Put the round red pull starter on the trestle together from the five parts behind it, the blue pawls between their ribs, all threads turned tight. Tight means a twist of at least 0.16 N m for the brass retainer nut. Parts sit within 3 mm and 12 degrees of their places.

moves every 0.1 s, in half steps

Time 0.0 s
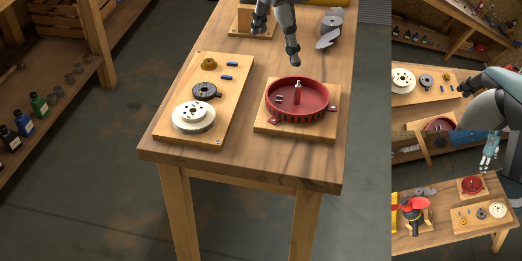C542 R524596411499600500459500591096t515488623i521606624m504606625e567484327

hold
R500506500
R500520500e499518502
R500536500e500536500
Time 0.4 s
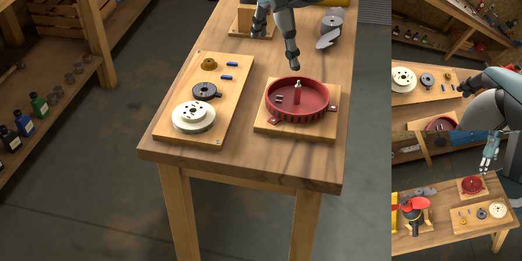C542 R524598411499600500459500591096t515488623i521606624m504606625e566485328

R500542500e501544498
R500536500e501542496
R500524500e501530496
hold
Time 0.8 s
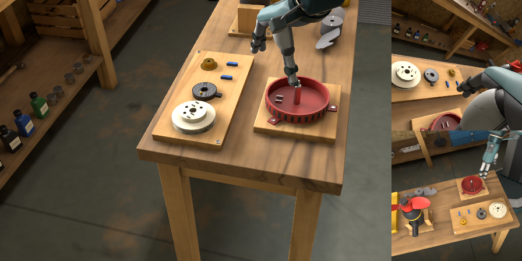C542 R524606411499600500459500591096t515488623i521606624m504606625e567494327

hold
hold
hold
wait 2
Ri498500500m500487500
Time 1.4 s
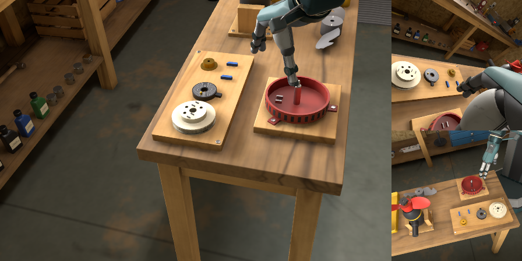C542 R524606411499600500459500591096t515488623i521606624m504606625e566494327

Ri496500500m500461491
Ri495500500m501443468
Ri496500500m502452453
Rm502475458
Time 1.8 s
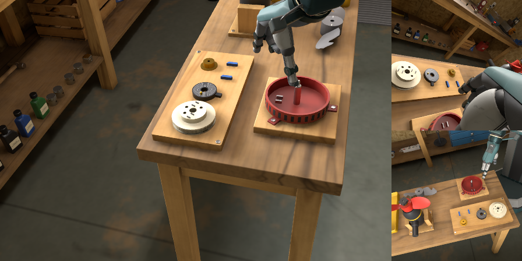C542 R524606411499600500459500591073t515488623i516605624m505546589e567494327

Rm501493477
hold
hold
R488508515501496498500t500509501i500486501
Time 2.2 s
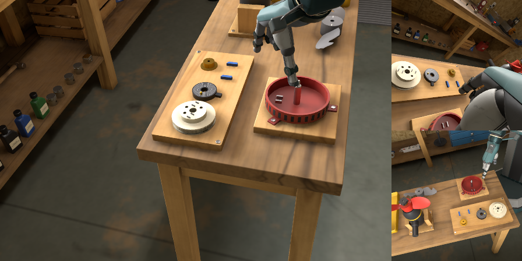C542 R524606411500600500459500591071t515488623i516605624m506543575e566494327

R472518532501492496500t500511501i500483501
R449532554501488496500t500515501
R430542571504484495500t500507500
R422546583505482493500t500510501i500491501m500500499
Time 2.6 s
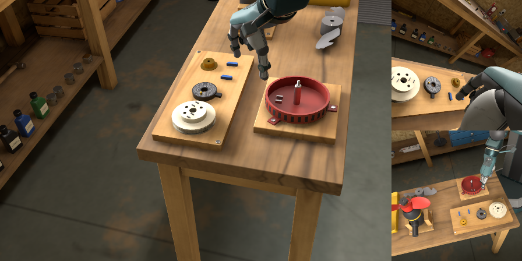C542 R512614424504600501450501587049t515502624i516588625m506543575e559501339

R419548586505482493500t500503500i500500501
R420548582506484496500
R424544577508486496500
R441534560506488496500m500500501
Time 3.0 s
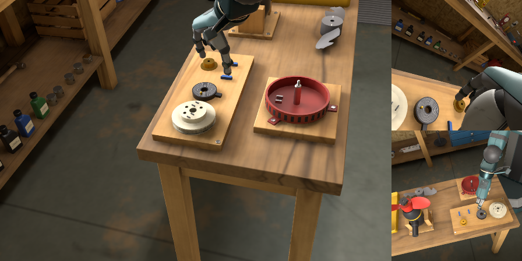C542 R496623441508600505440501580046t515505624i516588626m506543574e548517354

R461522539505492498500
R481508519
hold
R500500500
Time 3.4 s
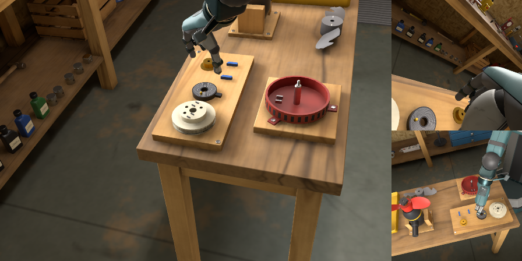C542 R492625445509599507438500579046t515505624i516588626m506543575e545523358

R500500500500500500500
hold
hold
R499522497
R495546496
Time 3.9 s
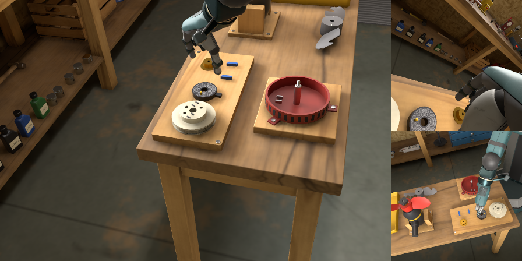C542 R492627445509599506438500579046t515505624i516588626m506543575e545524359

R493564495
R494570494
R498560495
R499542497
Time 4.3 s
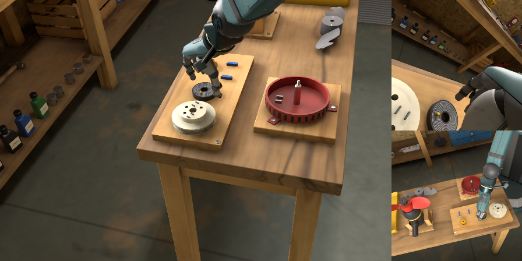C542 R491641444508599506438500578046t515505624i516588626m506543575e542531362

R500522500500500500500
hold
hold
Rt500506500i500496499
Rt500512500i500490500
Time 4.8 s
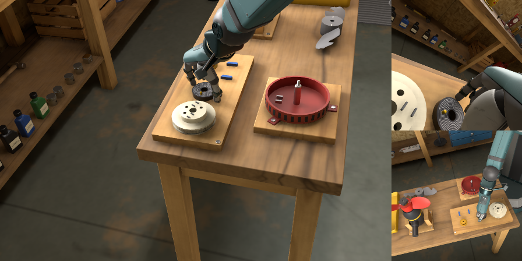C542 R491643444508599506438500578045t515506624i516588626m506543575e542533363

Ri500489500
Rt499500500i500498500
Rt500503500i500495500m500500498
Rt500506499i500492499m500500497
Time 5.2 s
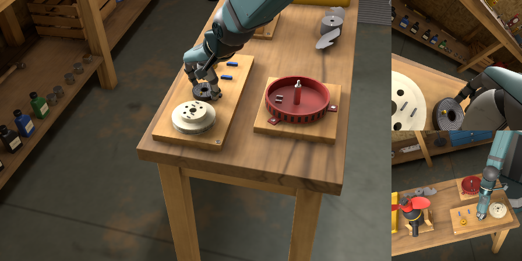C542 R491643444508599506438500578033t515514625i515580626m506544574e542533363

R500500500499502502500m500500497
R501500503495512507500t500508499i500491499m500500497
R504500506490526516500i501491499m500500497
R506500508485540524500t500508499m500500497
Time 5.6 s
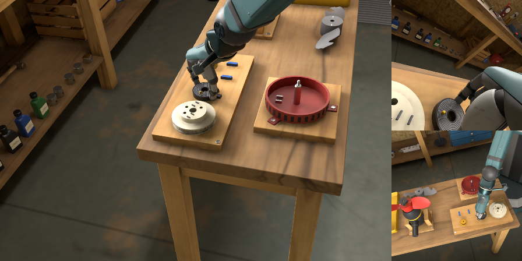C542 R491643444500600501449500586031t515515624i515578625m506544570e542533363

R509500510484550533500m500500497
R509500510487554538500m500500497
R510500508489552538500
R509502505492542533500m500500497
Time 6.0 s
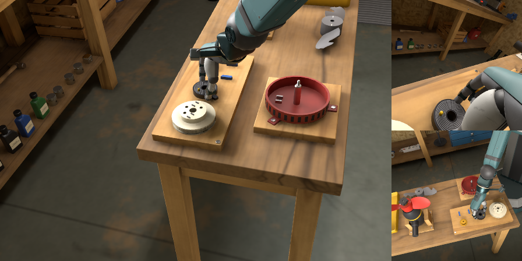C542 R492643446473596496486500599030t515515624i515578625m506544567e544533364

R508502503497530527500
R506500502499516515500m500500497
hold
hold
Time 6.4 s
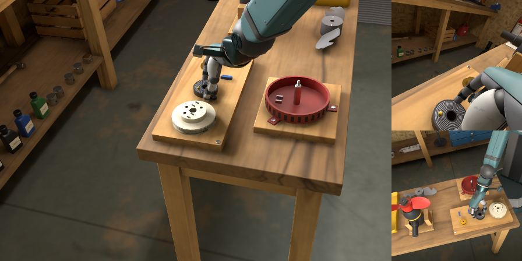C542 R492643447464593499496500600030t515515624i515578625m506544564e545532364

R500502500500500500500t501508499m500501499
hold
R500500500t501506500i500494500
Rt500502500i500498500
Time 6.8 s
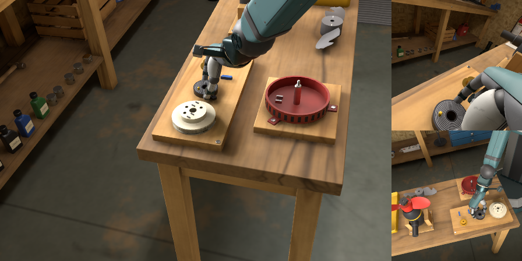C542 R492643447464593499496500600031t515515624i515578626m506545563e545532364

Rt500499500i500501500m500499501
Rt500497500i500503500
Rt500495500i500505500
Rt500489500i500511500m500499505
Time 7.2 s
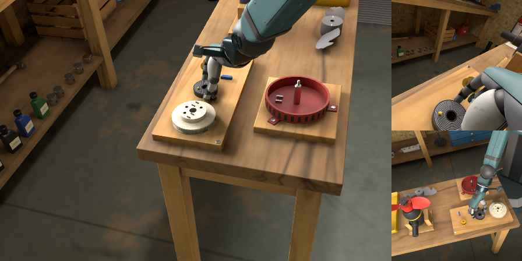C542 R492643447464593499496500600036t515512624i515582626m506544564e545533364

Rt500488500i500508500m500500506
Rt500490500m500501507
R500498500501498498500t500498500m500501506
R498490499501488490500t500502500
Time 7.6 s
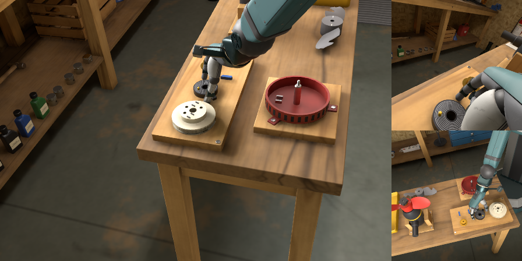C542 R492643446465594498494500600049t515502624i515589626m506544572e545532364

R496482499503476480500m500500503
R494484500505460468500
R492490499510446459500
R490496499515440457500
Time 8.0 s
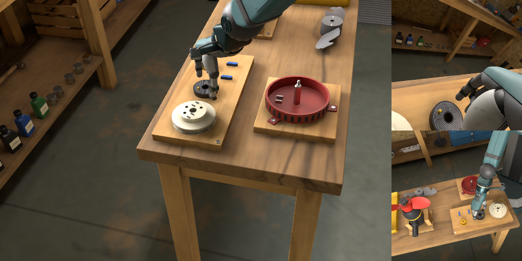C542 R492641446491600497462499593047t514504624i515589626m506544574e544532364

R491500497520438460500t501501500
R494500494524438462500
R494502494530438464500
R494508492535440468500
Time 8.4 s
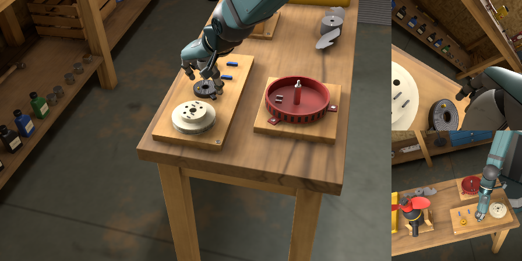C542 R491641446516597519425499566047t515505624i515589626m506544574e542532362

R497516490538444471500
R499514491536456477500
R500512494527470484500
R499508496513484492500
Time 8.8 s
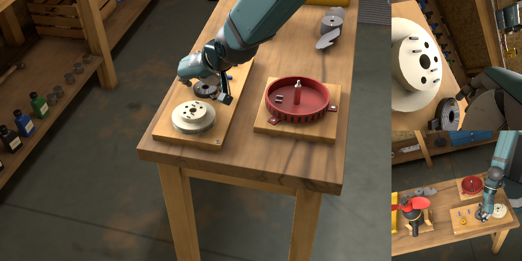C542 R491643445521586546409500541046t515505624i515589626m506544574e540532361

R501504498505496498500
R500500500
hold
Rt500506500i500495500
Rt500512500i500489500
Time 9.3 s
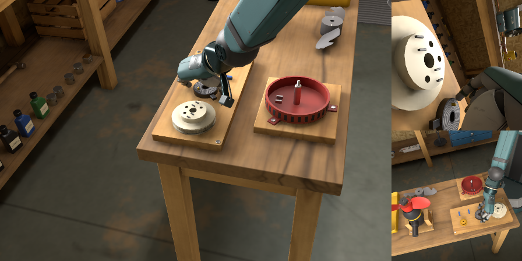C542 R491644445521586547408500540045t515506624i515588626m506544574e540532361

Rt500512500i500489500
R500500500500500500500t500501500i500500499
Rt500503500i500497500m500500499
Rt500506499i501494499m500500497
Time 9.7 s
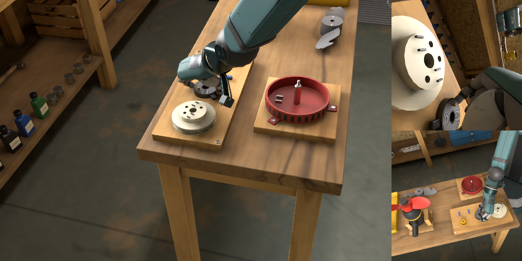C542 R491644445521586547408500540035t515513624i515581625m506544574e540532361

R500500500497502501500t501508500i501492500
R501500503490510505500t501508499i501492499m500500497
R501498504479522512500t501509499m500500497
R502498507470536519500i500492499m500500497
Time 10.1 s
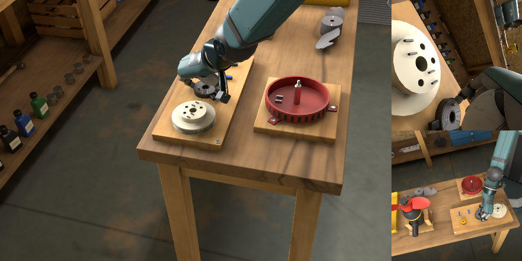C542 R491644446520590538412500548031t515515624i516579625m506544570e540532362

R503498510464548523500m500500497
R503498510465554528500m500500497
R504498508470556532500
R506498506475556534500m500500497
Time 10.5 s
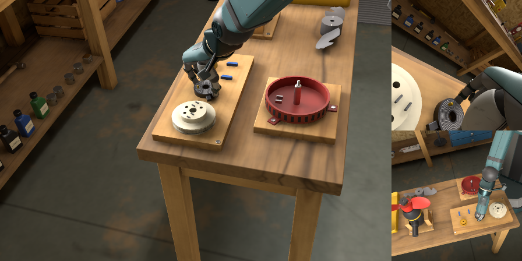C542 R491643446509599508437500577031t515516624i515579625m506544567e542534364

R507500505479558535500
R509500503482558538500m500500497
R509500503487554538500
R506500500491544533500
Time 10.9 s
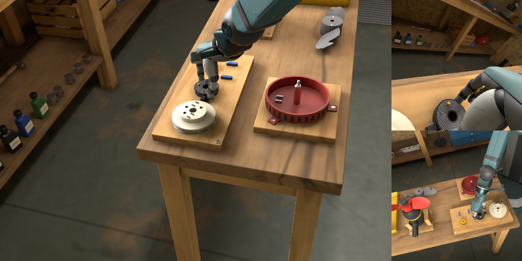C542 R492643447482598496474500597031t515516624i515579625m506544563e544533364

R504500499495532526500
R504500499497516514500
hold
R502500501500500500500
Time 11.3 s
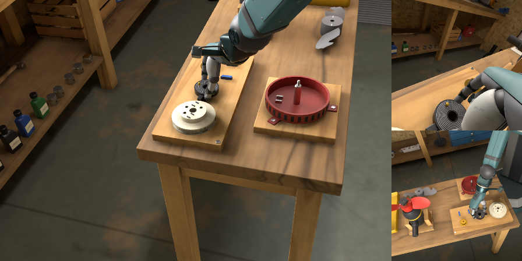C542 R492643446470595497489500599031t515516624i515579625m506544563e544533364

hold
R500500500t501505500i501494500m500501500
Rt500502500i500498500
Rt500499500i500501500m500499500
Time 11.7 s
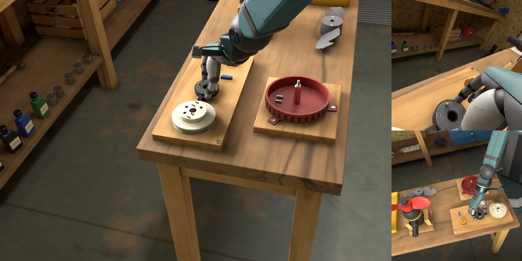C542 R492643446470595497489500599032t515515624i515579625m506545563e544533364

Rt500497500i500503500m500499500
R500500500t500495500i500505500
Rt500489500i500510500m500500505
Rt500492500i500507500m500500506
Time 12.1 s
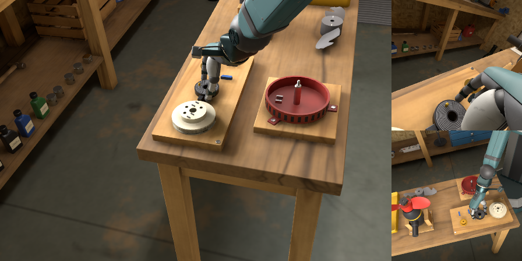C542 R492643447470595497489500599042t515508624i515587625m506543565e544533364

Rm500500506
Rm500500506
Rm500500505
Rm500500504
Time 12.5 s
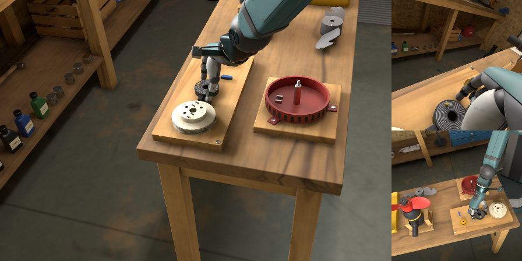C542 R492643446470595497489500599046t515505624i515589625m506543573e544533364

R500498500501490492500
R497498501504478482500m500500501
R496498501507464473500
R494498498510454465500
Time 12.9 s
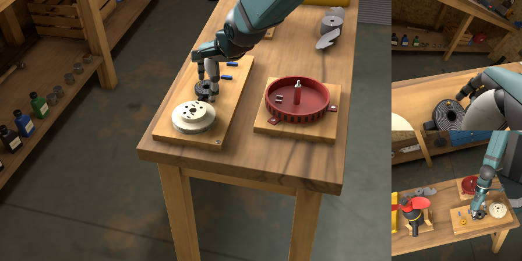C542 R492643447486599496469499595046t515505624i515589625m506543574e544533364

R492498497515448465500
R493498495519446464500
R493500495522444467500
R494500494524446468500
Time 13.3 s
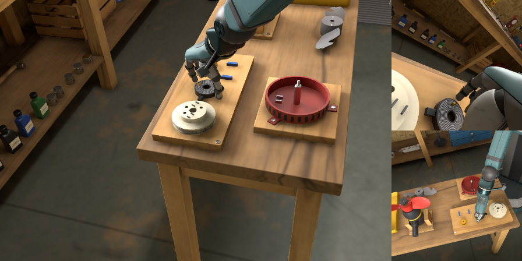C542 R492643446511599511434499575046t515505624i515589625m506543574e542534364

R496502492530448470500
R496504492533450473500
R498504493526462480500
R499502496519476488500
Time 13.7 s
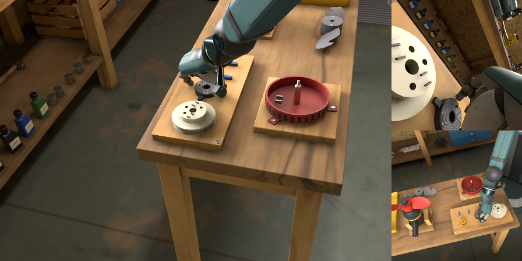C542 R492643446521591536413500550046t515505624i515589625m506543574e541532362

R499502497511488493500
R501500498
hold
hold
R500502500500500500500t500506500i500494500
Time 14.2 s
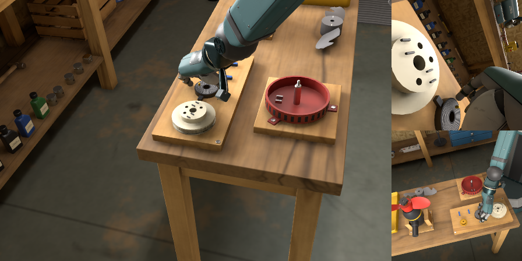C542 R492643446521590539412500547046t515505624i515589625m506543574e541532362

Rt500512500i500488500
R500500500t500512500i500488500
Rt500502500i500498500
Rt501503500i501496500m500500499
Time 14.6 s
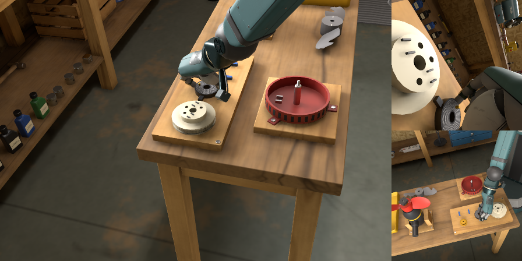C542 R492644446521589539411500547034t515513624i515580625m506543574e541532362

Rt501506500i501494500m500500497
R500496500
R500478500t500509499i500492499m500500497
R505456498i500492499m500500497
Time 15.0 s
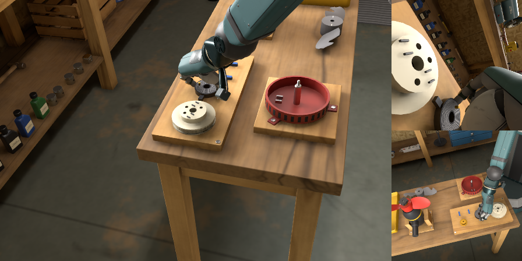C542 R492642446521590539411500547033t515513625i515579626m506543571e541531361

R525434490500504500500m500500497
R551426482500506500500i501492499m500500497
R581440474500510500500m500500497
R604462464500512500500
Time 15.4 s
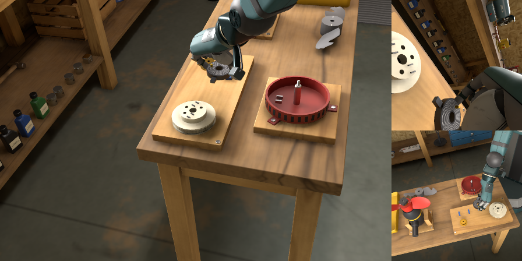C542 R499629443522589539413500549033t515514624i515579625m506544568e548518355

R611480463498514499500t501509499m500500497
R613488463498516499500
R613496463498516499500
R607500466500516500500m500501498
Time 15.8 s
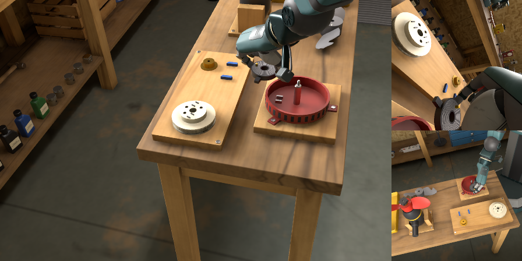C542 R525625433526590536420500560033t515514624i515579625m506544565e558508349

R586502473500514500500
R561502483498510499500
R534502493
hold
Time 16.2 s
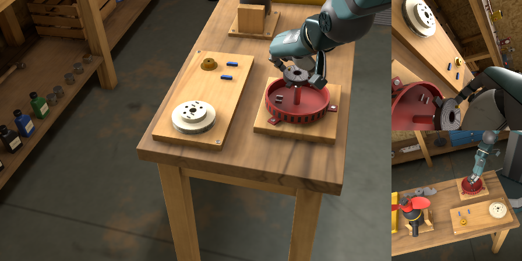C542 R538625429529590534424500566033t515514624i515579625m506545563e564505347

hold
hold
R502500501500500500500
hold
R502508501
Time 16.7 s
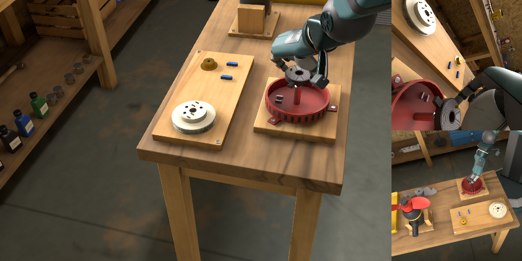C542 R539626429529590533425500566033t515514624i515579625m506545563e564505347

R502524501
R502536501
R500540500
R500532500494510506500
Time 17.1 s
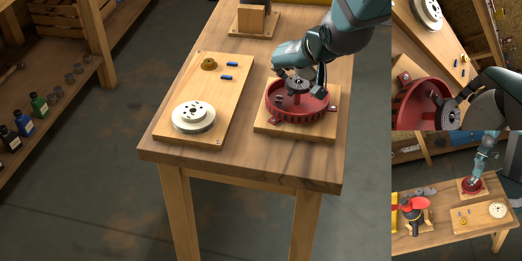C542 R539632429529590533425500566033t515514624i515579625m506545563e562508351

R503520503483526517500
R504510506478540526500
R504502508476548532500
R506502506477554534500
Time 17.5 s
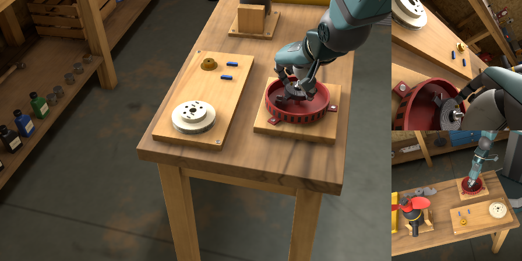C542 R539635429519597513445500583033t515514624i515579625m506545563e563510353

R509502505481556536500
R509504503487556538500
R509504503491556537500
R508506501494556540500
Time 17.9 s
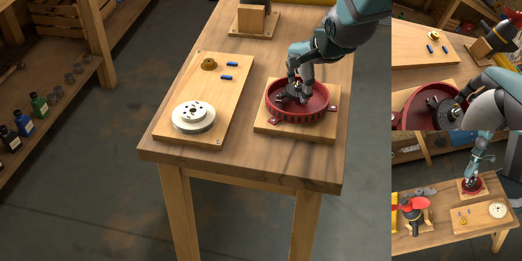C542 R540636430493600499484500599032t515514624i515579625m506545563e565511355

R509506499498554542500
R510506497504552544500
R510508495507552545500
R510508495511544542500
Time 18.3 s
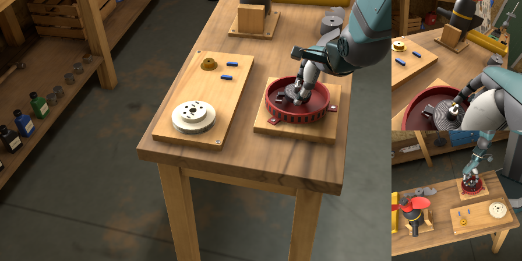C542 R541638429462592510524500597032t515515624i515578625m506545563e566512356

R508508496511532534500
R505506498509520522500
hold
R500500500501502503500
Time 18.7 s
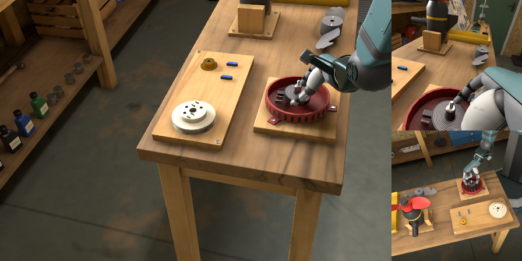C542 R541638429449583522540500592032t516514624i516577625m506545563e566514359

hold
hold
R500508500501502503500
R503514499502506507500
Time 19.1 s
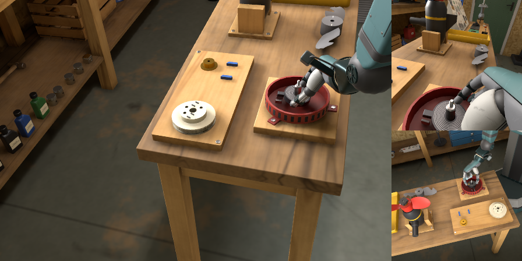C542 R541639429448582524541500591032t515514624i515577625m506545563e566515359

R502518501502504505500
R500518500
R500514500
hold
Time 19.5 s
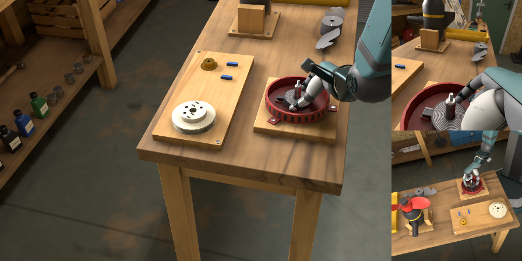C542 R541642429447581525542500591032t516514624i516577625m506545563e565518362

hold
R503498499504506508500
R503496497507512515500
R503500497512514521500
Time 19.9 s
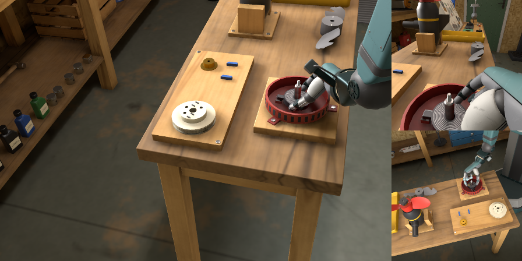C542 R541641429443576531547500588032t516514624i516577625m506545563e565519362

R503504497512514521500
R503508499508508513500
R503512499502504505500
hold
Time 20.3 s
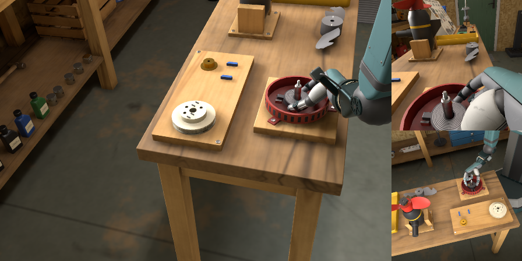C542 R541642429438569537552500586032t517514624i516577625m506545563e565522365

R500506500500500500500
Rt497508500
hold
R500500500500500500500
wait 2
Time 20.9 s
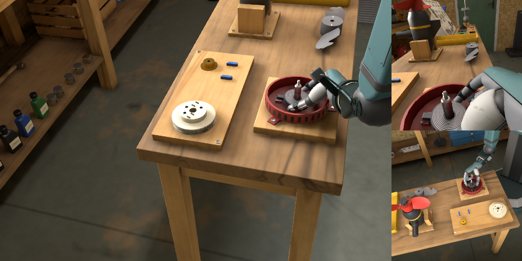C542 R541642429438569538552500585032t515514625i516577625m506545563e565523365

hold
R500500500
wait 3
Rt499508499
Rt500504500i500497500
Rt500499500i500501500
Rt500497500i500502500
Rt500495500i500504500
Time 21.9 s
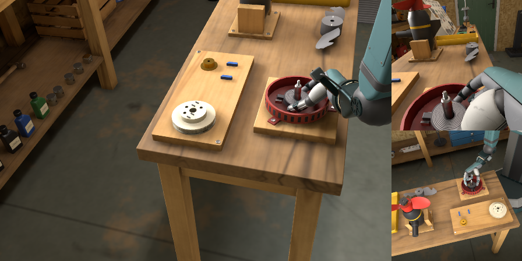C542 R541642429438569538552500585034t516513625i515579625m506545563e565522365

Rt500490500i500510500m500499503
Rt500492500m500500506
Rt500495499m500500507
Rm500500506
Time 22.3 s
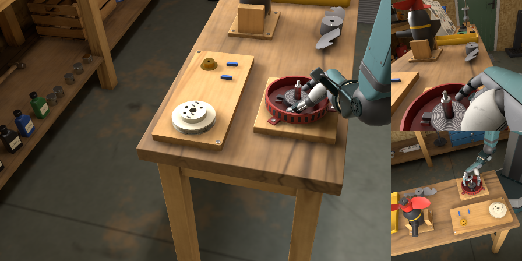C542 R541642429438569538552500585047t516505625i515588625m506544568e565523365

Rm500500505
Rm500499504
hold
hold
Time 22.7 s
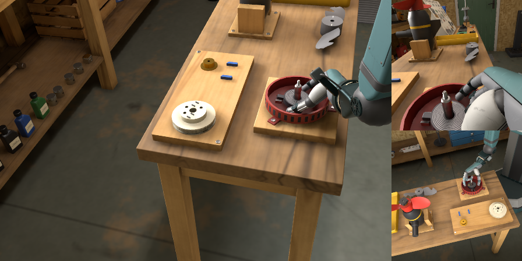C542 R541642429438569538552500585046t516505624i515588625m506543574e565523365

R499490502506496496500m500500501
R499478504512494491500
R495470513521490488500
R491468525528488487500
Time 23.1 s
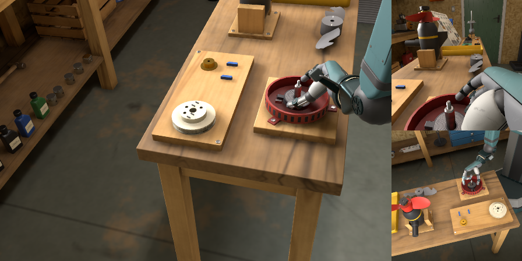C542 R541638431441569542547486587046t516504624i515588625m506543574e565522364

R493480527526490488500
R495494520518494491500
R499506510
R499512504503500499500
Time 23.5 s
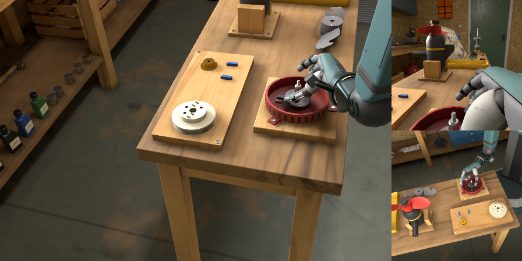C542 R540637435443567547542475587047t516504624i515588625m506543574e564524366

R499516502t499501500
R500516500t498501501
hold
Rt495499501
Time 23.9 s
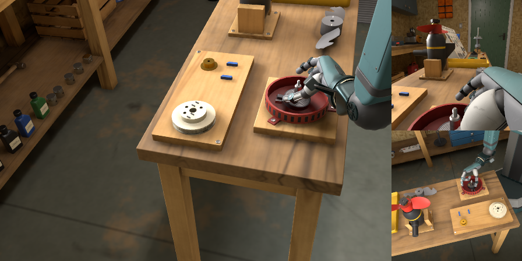C542 R539638435442567547542475587044t520507625i515588625m506543574e564526367

Rt494498500
R505510504t493498500
Rt492498499
Rt491498499
R504508506t490497499
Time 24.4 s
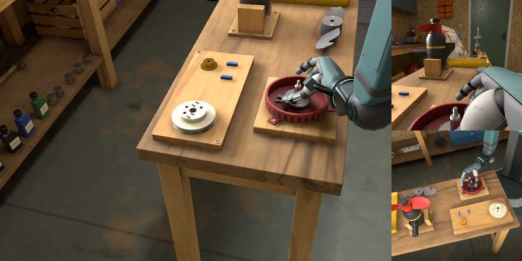C542 R539638435442567547542475587045t520506624i515588625m506543574e564526368

R504508508t489497499
R504510508t488498499
R504510508
R504510508t488500500
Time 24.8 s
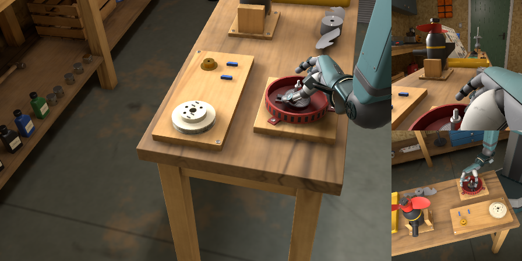C542 R539638436442567547542475587046t519505624i515588625m506543574e564526368

R504508506t487499500
hold
Rt486501499
R504510501
Rt485503499
R504508501t485504499
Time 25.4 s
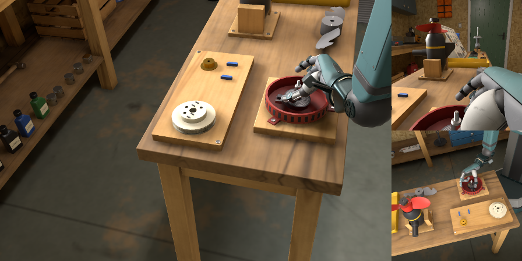C542 R539638437442567547543475587049t519502624i515588625m506543574e564526368

R501498498501498496500t484505499
R495488496499494491500
R484486498495488479500t485506498
R474488501490480467500
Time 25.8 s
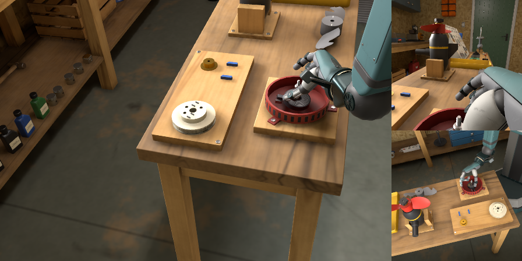C542 R538636436445571543538475589046t511505624i515588625m506543574e564523365

R468492506487474457500
R468496508489470454500t496503500
R466500507493466455500
R468506508496468458500
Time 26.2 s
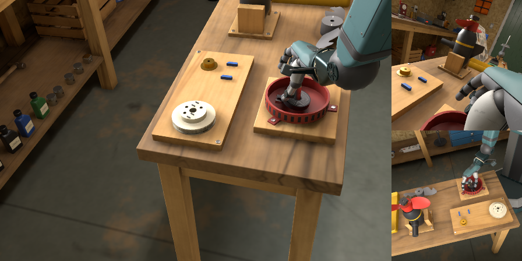C542 R532636437464589528510474596044t505507623i515588625m506543574e562517360

R478512507499478472500t501501500
R492514506500490487500t505499501
R497510501499496496500t507498501
Rt507498501
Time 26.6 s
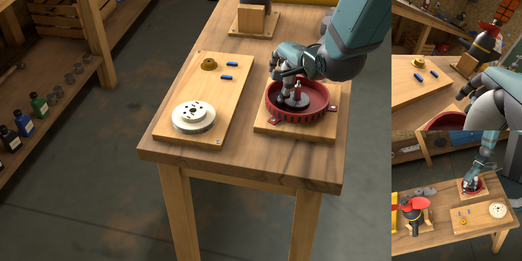C542 R530638438473593524496474597044t509507624i515588625m506543574e560518361

Rt506498500
R500500500
R500496500
R500478500499496496500
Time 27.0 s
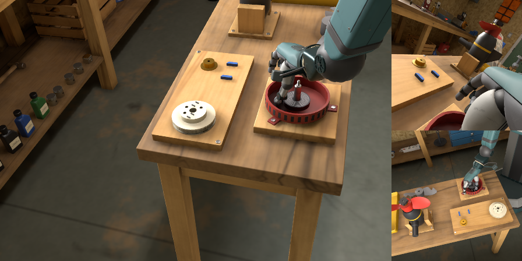C542 R529638438473593524496474597046t515505624i515588625m506543574e560518360

R496458501498490489500
R480438497495480477500
R461432490492468468500
R435456479495456460500
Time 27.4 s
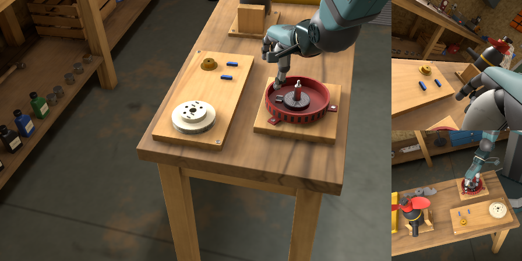C542 R526627437485597517478479595046t515505624i515588625m506543574e561510352

R418484473499446460500
R411498471504442459500
R411502469507442462500
R415502466511442463500
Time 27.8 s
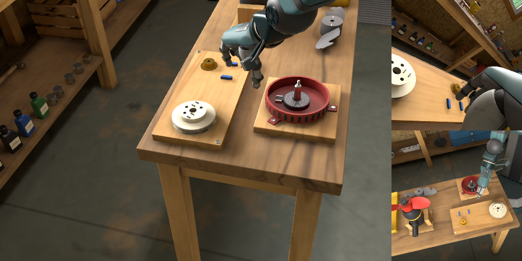C542 R509625431508598519436491576046t515505624i515588625m506543574e553510349

R415504464516442467500
R411508462520444473500
R412512461520450479500
R428512468517462487500
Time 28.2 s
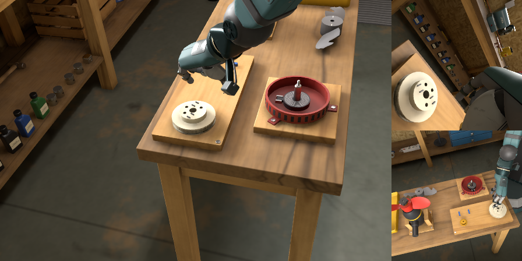C542 R491626424518591537410500543046t515505624i515588625m506543574e545512347

R449510478513476494500
R473508486
hold
hold
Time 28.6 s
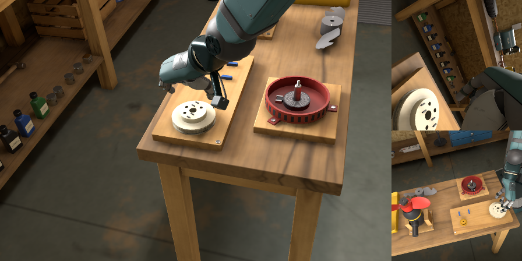C542 R485628421516588544406500533046t515505624i515588625m506543574e542514346

hold
R498514499500500500500
R500528500
R500542500
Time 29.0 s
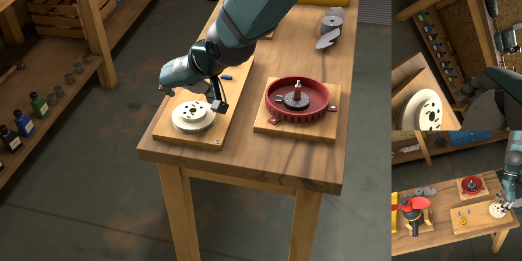C542 R484631421516588544406500533046t515505624i515588625m506543574e541515347

R500546500
R501540498
R500528500
R500514500
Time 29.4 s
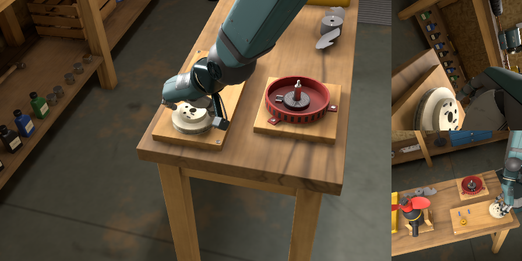C542 R484639421516588544406500533046t515505624i515588625m506543574e538520350

R500504500
hold
hold
R499498502490510505500
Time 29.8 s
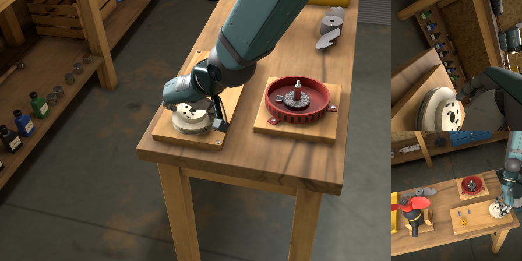C542 R484640421516589543406500534046t515505624i515588625m506543574e538521351

R501496504478524509500
R502496507469538517500
R501496509463550521500
R504498508463556527500
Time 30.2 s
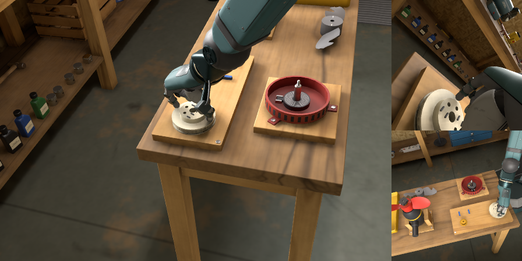C542 R484639422512598516421500561046t515505624i515588625m506543574e539521352

R506498508469560529500
R506498506472560532500
R507500505475560536500
R508502503480560540500
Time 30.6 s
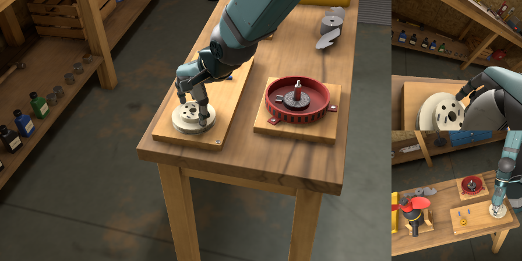C542 R485639422489599495456500590046t515505624i515588625m506543574e540521353

R510502501484556539500
R510502501490544535500
R506502500493530525500
R502502501497516514500
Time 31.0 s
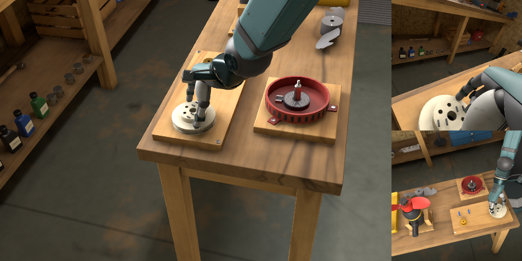C542 R485639422465593494484500599046t515505624i515588625m506543574e542521354

hold
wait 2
Rt500512500i500487500
Rt500513500
Rt500512500i500488500
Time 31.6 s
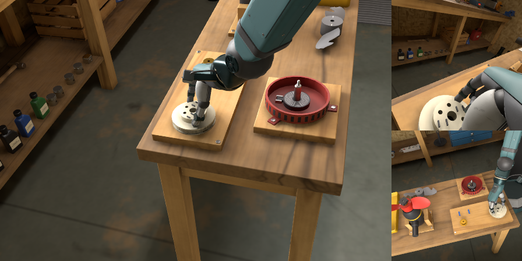C542 R485639422464593495485500599034t515512624i515580625m506543574e542521354

Rt500499500i500499500
Rt500502500i500496500m500500499
Rt501507499i501491499m500500497
Rt501510499i501490499
Rm500500497
R500500500502494494500t500512499i501488499m500500497
R498498499503482484500m500500497
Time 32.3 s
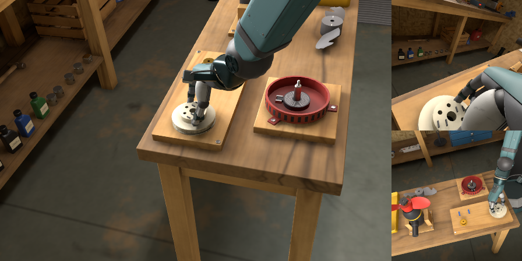C542 R485639422466594494483500599033t516513624i515579625m506543571e542521354

R494498500507468473500m500500497
R492498499513454464500
R492498497516444461500m500500497
R492500497520442462500
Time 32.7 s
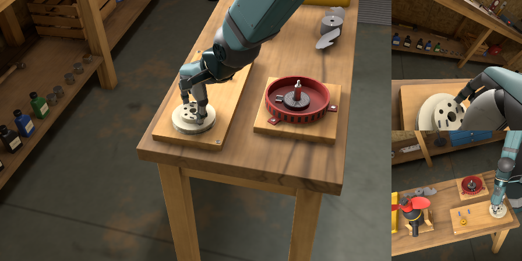C542 R485639422491600496453500588033t515513624i515578626m506543567e540521353

R493500495525442466500m500500497
R494500494528442468500
R496502492531442471500m500501498
R499502491537444473500
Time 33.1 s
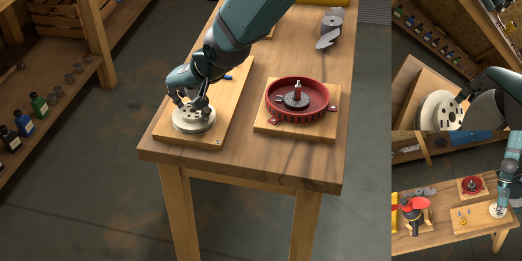C542 R485639422513598518420500559033t515513624i515578626m506544564e539521352

R499502491535450478500
R498504493531462485500m500501499
R499502496520478490500
R501500498510490497500
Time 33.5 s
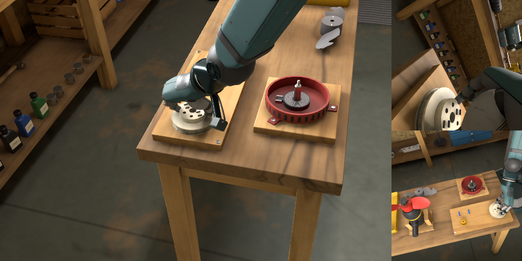C542 R484639421516589543406500534034t515513624i515578626m506545563e538521350

R502500501503498499500
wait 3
Rt500509499i500491499
Rt500503500i500497500
Rt500499500i500501500
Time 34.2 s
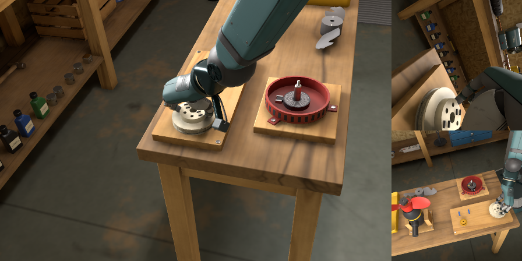C542 R484639421516588544406500533035t515512624i515579626m506545563e538521350

Rt500497500i500503500
R500500500t500495500i500505500
Rt500491500i500510500m500499505
Rt500494500i500508500m500500506
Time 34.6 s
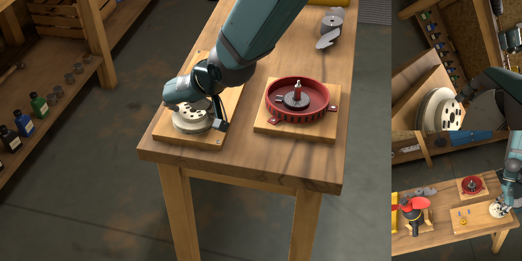C542 R484639421516588544406500533045t515506624i515586626m506544565e538521350

Rt500497500m500500506
R500500500497502501500i500501500m500500506
R501498503492508504500t500501500m500499505
R502496505483518507500m500499504
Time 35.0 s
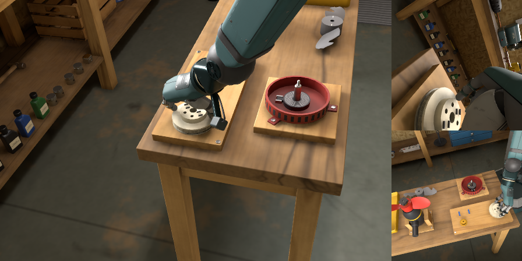C542 R485639421516590540407500537047t515505624i515589626m506544573e538521351

R502496507472532513500
R502498507468542518500
R501500504473536516500
R501500504483526511500
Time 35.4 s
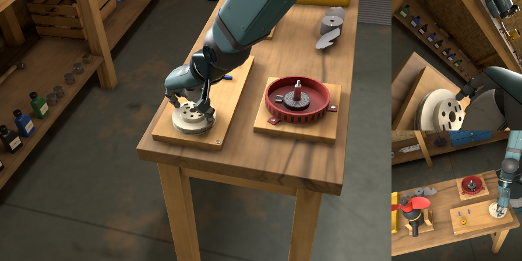C542 R485639422513598516420500560047t515505624i515589626m506544574e539521352

R501500503492514506500
hold
hold
Rt500506500i500496500
Rt500512500i500490500
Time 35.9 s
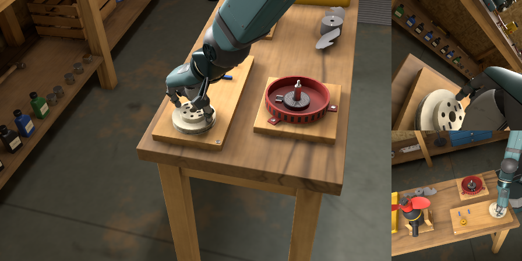C542 R485639422512598514423500563043t515507624i515587626m506544574e539521352

hold
Rt500511500i500490500
Rt500499500i500500499
Rt500502500i501496500m500500499
Rt500506499i501492499m500500497
Rt500509499i501490499
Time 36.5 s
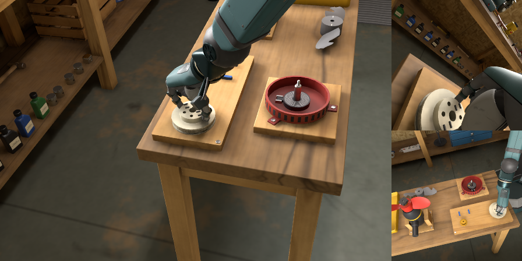C542 R485639422512598514423500563034t515513625i515581626m506544573e539521352

R500500500502498501500t501511499i501489499m500500497
R500500500506490496500t501512499i501489499m500500497
R499500497512482491500m500500497
R499500497514478490500m500500497
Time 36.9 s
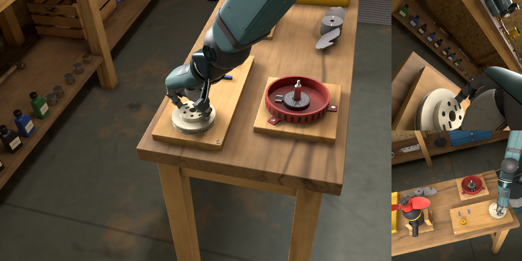C542 R485639422514597519418500558033t515514624i515580625m506544569e539521352

R499500496514478490500m500500497
R499500497510486495500
Rm500500497
R500500500
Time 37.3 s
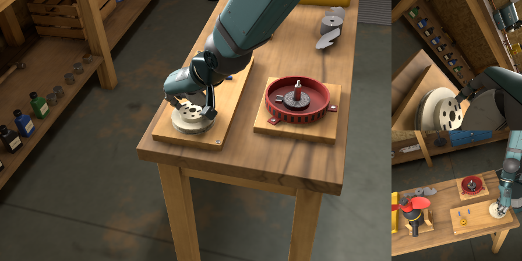C542 R485639422515595528413500549033t516514625i515580625m506544565e538521351

hold
Rt500508499i500492499m500501499
Rt500503500i500497500m500501500
Rt500499500i500501500m500500501
Rt500497500i500503500
Rt500495500i500505500
Rt500491500i500509500m500499504
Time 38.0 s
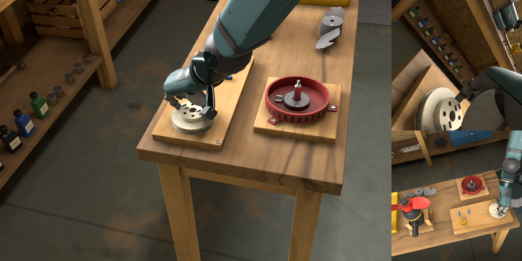C542 R485639422515595528413500549037t515511625i515583625m506544565e538521351

Rt500493500i500506500m500500506
Ri500503500m500500506
R500498500t500499500m500500505
R500488500m500500504
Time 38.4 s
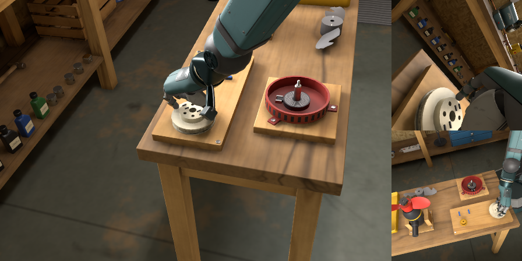C542 R485639422515595528413500549047t515505625i515589625m506544572e538521351

R500476500
R500472500
R500474500
R500484500
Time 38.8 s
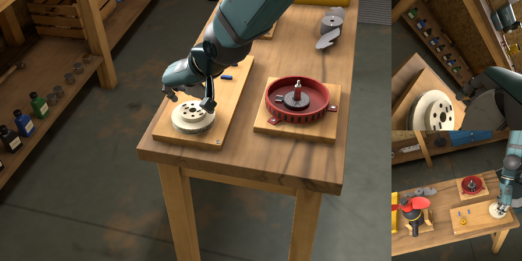C542 R485634422515595528413500549046t515505625i515589625m506544574e540518349

hold
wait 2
Ri500501500
Rt500496500i500505500
Rt500490500i500511500
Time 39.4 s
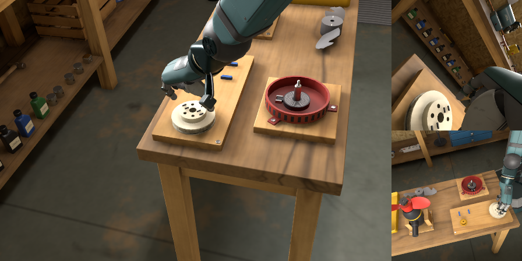C542 R485633422515595528413500549050t515503625i515592626m506544574e540517349

Rt500485499i500514499
Rt500487498i500511498
hold
hold
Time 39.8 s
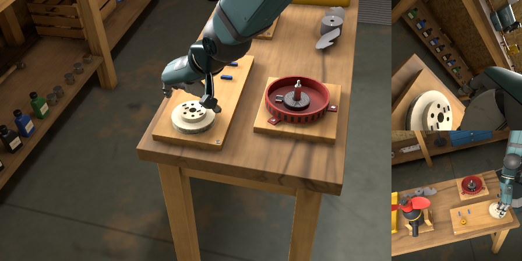C542 R485633422515595528413500549070t515489623i515603624m506544574e540517349

hold
Rt500499500
R502500501t500506501i500496501
R509500512497508503500t500516501i500487501
R519502526492518506500t500516499
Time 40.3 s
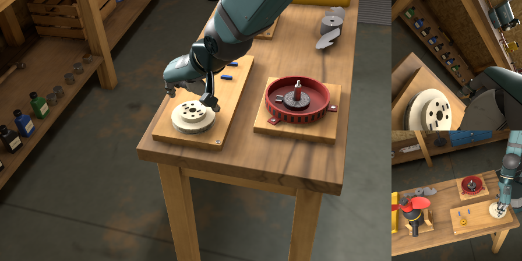C542 R486633423515596525415499553056t515498624i515594627m506544574e540518350

R535506551485532512500t500513494i500492499
R551510571483546519500t500512488i500492490
R560510583481556525500t501511485i501489484
R564510588482560528500t501512487i501489483
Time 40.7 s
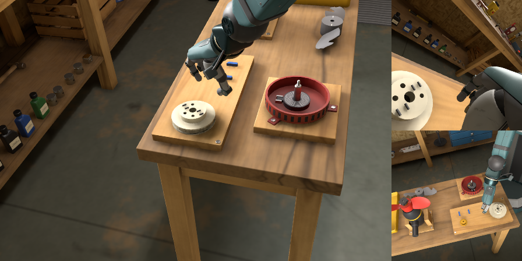C542 R496635438506599508439498580033t516514611i516580614m506544574e544522356

R566510589486558529500t501512493i501491490
R564512584490554528500t501510497i501490496
R551508567496544524500t501505499i501493499
R535504546498528516500t500501500i501495500
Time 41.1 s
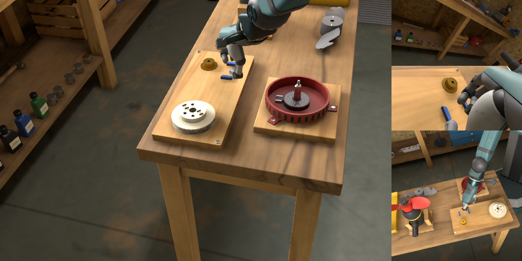C542 R506638453489599501472496596018t517524606i517570607m506544574e550528364

R521502524499514508500i501496500
R509502510i500497500
Rt500502500
R502500501502500501500t500500499
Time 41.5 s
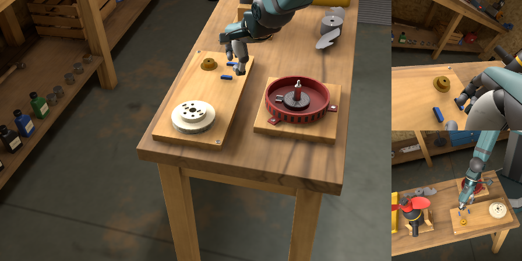C542 R508638455486599502476495597016t517524607i517567608m506544574e551530366

Rt500503499i500496499m500500498
Rt500500499i500499500m500500501
R500500500t500502499i500498499m500500499
R491516501t501501501i500502501m500500501
R482536502500498500500
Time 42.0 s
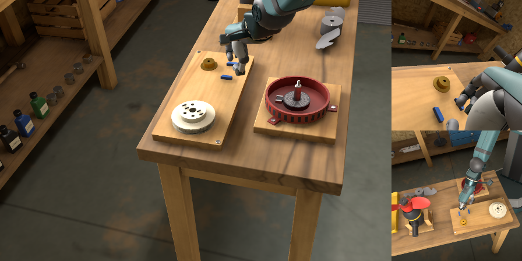C542 R508639456486599502476495597013t517526606i518565607m506543573e551531366

R482546502
R488544498500498500500
R489528488500498500500
R486510478500496500500
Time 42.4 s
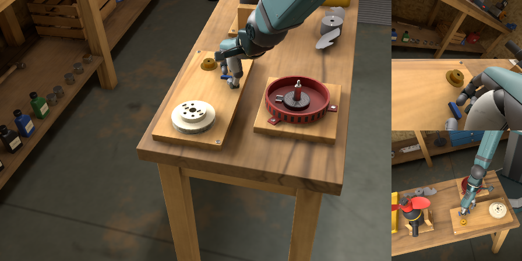C542 R504648455486599502475495597014t518527607i518567608m506543574e549537369

R490502481
hold
R504500506
R510502514500502500500
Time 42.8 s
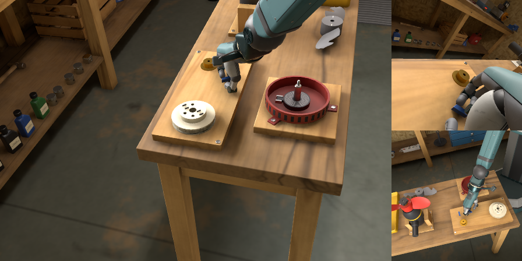C542 R503648453486599501474495596014t518527607i518567608m506543574e548536368

R511502517
R511502517500502500500
R509504512500502500500t499500500
R504502506
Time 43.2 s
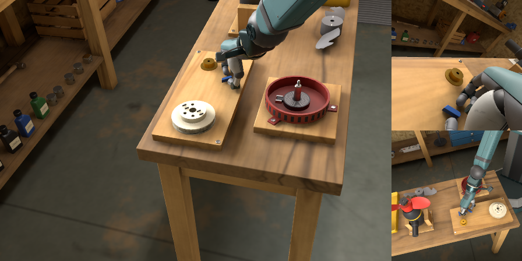C542 R506648456486599502475495597013t518527606i518567608m506543574e549538369

Rt499500500
Rt499500500
Rt499504500i500496500
Rt500505500i500495500
Ri500494499
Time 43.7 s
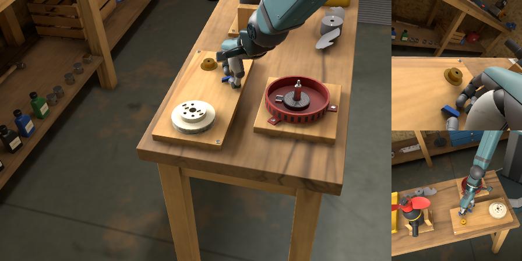C542 R506648456486599502475495597010t517529606i518564608m506543574e549538369

Ri501494499
Ri501495500
Rt500501500i500495500
Rt500502500i500495500
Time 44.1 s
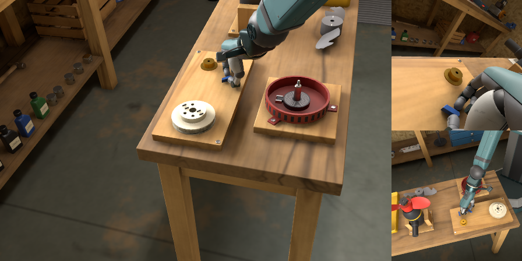C542 R506648456486599502475495597004t518532606i518558608m506543574e549538369

Rt500503500i500495500
Rt500504500i501495500
Rt500504500i501495500
Rt500500499i500499499
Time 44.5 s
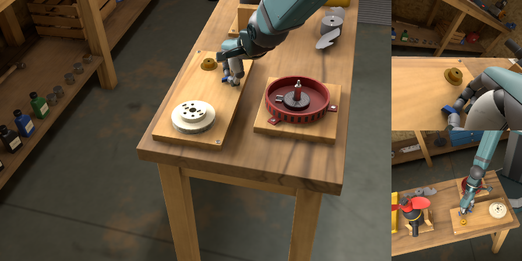C542 R506648456486599502475495597000t517535607i519554609m506543574e549538369

Rt500502498i500497497m500500498
Rt501504497i501496496m500500497
R500492500
R498478499t501504499i501495498m500500497
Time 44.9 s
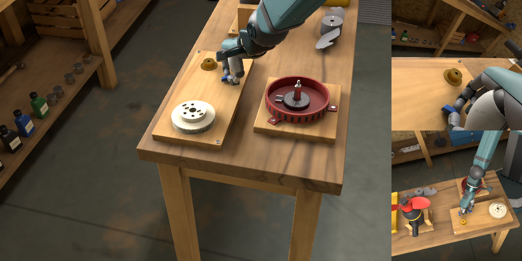C542 R506647457486599502475495597000t518535605i519554608m506544571e549537369

R491456488500498500500m500500497
R481440474500496500500m500500497
R460452446500490500500i501495497m500500497
R437476419500484500500
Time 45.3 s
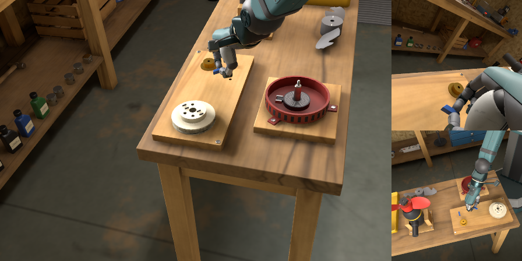C542 R499637448486599501470495595000t518535606i519554608m506544568e548529364

R428492405500482500500m500500497
R428494405498482499500
R441502422498484499500m500500497
R457510447500488500500
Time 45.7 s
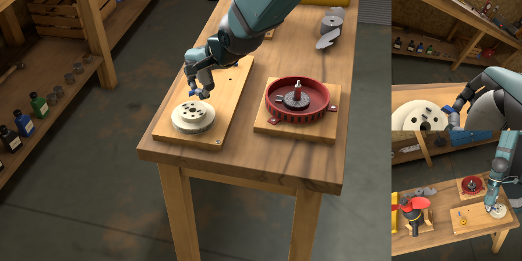C542 R486637430486599500459495591000t518535606i519554608m506544565e543523356

R475512470
Rm500501499
hold
hold
hold
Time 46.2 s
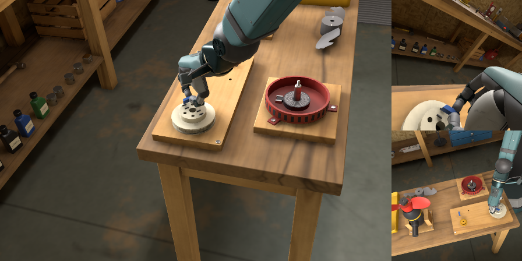C542 R484638428486599499457495590000t518535606i519554608m506545563e541523355

hold
R500502500496506505500
R502506501495512509500
R502510501
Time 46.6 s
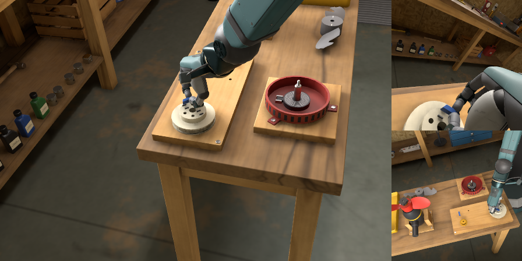C542 R484639428482598498462495592000t518535606i519554608m506545563e541523355

R502510501
hold
hold
hold
R500506500
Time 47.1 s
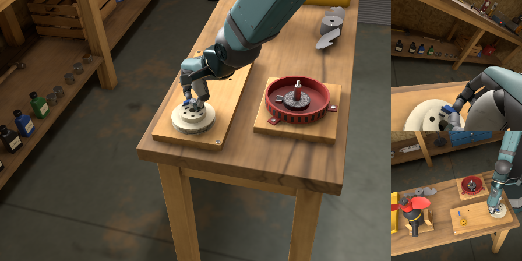C542 R484640428482598498462495592000t518535606i519554608m506545563e541524356

R499510497
R498508499
R500502500
hold
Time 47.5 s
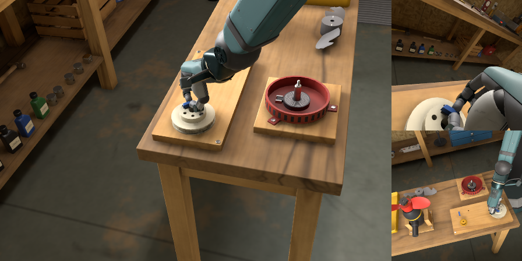C542 R484641428482598498462495592000t518535606i519554608m506545563e540525356

hold
Ri500496498
R500498500t500501499i500499499
Rt500499500i500501500
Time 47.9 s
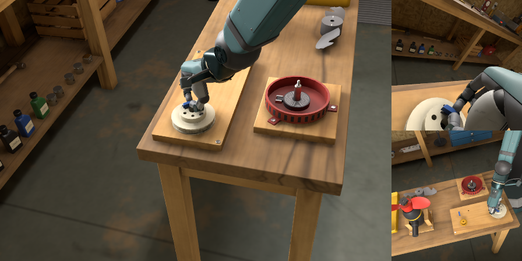C542 R484641428482598498462495592000t518535606i519554608m506545563e540524356

R500494500t500496500i500503500
R503476503t500494501i500505500
R510460514500502500500t499489500i499514499m500499505
R534468548500510500500t499494501i498511499m500500506
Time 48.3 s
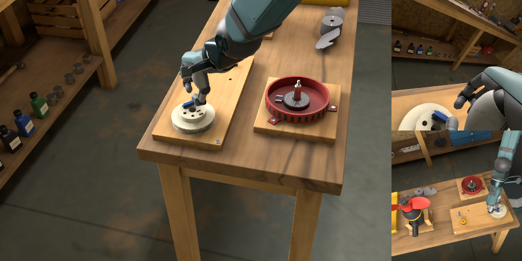C542 R486635430482598499464495593012t518527606i519563608m506544565e542522355

R561486587500516500500t500498500m500500506
R575498607501518498500m500500506
R580502611501518498500m500499505
R578506610501518498500
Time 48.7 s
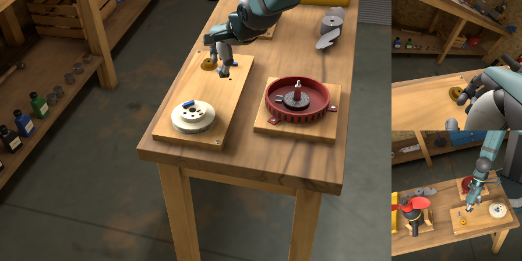C542 R499635449483599500475495597014t518526607i517567607m506544572e548527363

R575512605501516498500m500500502
R561514581503512499500
R541512553502508501500
R522506527
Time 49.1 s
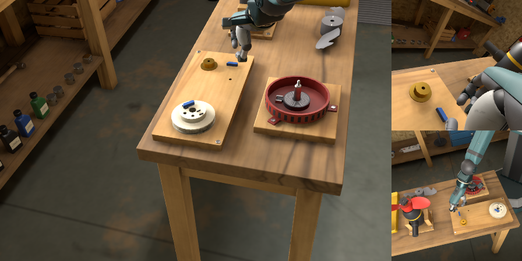C542 R512637468484599502484495599014t518527606i517568607m506544574e553537370

hold
hold
hold
R488512487500498500500
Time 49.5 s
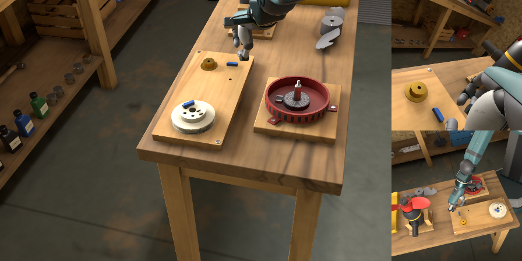C542 R512638468484599502484495599014t518527606i517568607m506544574e554537371

R476526472500494500500
R471538469500494500500
R476542477500496500500
R487534495
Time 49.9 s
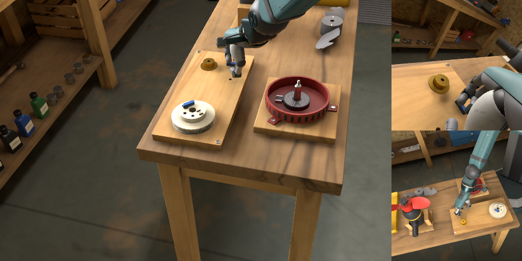C542 R507646462484599502481495598014t518527606i517568607m506544574e550539371

R498522512
R507510524500502500500
R513506528500504500500i500500501
R523504525500506500500
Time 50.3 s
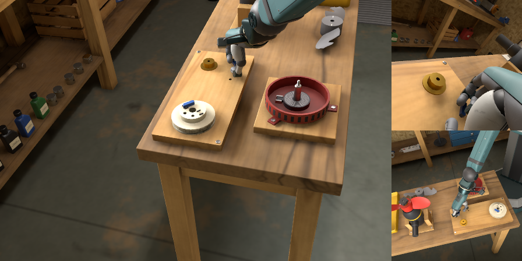C542 R509648467484599502482495598014t518527606i517567607m506544574e551544373

R529502514500506500500
R532498501t499500500
R529500491500504500500
R517500493
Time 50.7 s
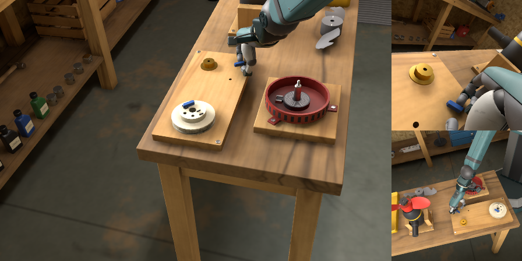C542 R515648467484599502486495599013t517527606i517567608m506544574e553543373

R504500499
R494500506
R486502510500498500500
R483502511
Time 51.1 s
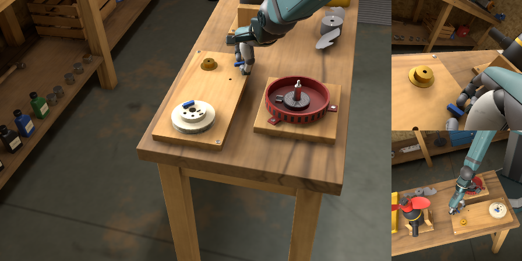C542 R513648469484599502485495599013t517527606i517567608m506544574e553544374

R484502509500498500500
R489502507
hold
Rt501500500
hold
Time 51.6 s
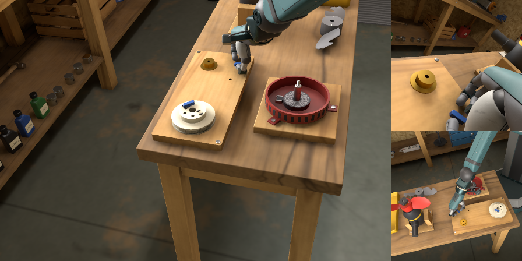C542 R511648470484599502484495599013t517527606i517567608m506544574e552546374

Rt501505500i501495500
R500502500
Ri500495500
Ri500495500
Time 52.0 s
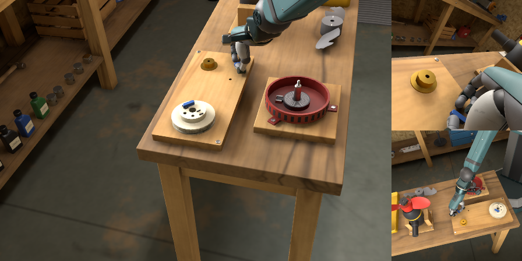C542 R511648470484599502484495599007t518531606i518562608m506544574e552546374

Ri500495500
Rt500501501i501495500
Rt500502501i501495500
Rt500503500i501495500
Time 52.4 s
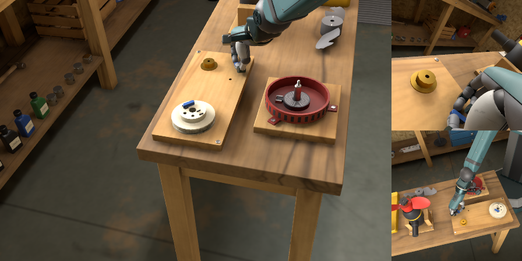C542 R511648470484599502484495599002t518533607i519556608m506544574e552546374

Rt500504500i501495500
Ri500495500
Rt500500499i500499499
Rt500502498i500497497m500500498
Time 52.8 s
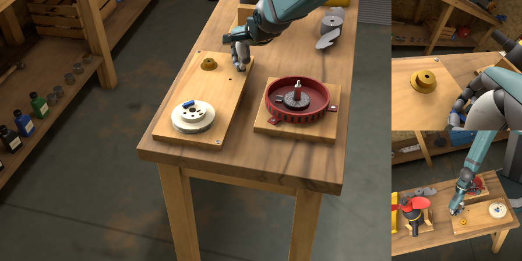C542 R511648470484599502484495599000t518534606i519554608m506544574e552546374

R500500500t500504497i501496496m500500497
R500490500
R500476500t500505499i501495498m500500497
R496452492m500500497
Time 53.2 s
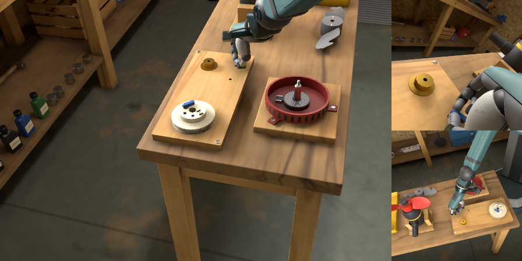C542 R511645470484599502484495599000t518535606i519554608m507544570e552544374

R488436479500496500500m500500497
R471450445500492500500i501495497m500500497
R455476412500488500500
R447492397500486500500t501504498m500500497
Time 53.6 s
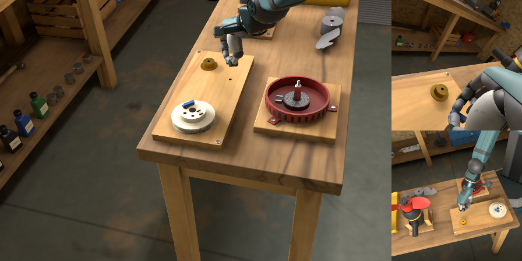C542 R504636456484599502478494597000t518535606i519554608m507544567e551532367

R444496393500484500500
R442496393498484499500m500500497
R442496393498482499500
R442496393498482499500
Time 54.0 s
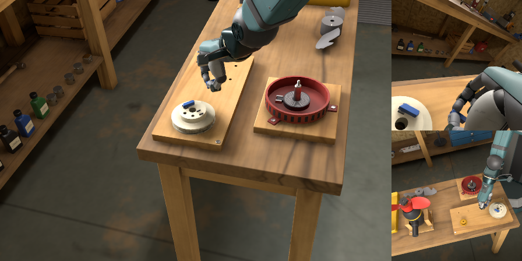C542 R493635433484599500466494594000t518535606i519554608m507544564e546522357

R446500400498482499500m500501498
R460512427498488499500
R474520455498492499500
R485516478
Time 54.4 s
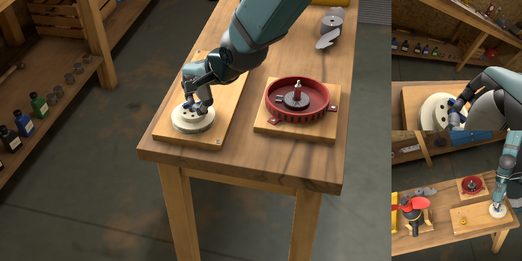C542 R486638419484599498458495591000t518535606i519554608m507545562e542518351

hold
hold
hold
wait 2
R500504500502498501500
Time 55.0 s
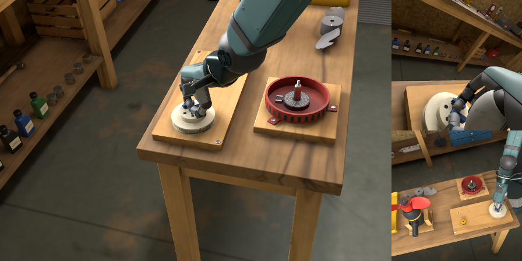C542 R485638419484599498458495591000t518535606i519554608m507545562e541519351

R500508500503496499500
R500510500
R500508500
hold
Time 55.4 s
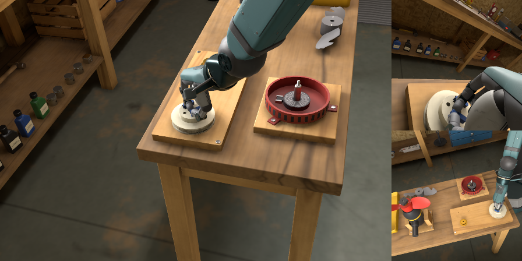C542 R485640419485599499456495590000t518535606i519554608m507545562e541520352

hold
hold
R500504500
R500506500
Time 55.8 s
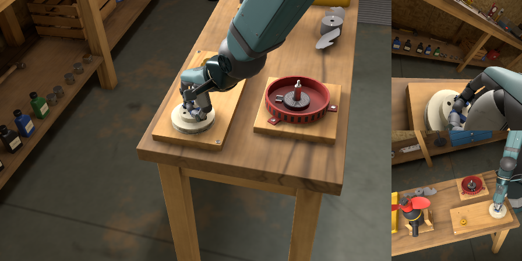C542 R485640419485599499456495590000t518535606i519554608m507545562e540520352

hold
hold
R500504500
Rt500504498i500496498
R500502500t500501499i500499499
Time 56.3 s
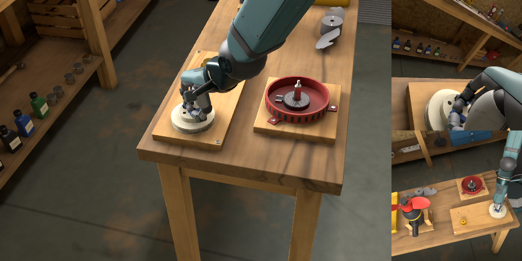C542 R485641419485599499456494590000t518535606i519554608m507545562e540520352

R500500500t500499500i500501500
R500498500t500496501i500504500
R500496500499498497500t500494501i500505500
R499482502503492492500t499490501i498514500m500499505
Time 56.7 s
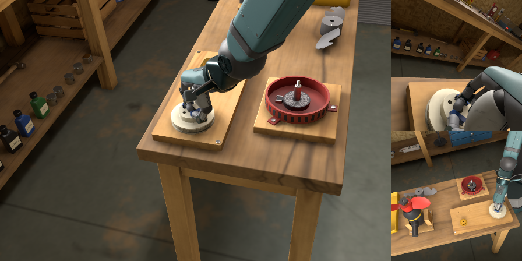C542 R485640419485599498456495590005t518531607i519557608m507545562e540520352

R499470502507482486500t499494500m500499506
R497466503512466477500t500498499i499508499
R496474505520454469500t500501499i500502500m500500506
R497482508525448466500i500499500m500500506
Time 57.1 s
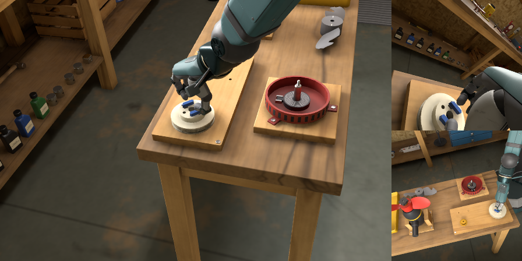C542 R485634420501600506435496576015t517526606i517568607m507544569e541517350

R497490508528446468500
R497492509533446471500
R497494509536450475500
R498494506533460480500m500500501
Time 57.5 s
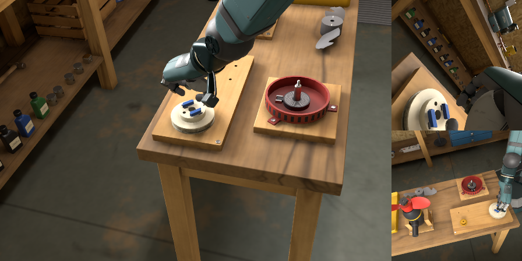C542 R485632423515593534411498545014t517526606i517567608m507544573e541517349

R499496504526470486500
R499498504515484493500
hold
hold
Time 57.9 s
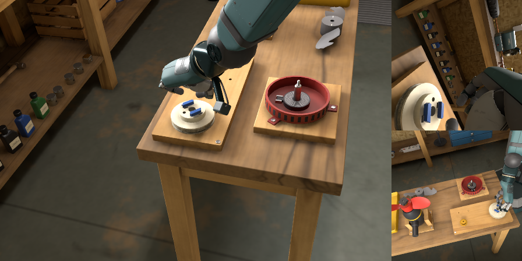C542 R485631424516587547405500532014t517527606i517567608m507544574e540517348

hold
Rt500500501i500501502
Rt500494509i498509511
Rt500481517i497523517
Rt501471517i498531514
Rt498468508i500526506
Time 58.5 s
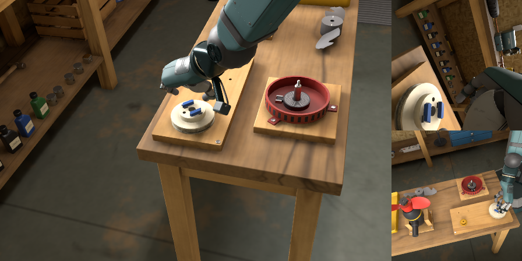C542 R485631424516587547405500532041t518510622i514589625m507544574e540517348

Rt499479501
Rt498489498i501507498
Rt499495499
hold
Rt499505501i500496501
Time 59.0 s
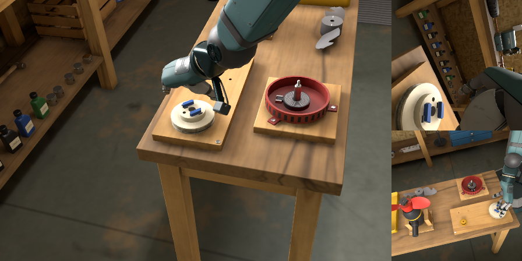C542 R485631424516587547405500532071t515488623i515603625m507544574e540517348

R499506496t500516502i500487501
R496516492497500501500t500514501
R494522492t500511500
R496526492t499500500i500503500
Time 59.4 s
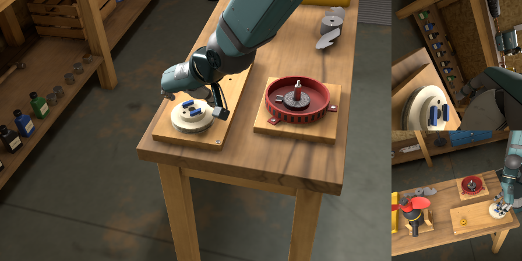C542 R484634423515587546405500532049t516503625i515590626m507544574e539518349

R498528495498500499500t500507500i500495500m500500498
R499528497t500502500i500500499m499500500
R500518500t500507500i500495500m500500499
R501508498t500508500i500494500m500500497
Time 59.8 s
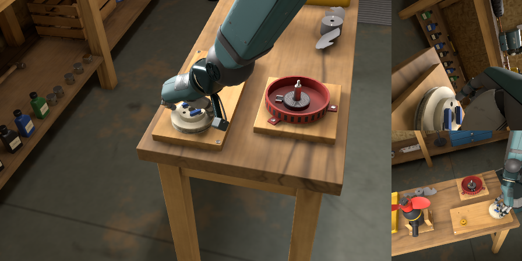C542 R484639422516588545405500532045t515506625i515589626m506544574e538521351

Rt500499500i499500500m500500501
Rt500496499i500501499
Rt501494499
Rt500503500i500496500
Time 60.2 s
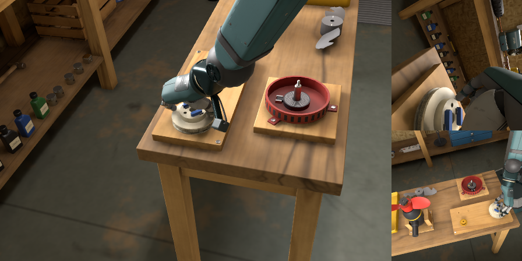C542 R484640422516588545405500532045t515505624i515588625m506544574e537521351

Rt500512500i500487500
Rt500513500i500487500
Rt500505500i500488500
Rt501500500i501500500m500500499
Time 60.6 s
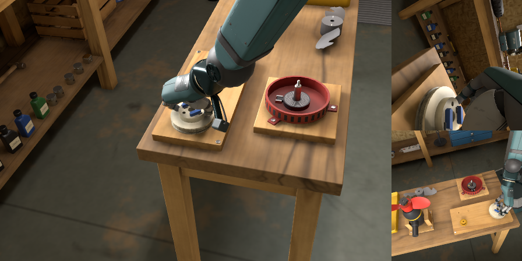C542 R484640422516588545405500532034t515512624i515580625m506544574e537521351

Rt501504500i501496500m500500497
R500500500499502502500t501510499i501494499
R501500503490510503500i501493499m500500497
R501498504480520508500t501512499i501489499m500500497
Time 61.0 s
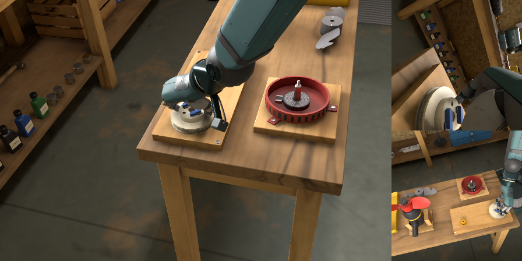C542 R484640422516589542406500535034t515513624i515579625m506544571e538521351

R499498508472534513500i501488499m500500497
R501498509466544520500m500500497
R501498509466550524500m500500497
R504498508468552525500
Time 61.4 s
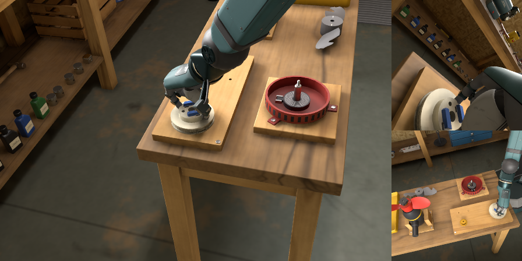C542 R484639423512598516421499562033t515513624i515579625m506544568e539522352

R506500506472554526500m500500497
R506500506477554530500
R507500505480554533500m500500497
R506500502482552532500
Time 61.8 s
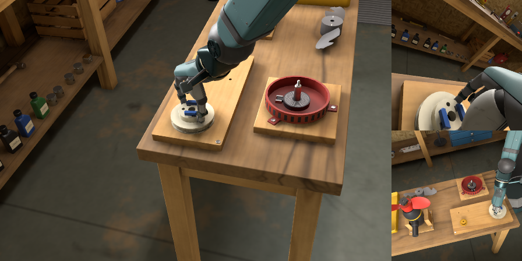C542 R484639423492600496452500588033t515513624i515579625m506544565e540522354

R506500500486540527500
R506500500493528521500m500501499
R504500501498516512500
hold
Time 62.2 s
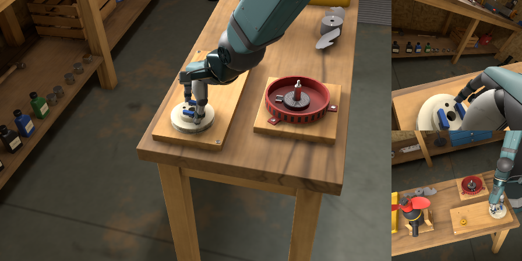C542 R485639423475597493473500596034t515513624i515579625m506545563e541521354

hold
R498500499500500500500
Rt501509499i501492499
R500500500t500503500i500497500
Rt500499500i500501500
Rt500497500i500503500
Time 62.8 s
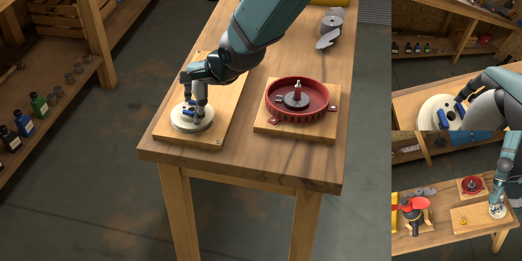C542 R485639423475596493473500596036t515512624i515580626m506545563e541521354

Rt500495500i500505500
Rt500491500i500510500m500499505
Rt500493500i500507500m500498507
Rt500497500m500498508
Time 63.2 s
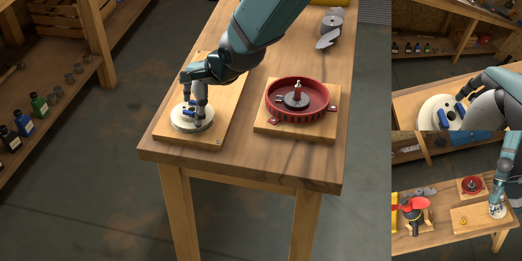C542 R485639423475596493473500596047t515504624i515589626m506543568e541521354

R500500500501498498500m500500506
R498498499503490492500m500501504
R496498499506478483500m500501503
R494498498512462472500
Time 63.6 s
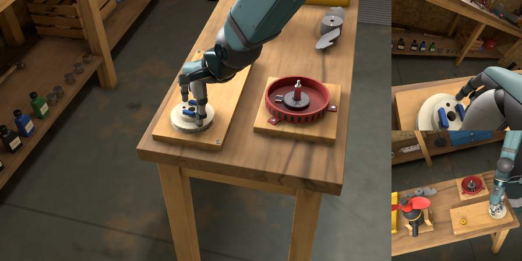C542 R485639423484599494462500592047t515505624i515589626m506544573e541522354

R492498497516448465500
R491498497521444465500
R494500494526442469500
R494500492530442470500
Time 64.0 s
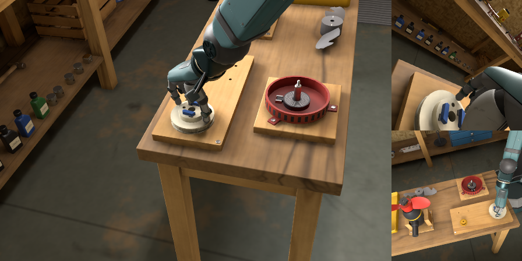C542 R484639423509599510427500568047t515505624i515589626m506544574e539522353

R496502492531446473500
R498502495526458480500
R498502495519472488500
R499502497512486496500
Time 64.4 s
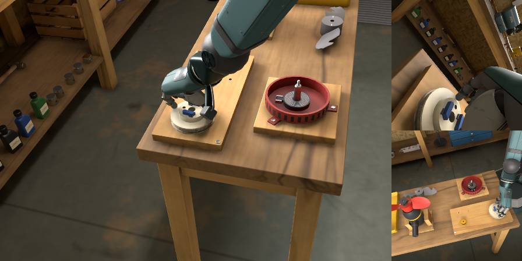C542 R484639422516594531411500546047t515505624i515589626m506544574e538521351

R501502498
R501500498500500500500
hold
Rt500506500i500495500
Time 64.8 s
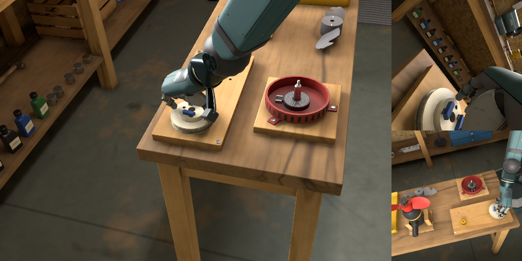C542 R484639422516594532411500545047t515505624i515589626m506544574e538521351

Rt500512500i500489500
Ri500489500
Rt500510500i500489500
Rt500499500i500499500
Rt501503500i501495500m500500499
Rt501508499i501492499m500500497
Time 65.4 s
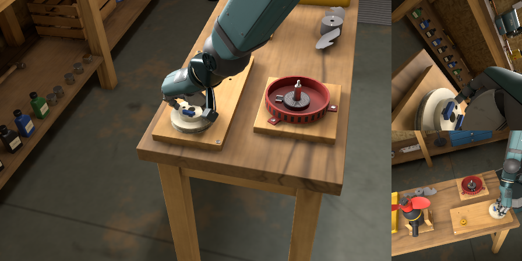C542 R484639422516594532411500545034t515512625i515580626m506544573e538521351

Rt501510499i501491499
R500498500t501512499i501489499m500500497
R500482500m500500497
R504460501i501489499m500500497
R520438503500502500500m500500497
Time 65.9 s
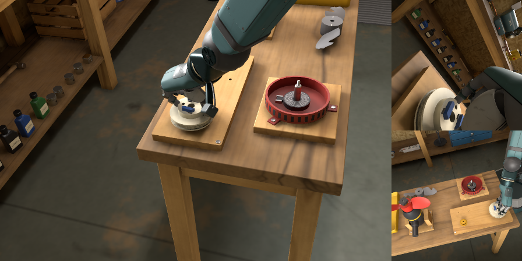C542 R484635422516594532411500545033t515513625i516579626m506544569e539519350

R540426506500506500500
R571442508500512500500m500500497
R597464513498516499500
R609478517498518499500
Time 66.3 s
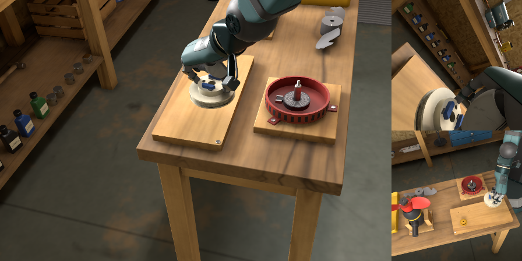C542 R498623424518594530415500552033t515513625i516579626m506544566e549509345

R611482516500520500500m500500497
R611488516500520500500
R610496518501520498500
R609500517499520497500t500511499m500501499
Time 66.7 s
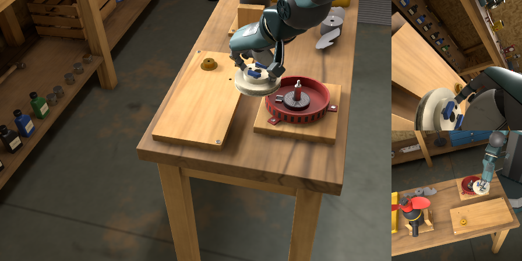C542 R521621427522594527423500564033t515513625i516579626m506544563e558504344

R600500516500520500500
R581502511500516500500
R556502509501510498500
R530500506
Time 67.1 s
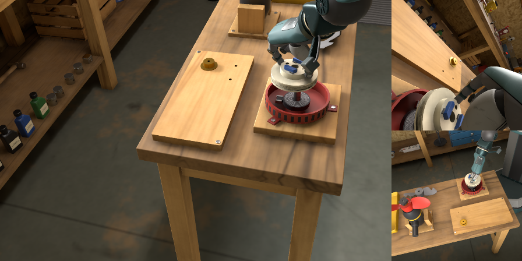C542 R537621429525594525431500572034t515513625i516579626m506545563e564503344

R514498503500502500500
hold
R502500501
R500504500
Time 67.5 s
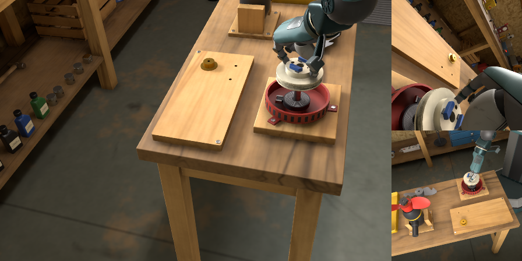C542 R539621429526594524432500573034t515513625i516579626m506545563e565503344

R502516501
R504530499
R502538501
R502538501497504501500
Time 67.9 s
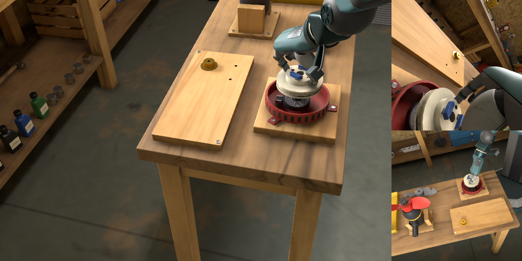C542 R539627429526593524432500573034t515513625i516579626m506545563e564506348

R501526503490518511500
R502512505484534522500
R505506504481546529500
R507502505482552534500
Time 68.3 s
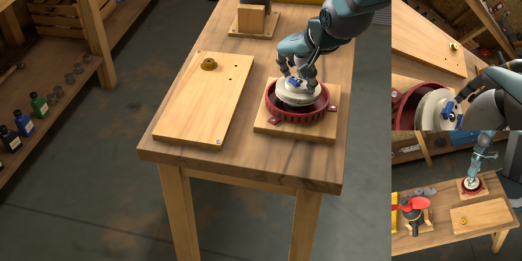C542 R540631429516598509450500587034t515513625i516579626m506545563e564508351

R508502503485556537500
R508504503489556538500
R508504501493556538500
R509506499496554541500
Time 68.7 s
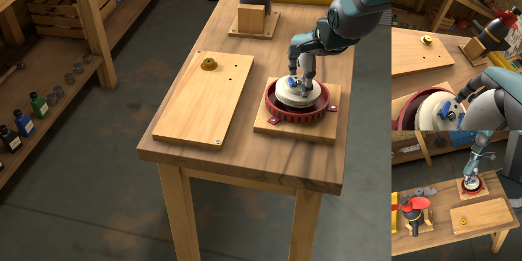C542 R540632430488599499490500599034t515513625i516579626m506545563e566509352

R510506497502554543500
R510506497504550542500
R508506496506540536500
R505506498507528528500
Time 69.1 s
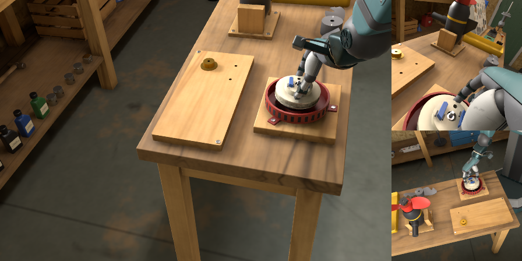C542 R540633429461591511526500597034t515513625i516579626m506545563e567509353

R505504498505516517500
R503502499
hold
hold
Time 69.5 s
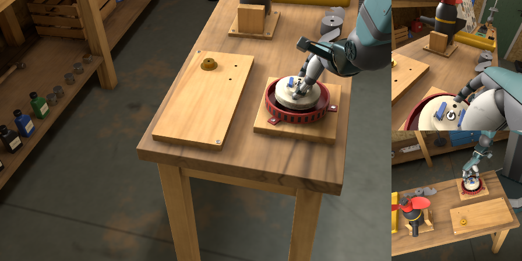C542 R541633429455588516533500595034t515513625i516579626m506545563e567510354

R500506500500500500500
R500512500501502503500
R500514500
R501512498
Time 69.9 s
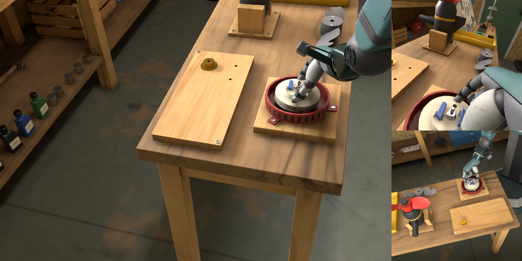C542 R541636429455588516534500594034t515513625i516579626m506545563e567511356

hold
hold
R500502500
hold
R500500500
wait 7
Rt501511499
Rt500505500i500495500
Rt500499500i500501500
Rt500497500i500502500
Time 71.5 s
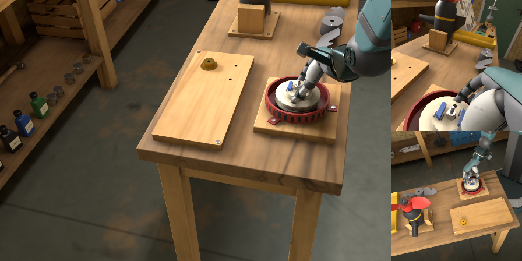C542 R541636429455588516534500594035t516512625i516581626m506545563e566512356

Rt500496500i500504500
Rt500491500i500509500m500499503
Rt499491500m500499507
Rt499492499i500505499m500498508
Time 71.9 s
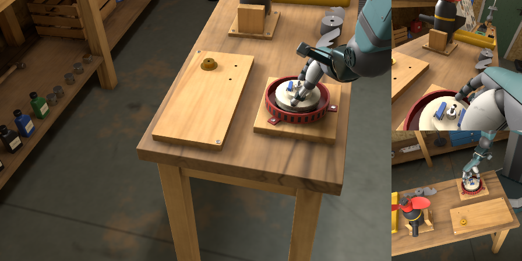C542 R541636429454588516534500594047t516504625i516589626m506543567e566512356

Rt499497499m500499507
R500488500499498497500t500501500m500500505
R500470500498496495500t500503500
R487456512496488488500i499500500m500501502
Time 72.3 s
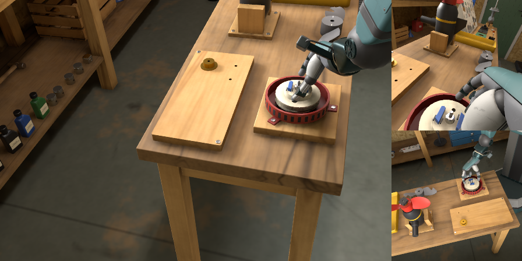C542 R541632429457589514531500595047t515504624i516589625m506543573e567510354

R465448532494476481500
R440458555495468477500
R419478573497462473500
R406494581497458473500
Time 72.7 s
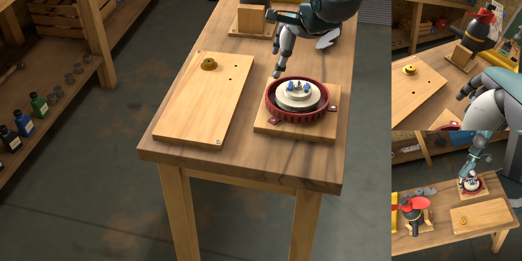C542 R527625442471596502506500600046t515505624i515589625m506544574e563510353

R402498584499456472500
R401500584503456473500
R401502582507456475500
R407510578508460477500
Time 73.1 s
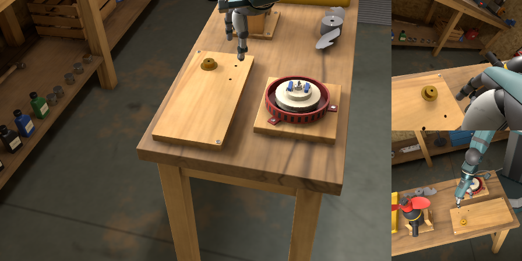C542 R507625460491600497473501596046t515505624i515589625m506544574e553525363

R415522572508466484500
R433528557507476487500
R453528538505484493500
R474518520
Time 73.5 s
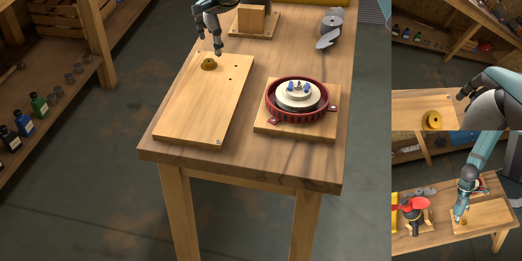C542 R495631470500600499458501591046t515505624i515589625m506544574e546545371

R488508509504498501500
R497502501
hold
R500500500500500500500t500501500i500498500
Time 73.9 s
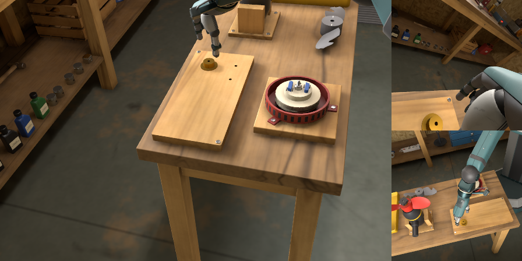C542 R494631471500600500457500590046t515505624i515589625m506544574e545547372

R500508500t500512500i500487500
R500522500
R499536502t500512500i500489500
R499546502t500502500i501498500
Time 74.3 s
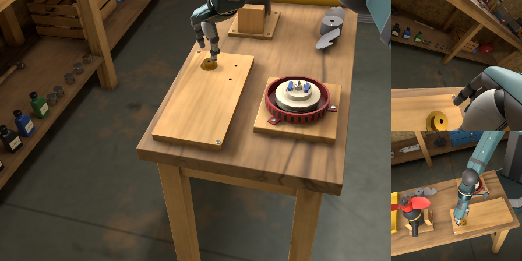C542 R494637471500600500457500590028t515517624i515576625m506544574e545550372

R500544500t500505500i501494500m500500498
R501534498t500502500i500498500m500500501
R500518500t500501500i500497500m500500501
R500508500t500506499i500494499m500500499
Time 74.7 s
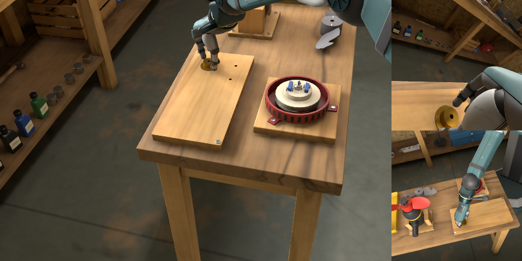C542 R494643471500600500457500590025t515519624i515573625m506544574e544555373

Rt500500501i500501500m500500501
Rt500499500
Rt500499500i500501500m500500501
Rt500506500i500496501
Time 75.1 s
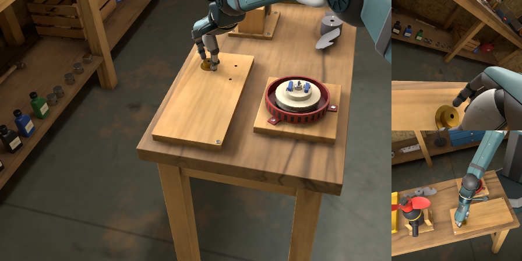C542 R494643471500600500457500590024t515520624i515573625m506544575e544555373

Rt500505500i500496500
Rt500505500i500496500
Rt500505500i500494500
Ri500496500
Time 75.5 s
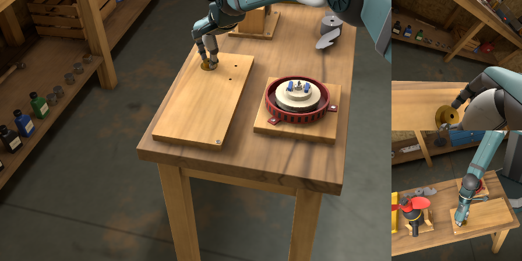C542 R494643471500600500457500590014t515526624i516567626m506544574e544555373

Rt500504500i500495500
Rt500500499i500494500
Rt500503499i500496499
Rt501507498i501493498m500500497
Rt501510498
R500486500i501494498m500500497
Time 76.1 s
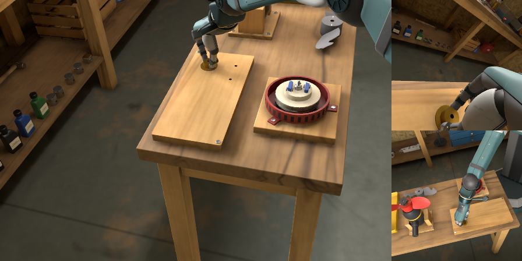C542 R494643471500600500457500590012t515527624i516564625m506544572e544555373

R500464500m500500497
R513444488i500492498m500500497
R533430471500502500500m500500497
R556438450500506500500
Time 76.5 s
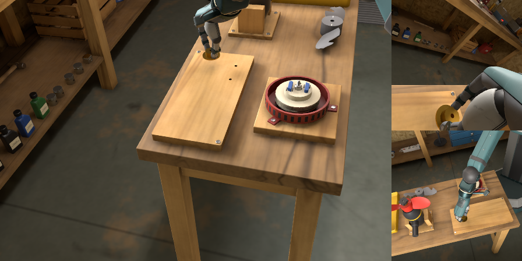C542 R497632468500600500458500591011t515528624i515565625m506544569e546543371

R577458432500506500500m500500497
R587476422498508499500
R587482421498508499500
R589488423498508499500t500508498m500500497
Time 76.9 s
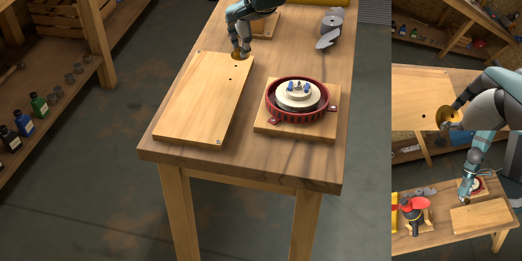C542 R514626453500600501463499593011t515528624i515565625m507544566e555521361

R586494424498510499500
R586500424498510499500
R583502426498510499500m500501498
R573502439498510499500
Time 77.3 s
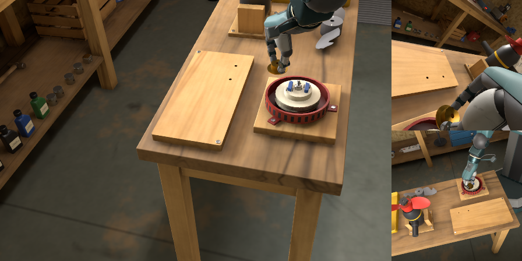C542 R532625436499600501470499595011t515528624i515565625m507544563e563509351

R554502455498508499500
R534504476
R514502490
hold
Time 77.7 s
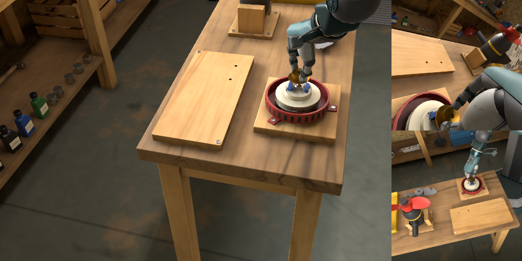C542 R540625430500600501474499596011t515528624i515565625m507545562e566505348

R502500501498500499500
hold
hold
R500504500
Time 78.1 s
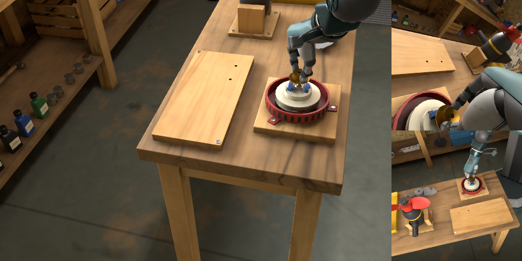C542 R540626430500600500474500596011t515528624i515565625m507545562e566505348

R501510498
R501514498
R500516500
R500512500
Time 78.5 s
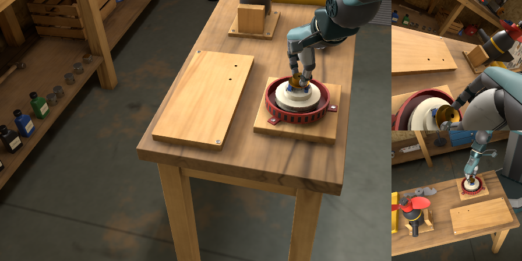C542 R540628429500600500474500596011t515528624i515565625m507545562e566507350

hold
hold
R477500511500496500500t499505499i501494499
R456500516500492500500t500501500i500498500
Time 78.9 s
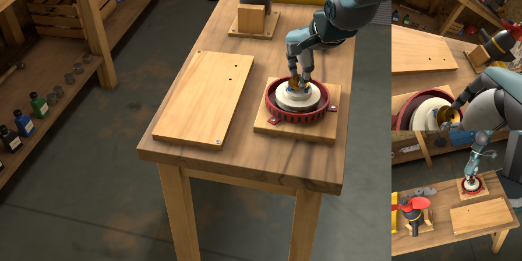C542 R538629430500600500473500596013t513526624i515563625m507545562e565508351

R470500487t503501500i500503501
R505500455t502502499i499506500
R552498465500508500500t501500500i500505500m500500502
R575498505500516500500m500500504
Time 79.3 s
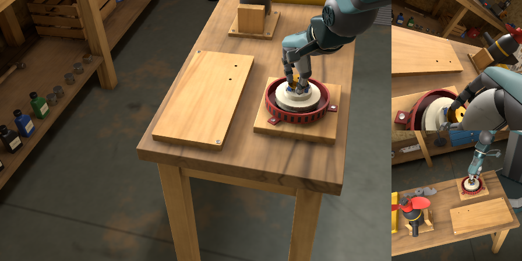C542 R538629425500600501472499596017t515527624i517572626m507545562e565505348

R554504546i499495499m500499506
R514502562i499487498
R458500536500494500500i500495499m500499505
R426500493500486500500t500499500i500499500m500501503
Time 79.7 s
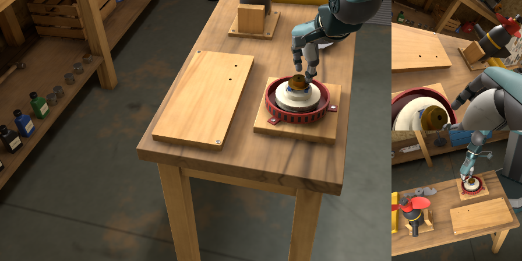C542 R541629434500600500475500597016t508524624i516566625m507544568e566509352

R451500453500488500500t508503500m500500502
R491500440502496501500t516510500m500500502
R546500465500508500500t507507499
R576500508500516500500t501502500i499500500m500500502
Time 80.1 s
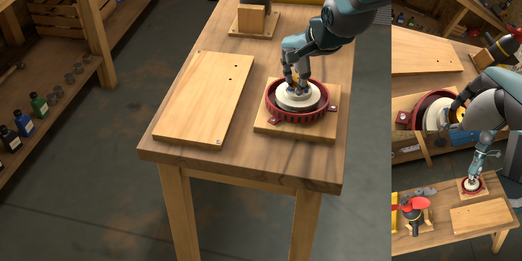C542 R538629425500600500472500596016t516527624i518571626m507544571e565505348

R555502547500514500500t499500500m500500502
R517502561498506499500i498488498
R459500537500494500500i500496499
R426502493500486500500i500499500m500500501
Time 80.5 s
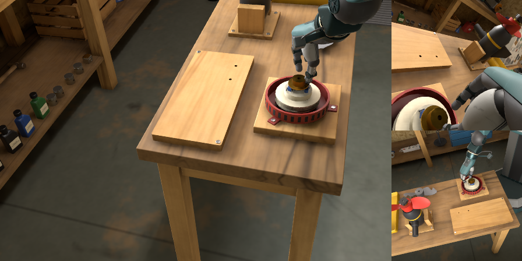C542 R541629434500600499475500597016t508524624i515567625m507543573e566509353

R451500453500488500500t508503501
R492498438502496501500t516510501
R546500465502508501500t508508500
R576500508500516500500t502502500
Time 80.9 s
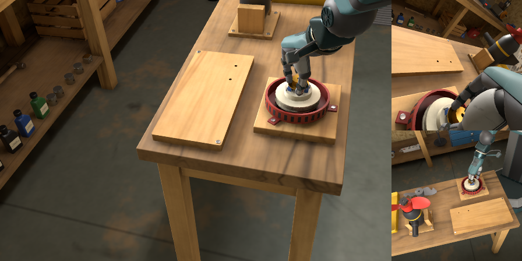C542 R538629425500600501472499596016t516527624i516572626m507543574e565506348

R554504545498514499500t500499500i499495499
R513502560498504499500i499488498
R458500536500492500500t499499500i500496499
R426500493500486500500i500499500
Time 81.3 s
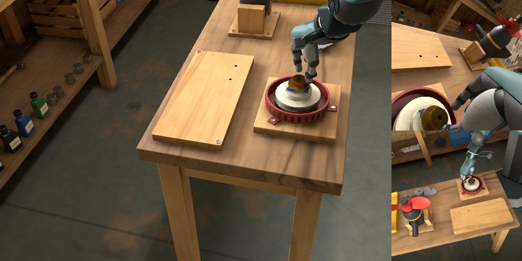C542 R541629434500600500475500597018t508522624i515566625m507543574e566509352

R451500453500488500500
R493500440502496501500t515512500i500501500
R548500466500508500500
R576500508499516502500t501502500
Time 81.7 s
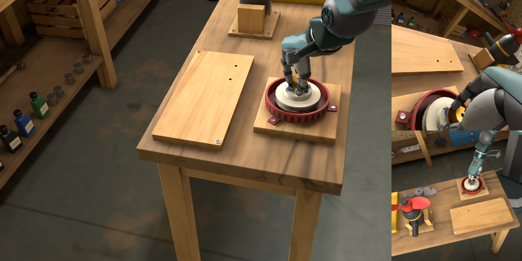C542 R538629425500600501471499596016t516527624i517572626m507543574e565506348

R554502547497514501500i499495499
R515502560i499488499
R458500536500492500500t499499500i500496500
R426500493501484498500i499499500
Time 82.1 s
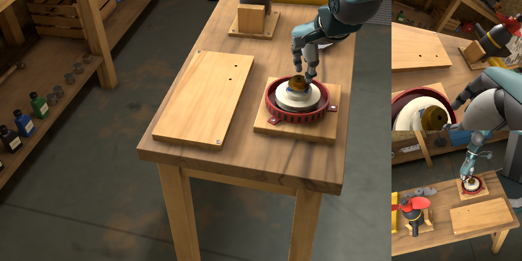C542 R541629434500600499475501597017t508523624i515567625m507543574e566509353

R451500453502488501500t508503500
R494498439t516511500i500501500
R546500465500508500500t508508499
R576500508499516502500t501502500
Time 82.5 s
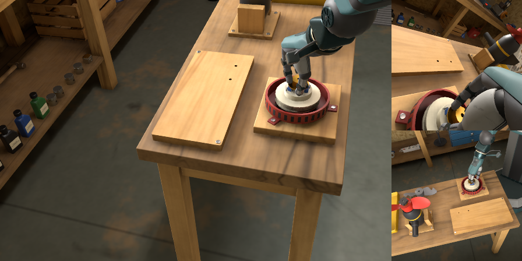C542 R538629425500600501471499596016t516527624i517572626m507543574e565506348

R554504545498514499500i499495499
R513502560498504499500i499488498
R458500536500494500500t499499500i500496499
R426500493500486500500
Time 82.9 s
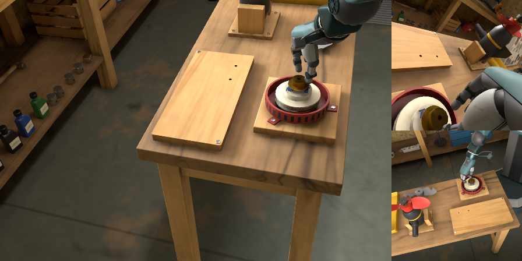C542 R541629434500600499475501597017t508523624i515566625m507543574e566509353

R451500453502488501500t508503500i500501500
R493500440502496501500t516511500
R546500465500508500500
R576500508499516502500t501502500
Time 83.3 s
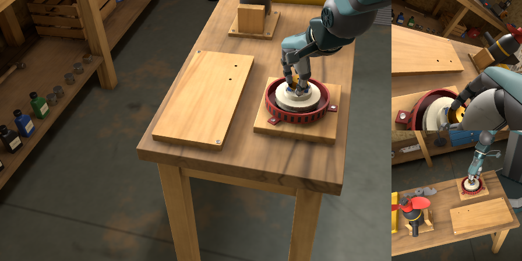C542 R538629425500600501472499596016t516527624i517572626m507543574e565506348

R555502547498514499500i499496500
R515502560498504499500i499488499
R458500536500492500500t499499500i499496499
R424500492500486500500i499499500
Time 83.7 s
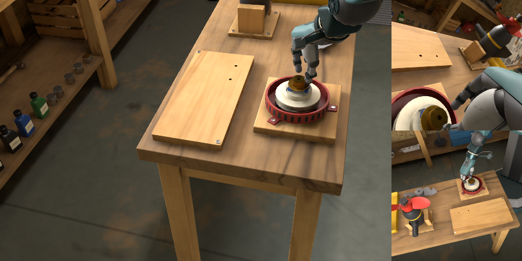C542 R541630434500600499475501597016t508524624i516567625m507543574e566509353

R451500453502488501500t508503500
R494498439502496501500t516511501
R546500465500508500500t508508500
R576500508499516502500t501502500
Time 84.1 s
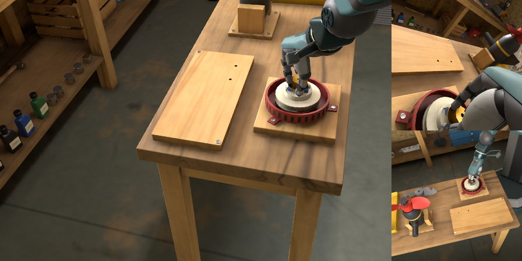C542 R538629425500600501471499596016t516527624i517572627m507543574e565506348

R555504547498514499500i499495499
R515502560i499488498
R458500536500494500500t499499500i500496499
R426500493500486500500i499499500
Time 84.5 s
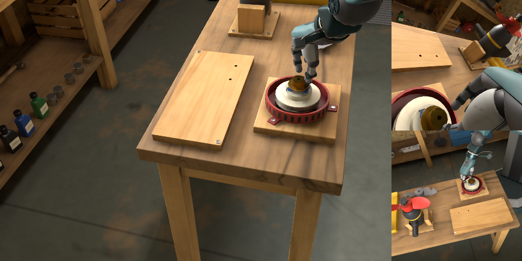C542 R541630434500600499475501597016t508524624i515566625m507543574e566509353

R451500453500488500500i500501500
R492500438502496501500t516510501
R546500465500508500500t508508499
R578500508500516500500t502502500
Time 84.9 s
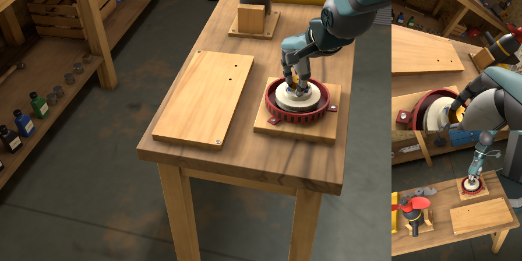C542 R538629425500600500472500596016t516526624i517572626m507543574e565506348

R555502547498514499500
R513502560498504499500t498499500i499488498
R456500535500492500500i500496500
R424502492500486500500i500499500
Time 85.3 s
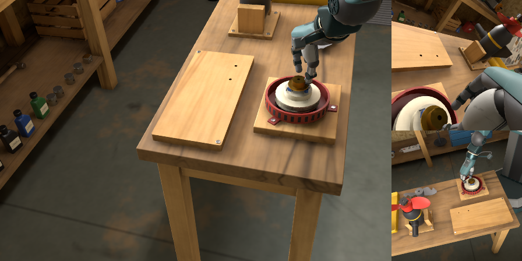C542 R541630434500600499475501597017t508523624i515566625m507543574e566509353

R451500453502488501500t508503500
R494498439502496501500t517511501
R546500465500508500500t508508500
R578500508499518502500t502502500
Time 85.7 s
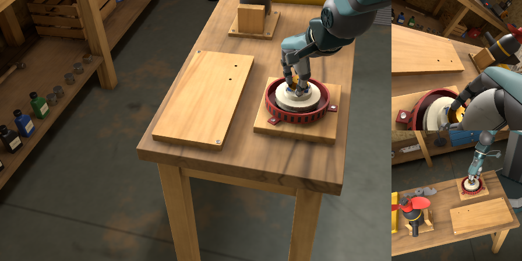C542 R537630425501600500470500595014t515526624i516567625m507543574e565506348

R555502547t499499500i499497499
R520502562498506499500i499489499
R499500546i499496499
R498500518i499499500
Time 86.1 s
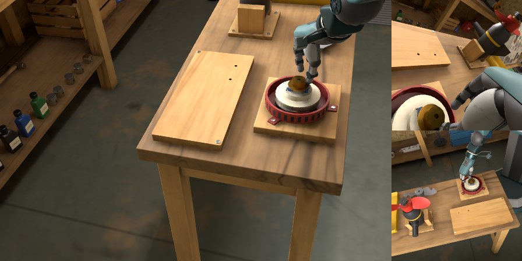C542 R544630435500600499477501597014t515526624i516567625m507543574e567509353

hold
R502500501
R492502497500498500500
R458502487500492500500
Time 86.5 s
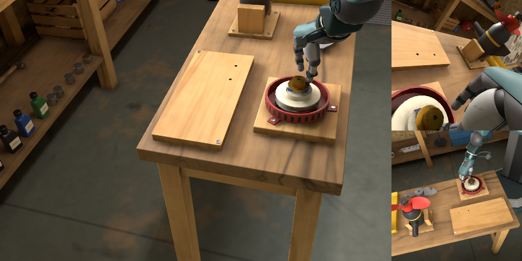C542 R544630435500600500477500597014t515526624i515567625m507543574e567509353

R430500475500486500500
R450500450500488500500
R488500437502496501500t516507501
R544500465500508500500t511508500
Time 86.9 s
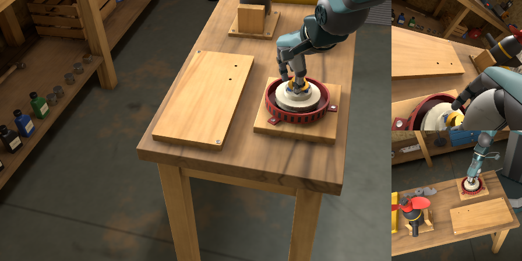C542 R535630426500600500470500595016t513524625i515567625m507543574e564507349

R576500508499516502500t503502500
R555502547498514499500t501500500i499498499
R528502565i496491498
R468500537500494500500i499495499
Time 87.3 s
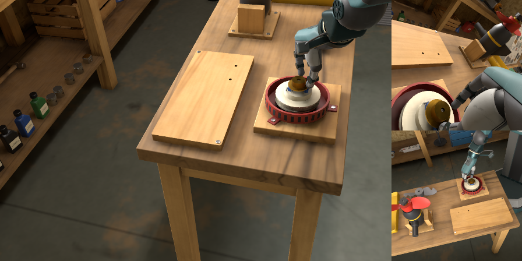C542 R544630433500600499477500597014t516526624i516568625m507543574e567509352

R428500494500486500500t499500500i499499500
R448500454502488501500
R489498439t516510501
R544500465500508500500t510508499
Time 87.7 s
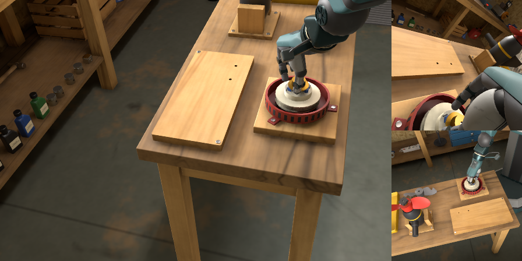C542 R535630426500600500470500595016t513525624i515567625m507543574e564507349

R576500508499516502500t502502500
R556502545498514499500
R519502560498506499500i498489498
R459500537500494500500i500496499
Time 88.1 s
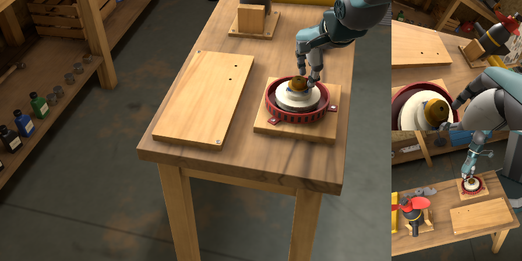C542 R544630433500600500477500597014t516527624i515568625m507543574e567508352

R426500493500486500500i500499500
R450500455500488500500
R491500440502496501500t516510501
R544500465500508500500t509508499
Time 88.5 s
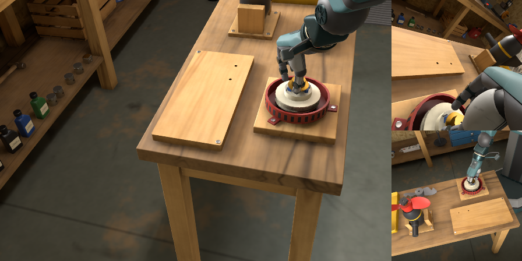C542 R535630426500600500470500595015t514525625i515567625m507543574e564507349

R576500506500516500500t502502500
R554504545498514499500
R516502561498506499500t499499500i499489498
R459498537500494500500t499499500i500496499
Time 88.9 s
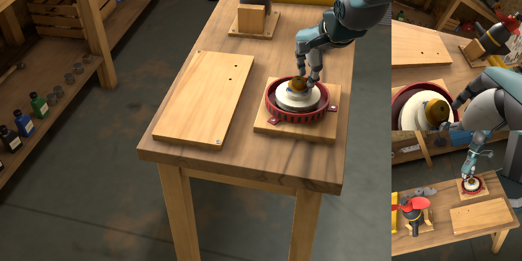C542 R544630433500600500477500597014t516527625i515568625m507543574e567509352

R428500494500486500500i500499500
R450500455502488501500
R492498438502496501500t517510501
R544500465500508500500t511509499
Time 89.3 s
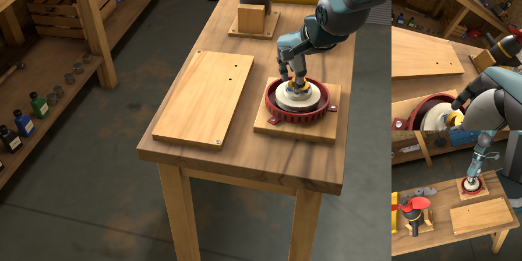C542 R535630426500600500470500595016t514524625i515567625m507543574e564507349

R576500508500516500500t503502500
R554504545498514499500t499500500i499496499
R523502561i499489498
R500498547t498499500i499496499
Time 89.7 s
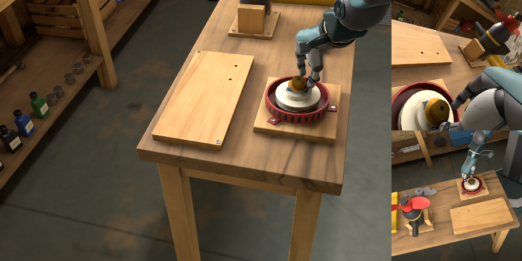C542 R544630433500600500477500597014t516527624i516568625m507543574e567509352

R498500518i499499500
R501500503
Ri500501500
hold
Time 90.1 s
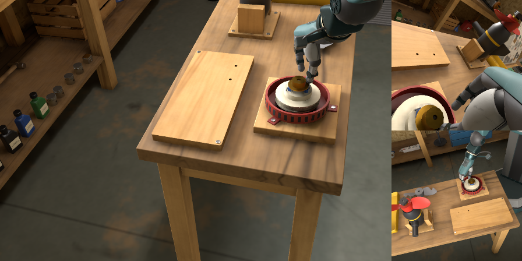C542 R544630435500600500478500597014t515526624i515567625m507543574e567509353

hold
R498500499503490492500t501496500i500504500
R496500499505478487500
R496500499506474483500t500495500
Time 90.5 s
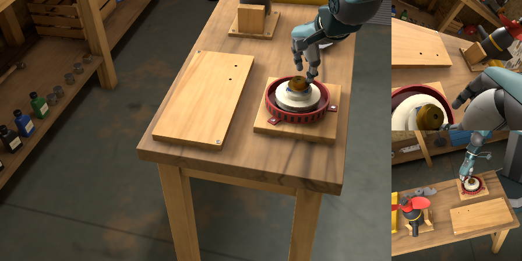C542 R544630435505600502470500595018t515524624i515570625m507543574e567509353

R497500497506476483500
R490500486507474486500t500499500
R481500476508472484500t500501500
R478500471508472484500t500501500
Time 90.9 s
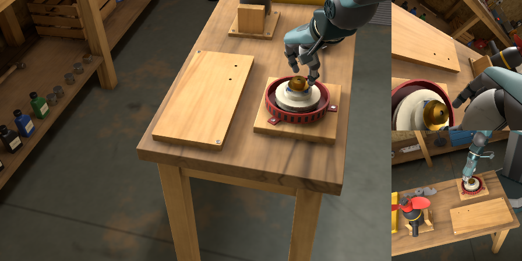C542 R542630433516598509452500588021t515521624i515571625m507543574e565508352

R480500472507474486500
R487500483505484493500
hold
R498502499500500500500
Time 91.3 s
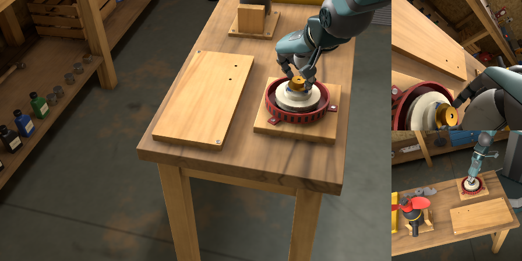C542 R539630429521597515441500581020t515522624i515571625m507543574e564507350

hold
Rt500505500i500496500
hold
Ri500496500
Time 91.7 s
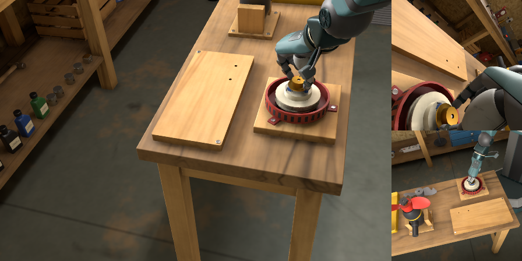C542 R539630429521597515441500581016t515525624i515569625m507543574e564507350

Rt500504500i500496500
Rt500499500i500496500
Ri500496500
Rt500504499
Rt501512497i502491497m500500498
Rt501519495i502484495m500500497
Rt501520494i503482493
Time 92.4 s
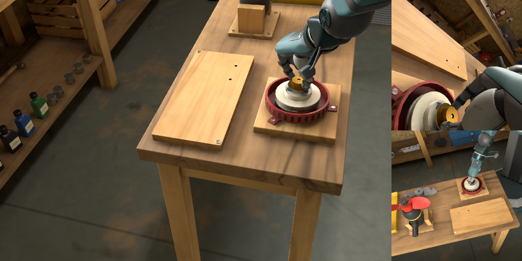C542 R539630429521597515441500581011t516528624i515565625m507544572e564507350

R500500500499502502500i503481494m500500497
R501498503494516511500m500500497
R503498503487528519500m500500497
R503498503488534523500m500500497
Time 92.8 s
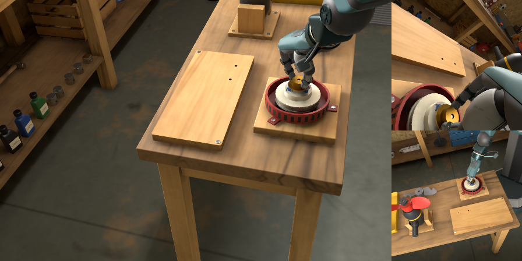C542 R539630429513599507454500589011t514529624i516565625m507544568e564508350

R505498504489536524500
R506498502490534522500t505519494m500500497
R506500502493534521500
R508500503495532521500t508519495i502483494m500500497
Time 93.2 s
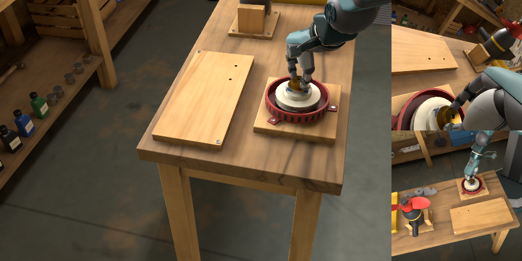C542 R539630430497600500478500598010t510529624i517563625m507544565e565508351

R508500501495530520500
R508500501495528520500t510519495m500501498
R508500501498526518500
R506500500500516511500t512519494
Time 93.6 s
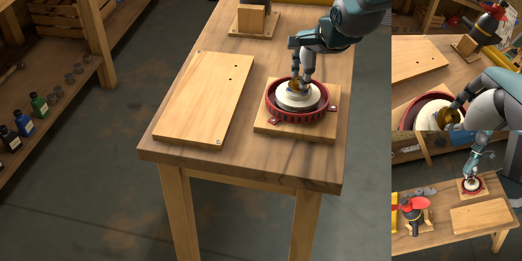C542 R540630430483599499497500600010t509529624i517563625m507545563e566508351

hold
Rt514519494i501484494
hold
Rt515519494
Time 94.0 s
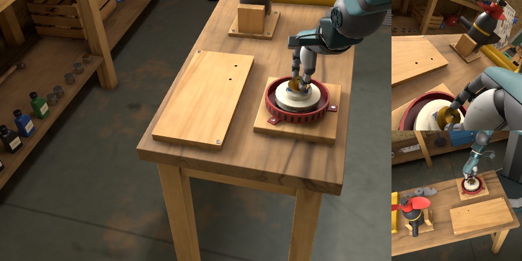C542 R540630430483598500497500600010t509529623i517564625m507545563e566507351

hold
R506500502t516519494
R508500503
hold
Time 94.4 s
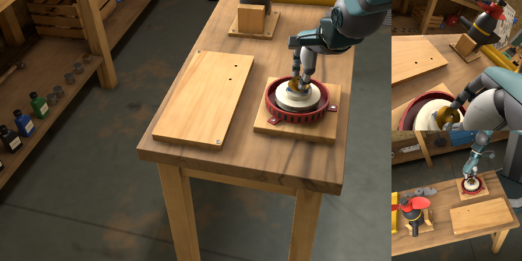C542 R540630430483599500497500600011t512529624i517564625m507545563e566508351

hold
hold
R504498501t507510498i500492498
R504494501t499500500i500499500
R506478502t500498500i500502500
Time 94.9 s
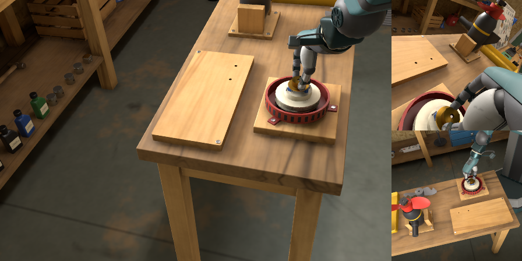C542 R540630430483599500497500600012t512528624i516565625m507545563e566507351

R507458498t500496500i500504500
R509438482499494496500t501490500i500511500m500499503
R511428463500486489500t502486500i500514500m500500506
R514432441500476483500t502489500i499511500m500500506
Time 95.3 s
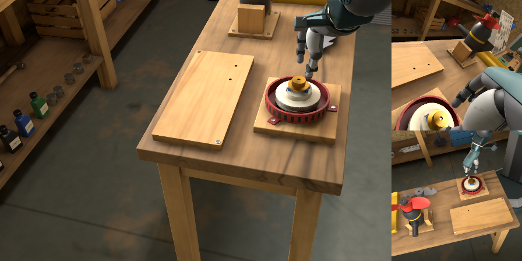C542 R542618426486599499493500600025t513519624i516574625m507544566e569500341

R516448429501470479500t502494500i499506500m499500506
R514464441502474482500m499499505
R508478460502482488500m499499505
R503490480t501500500m500500503
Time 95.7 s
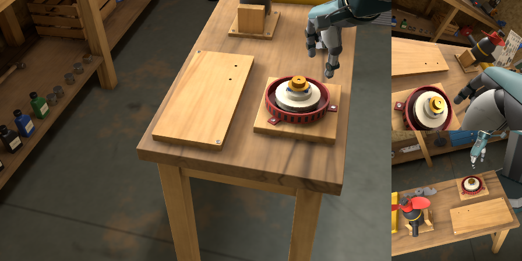C542 R545609414499600500475499597033t514513624i515580625m506543573e572493327

R500496494499498497500
hold
R500500500
hold
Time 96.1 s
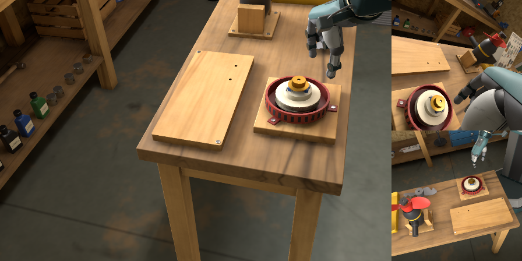C542 R545609413500600500474500597034t515513624i515580625m506544574e572493327

hold
R498500499500500500500
hold
R498500499
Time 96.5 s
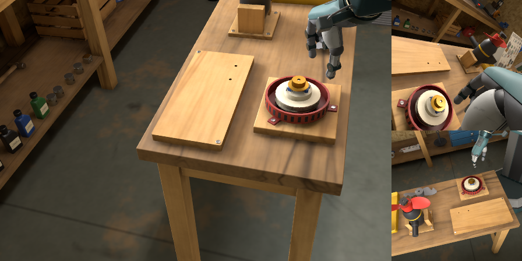C542 R545609413500600500474500597034t515513624i515580625m506544574e572493326

hold
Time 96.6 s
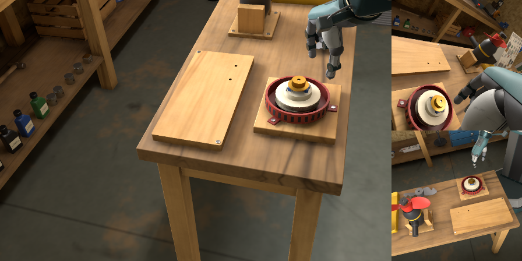C542 R545609413500600500474500597034t515513624i515580625m506544574e572493326

hold
hold
hold
hold
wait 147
done
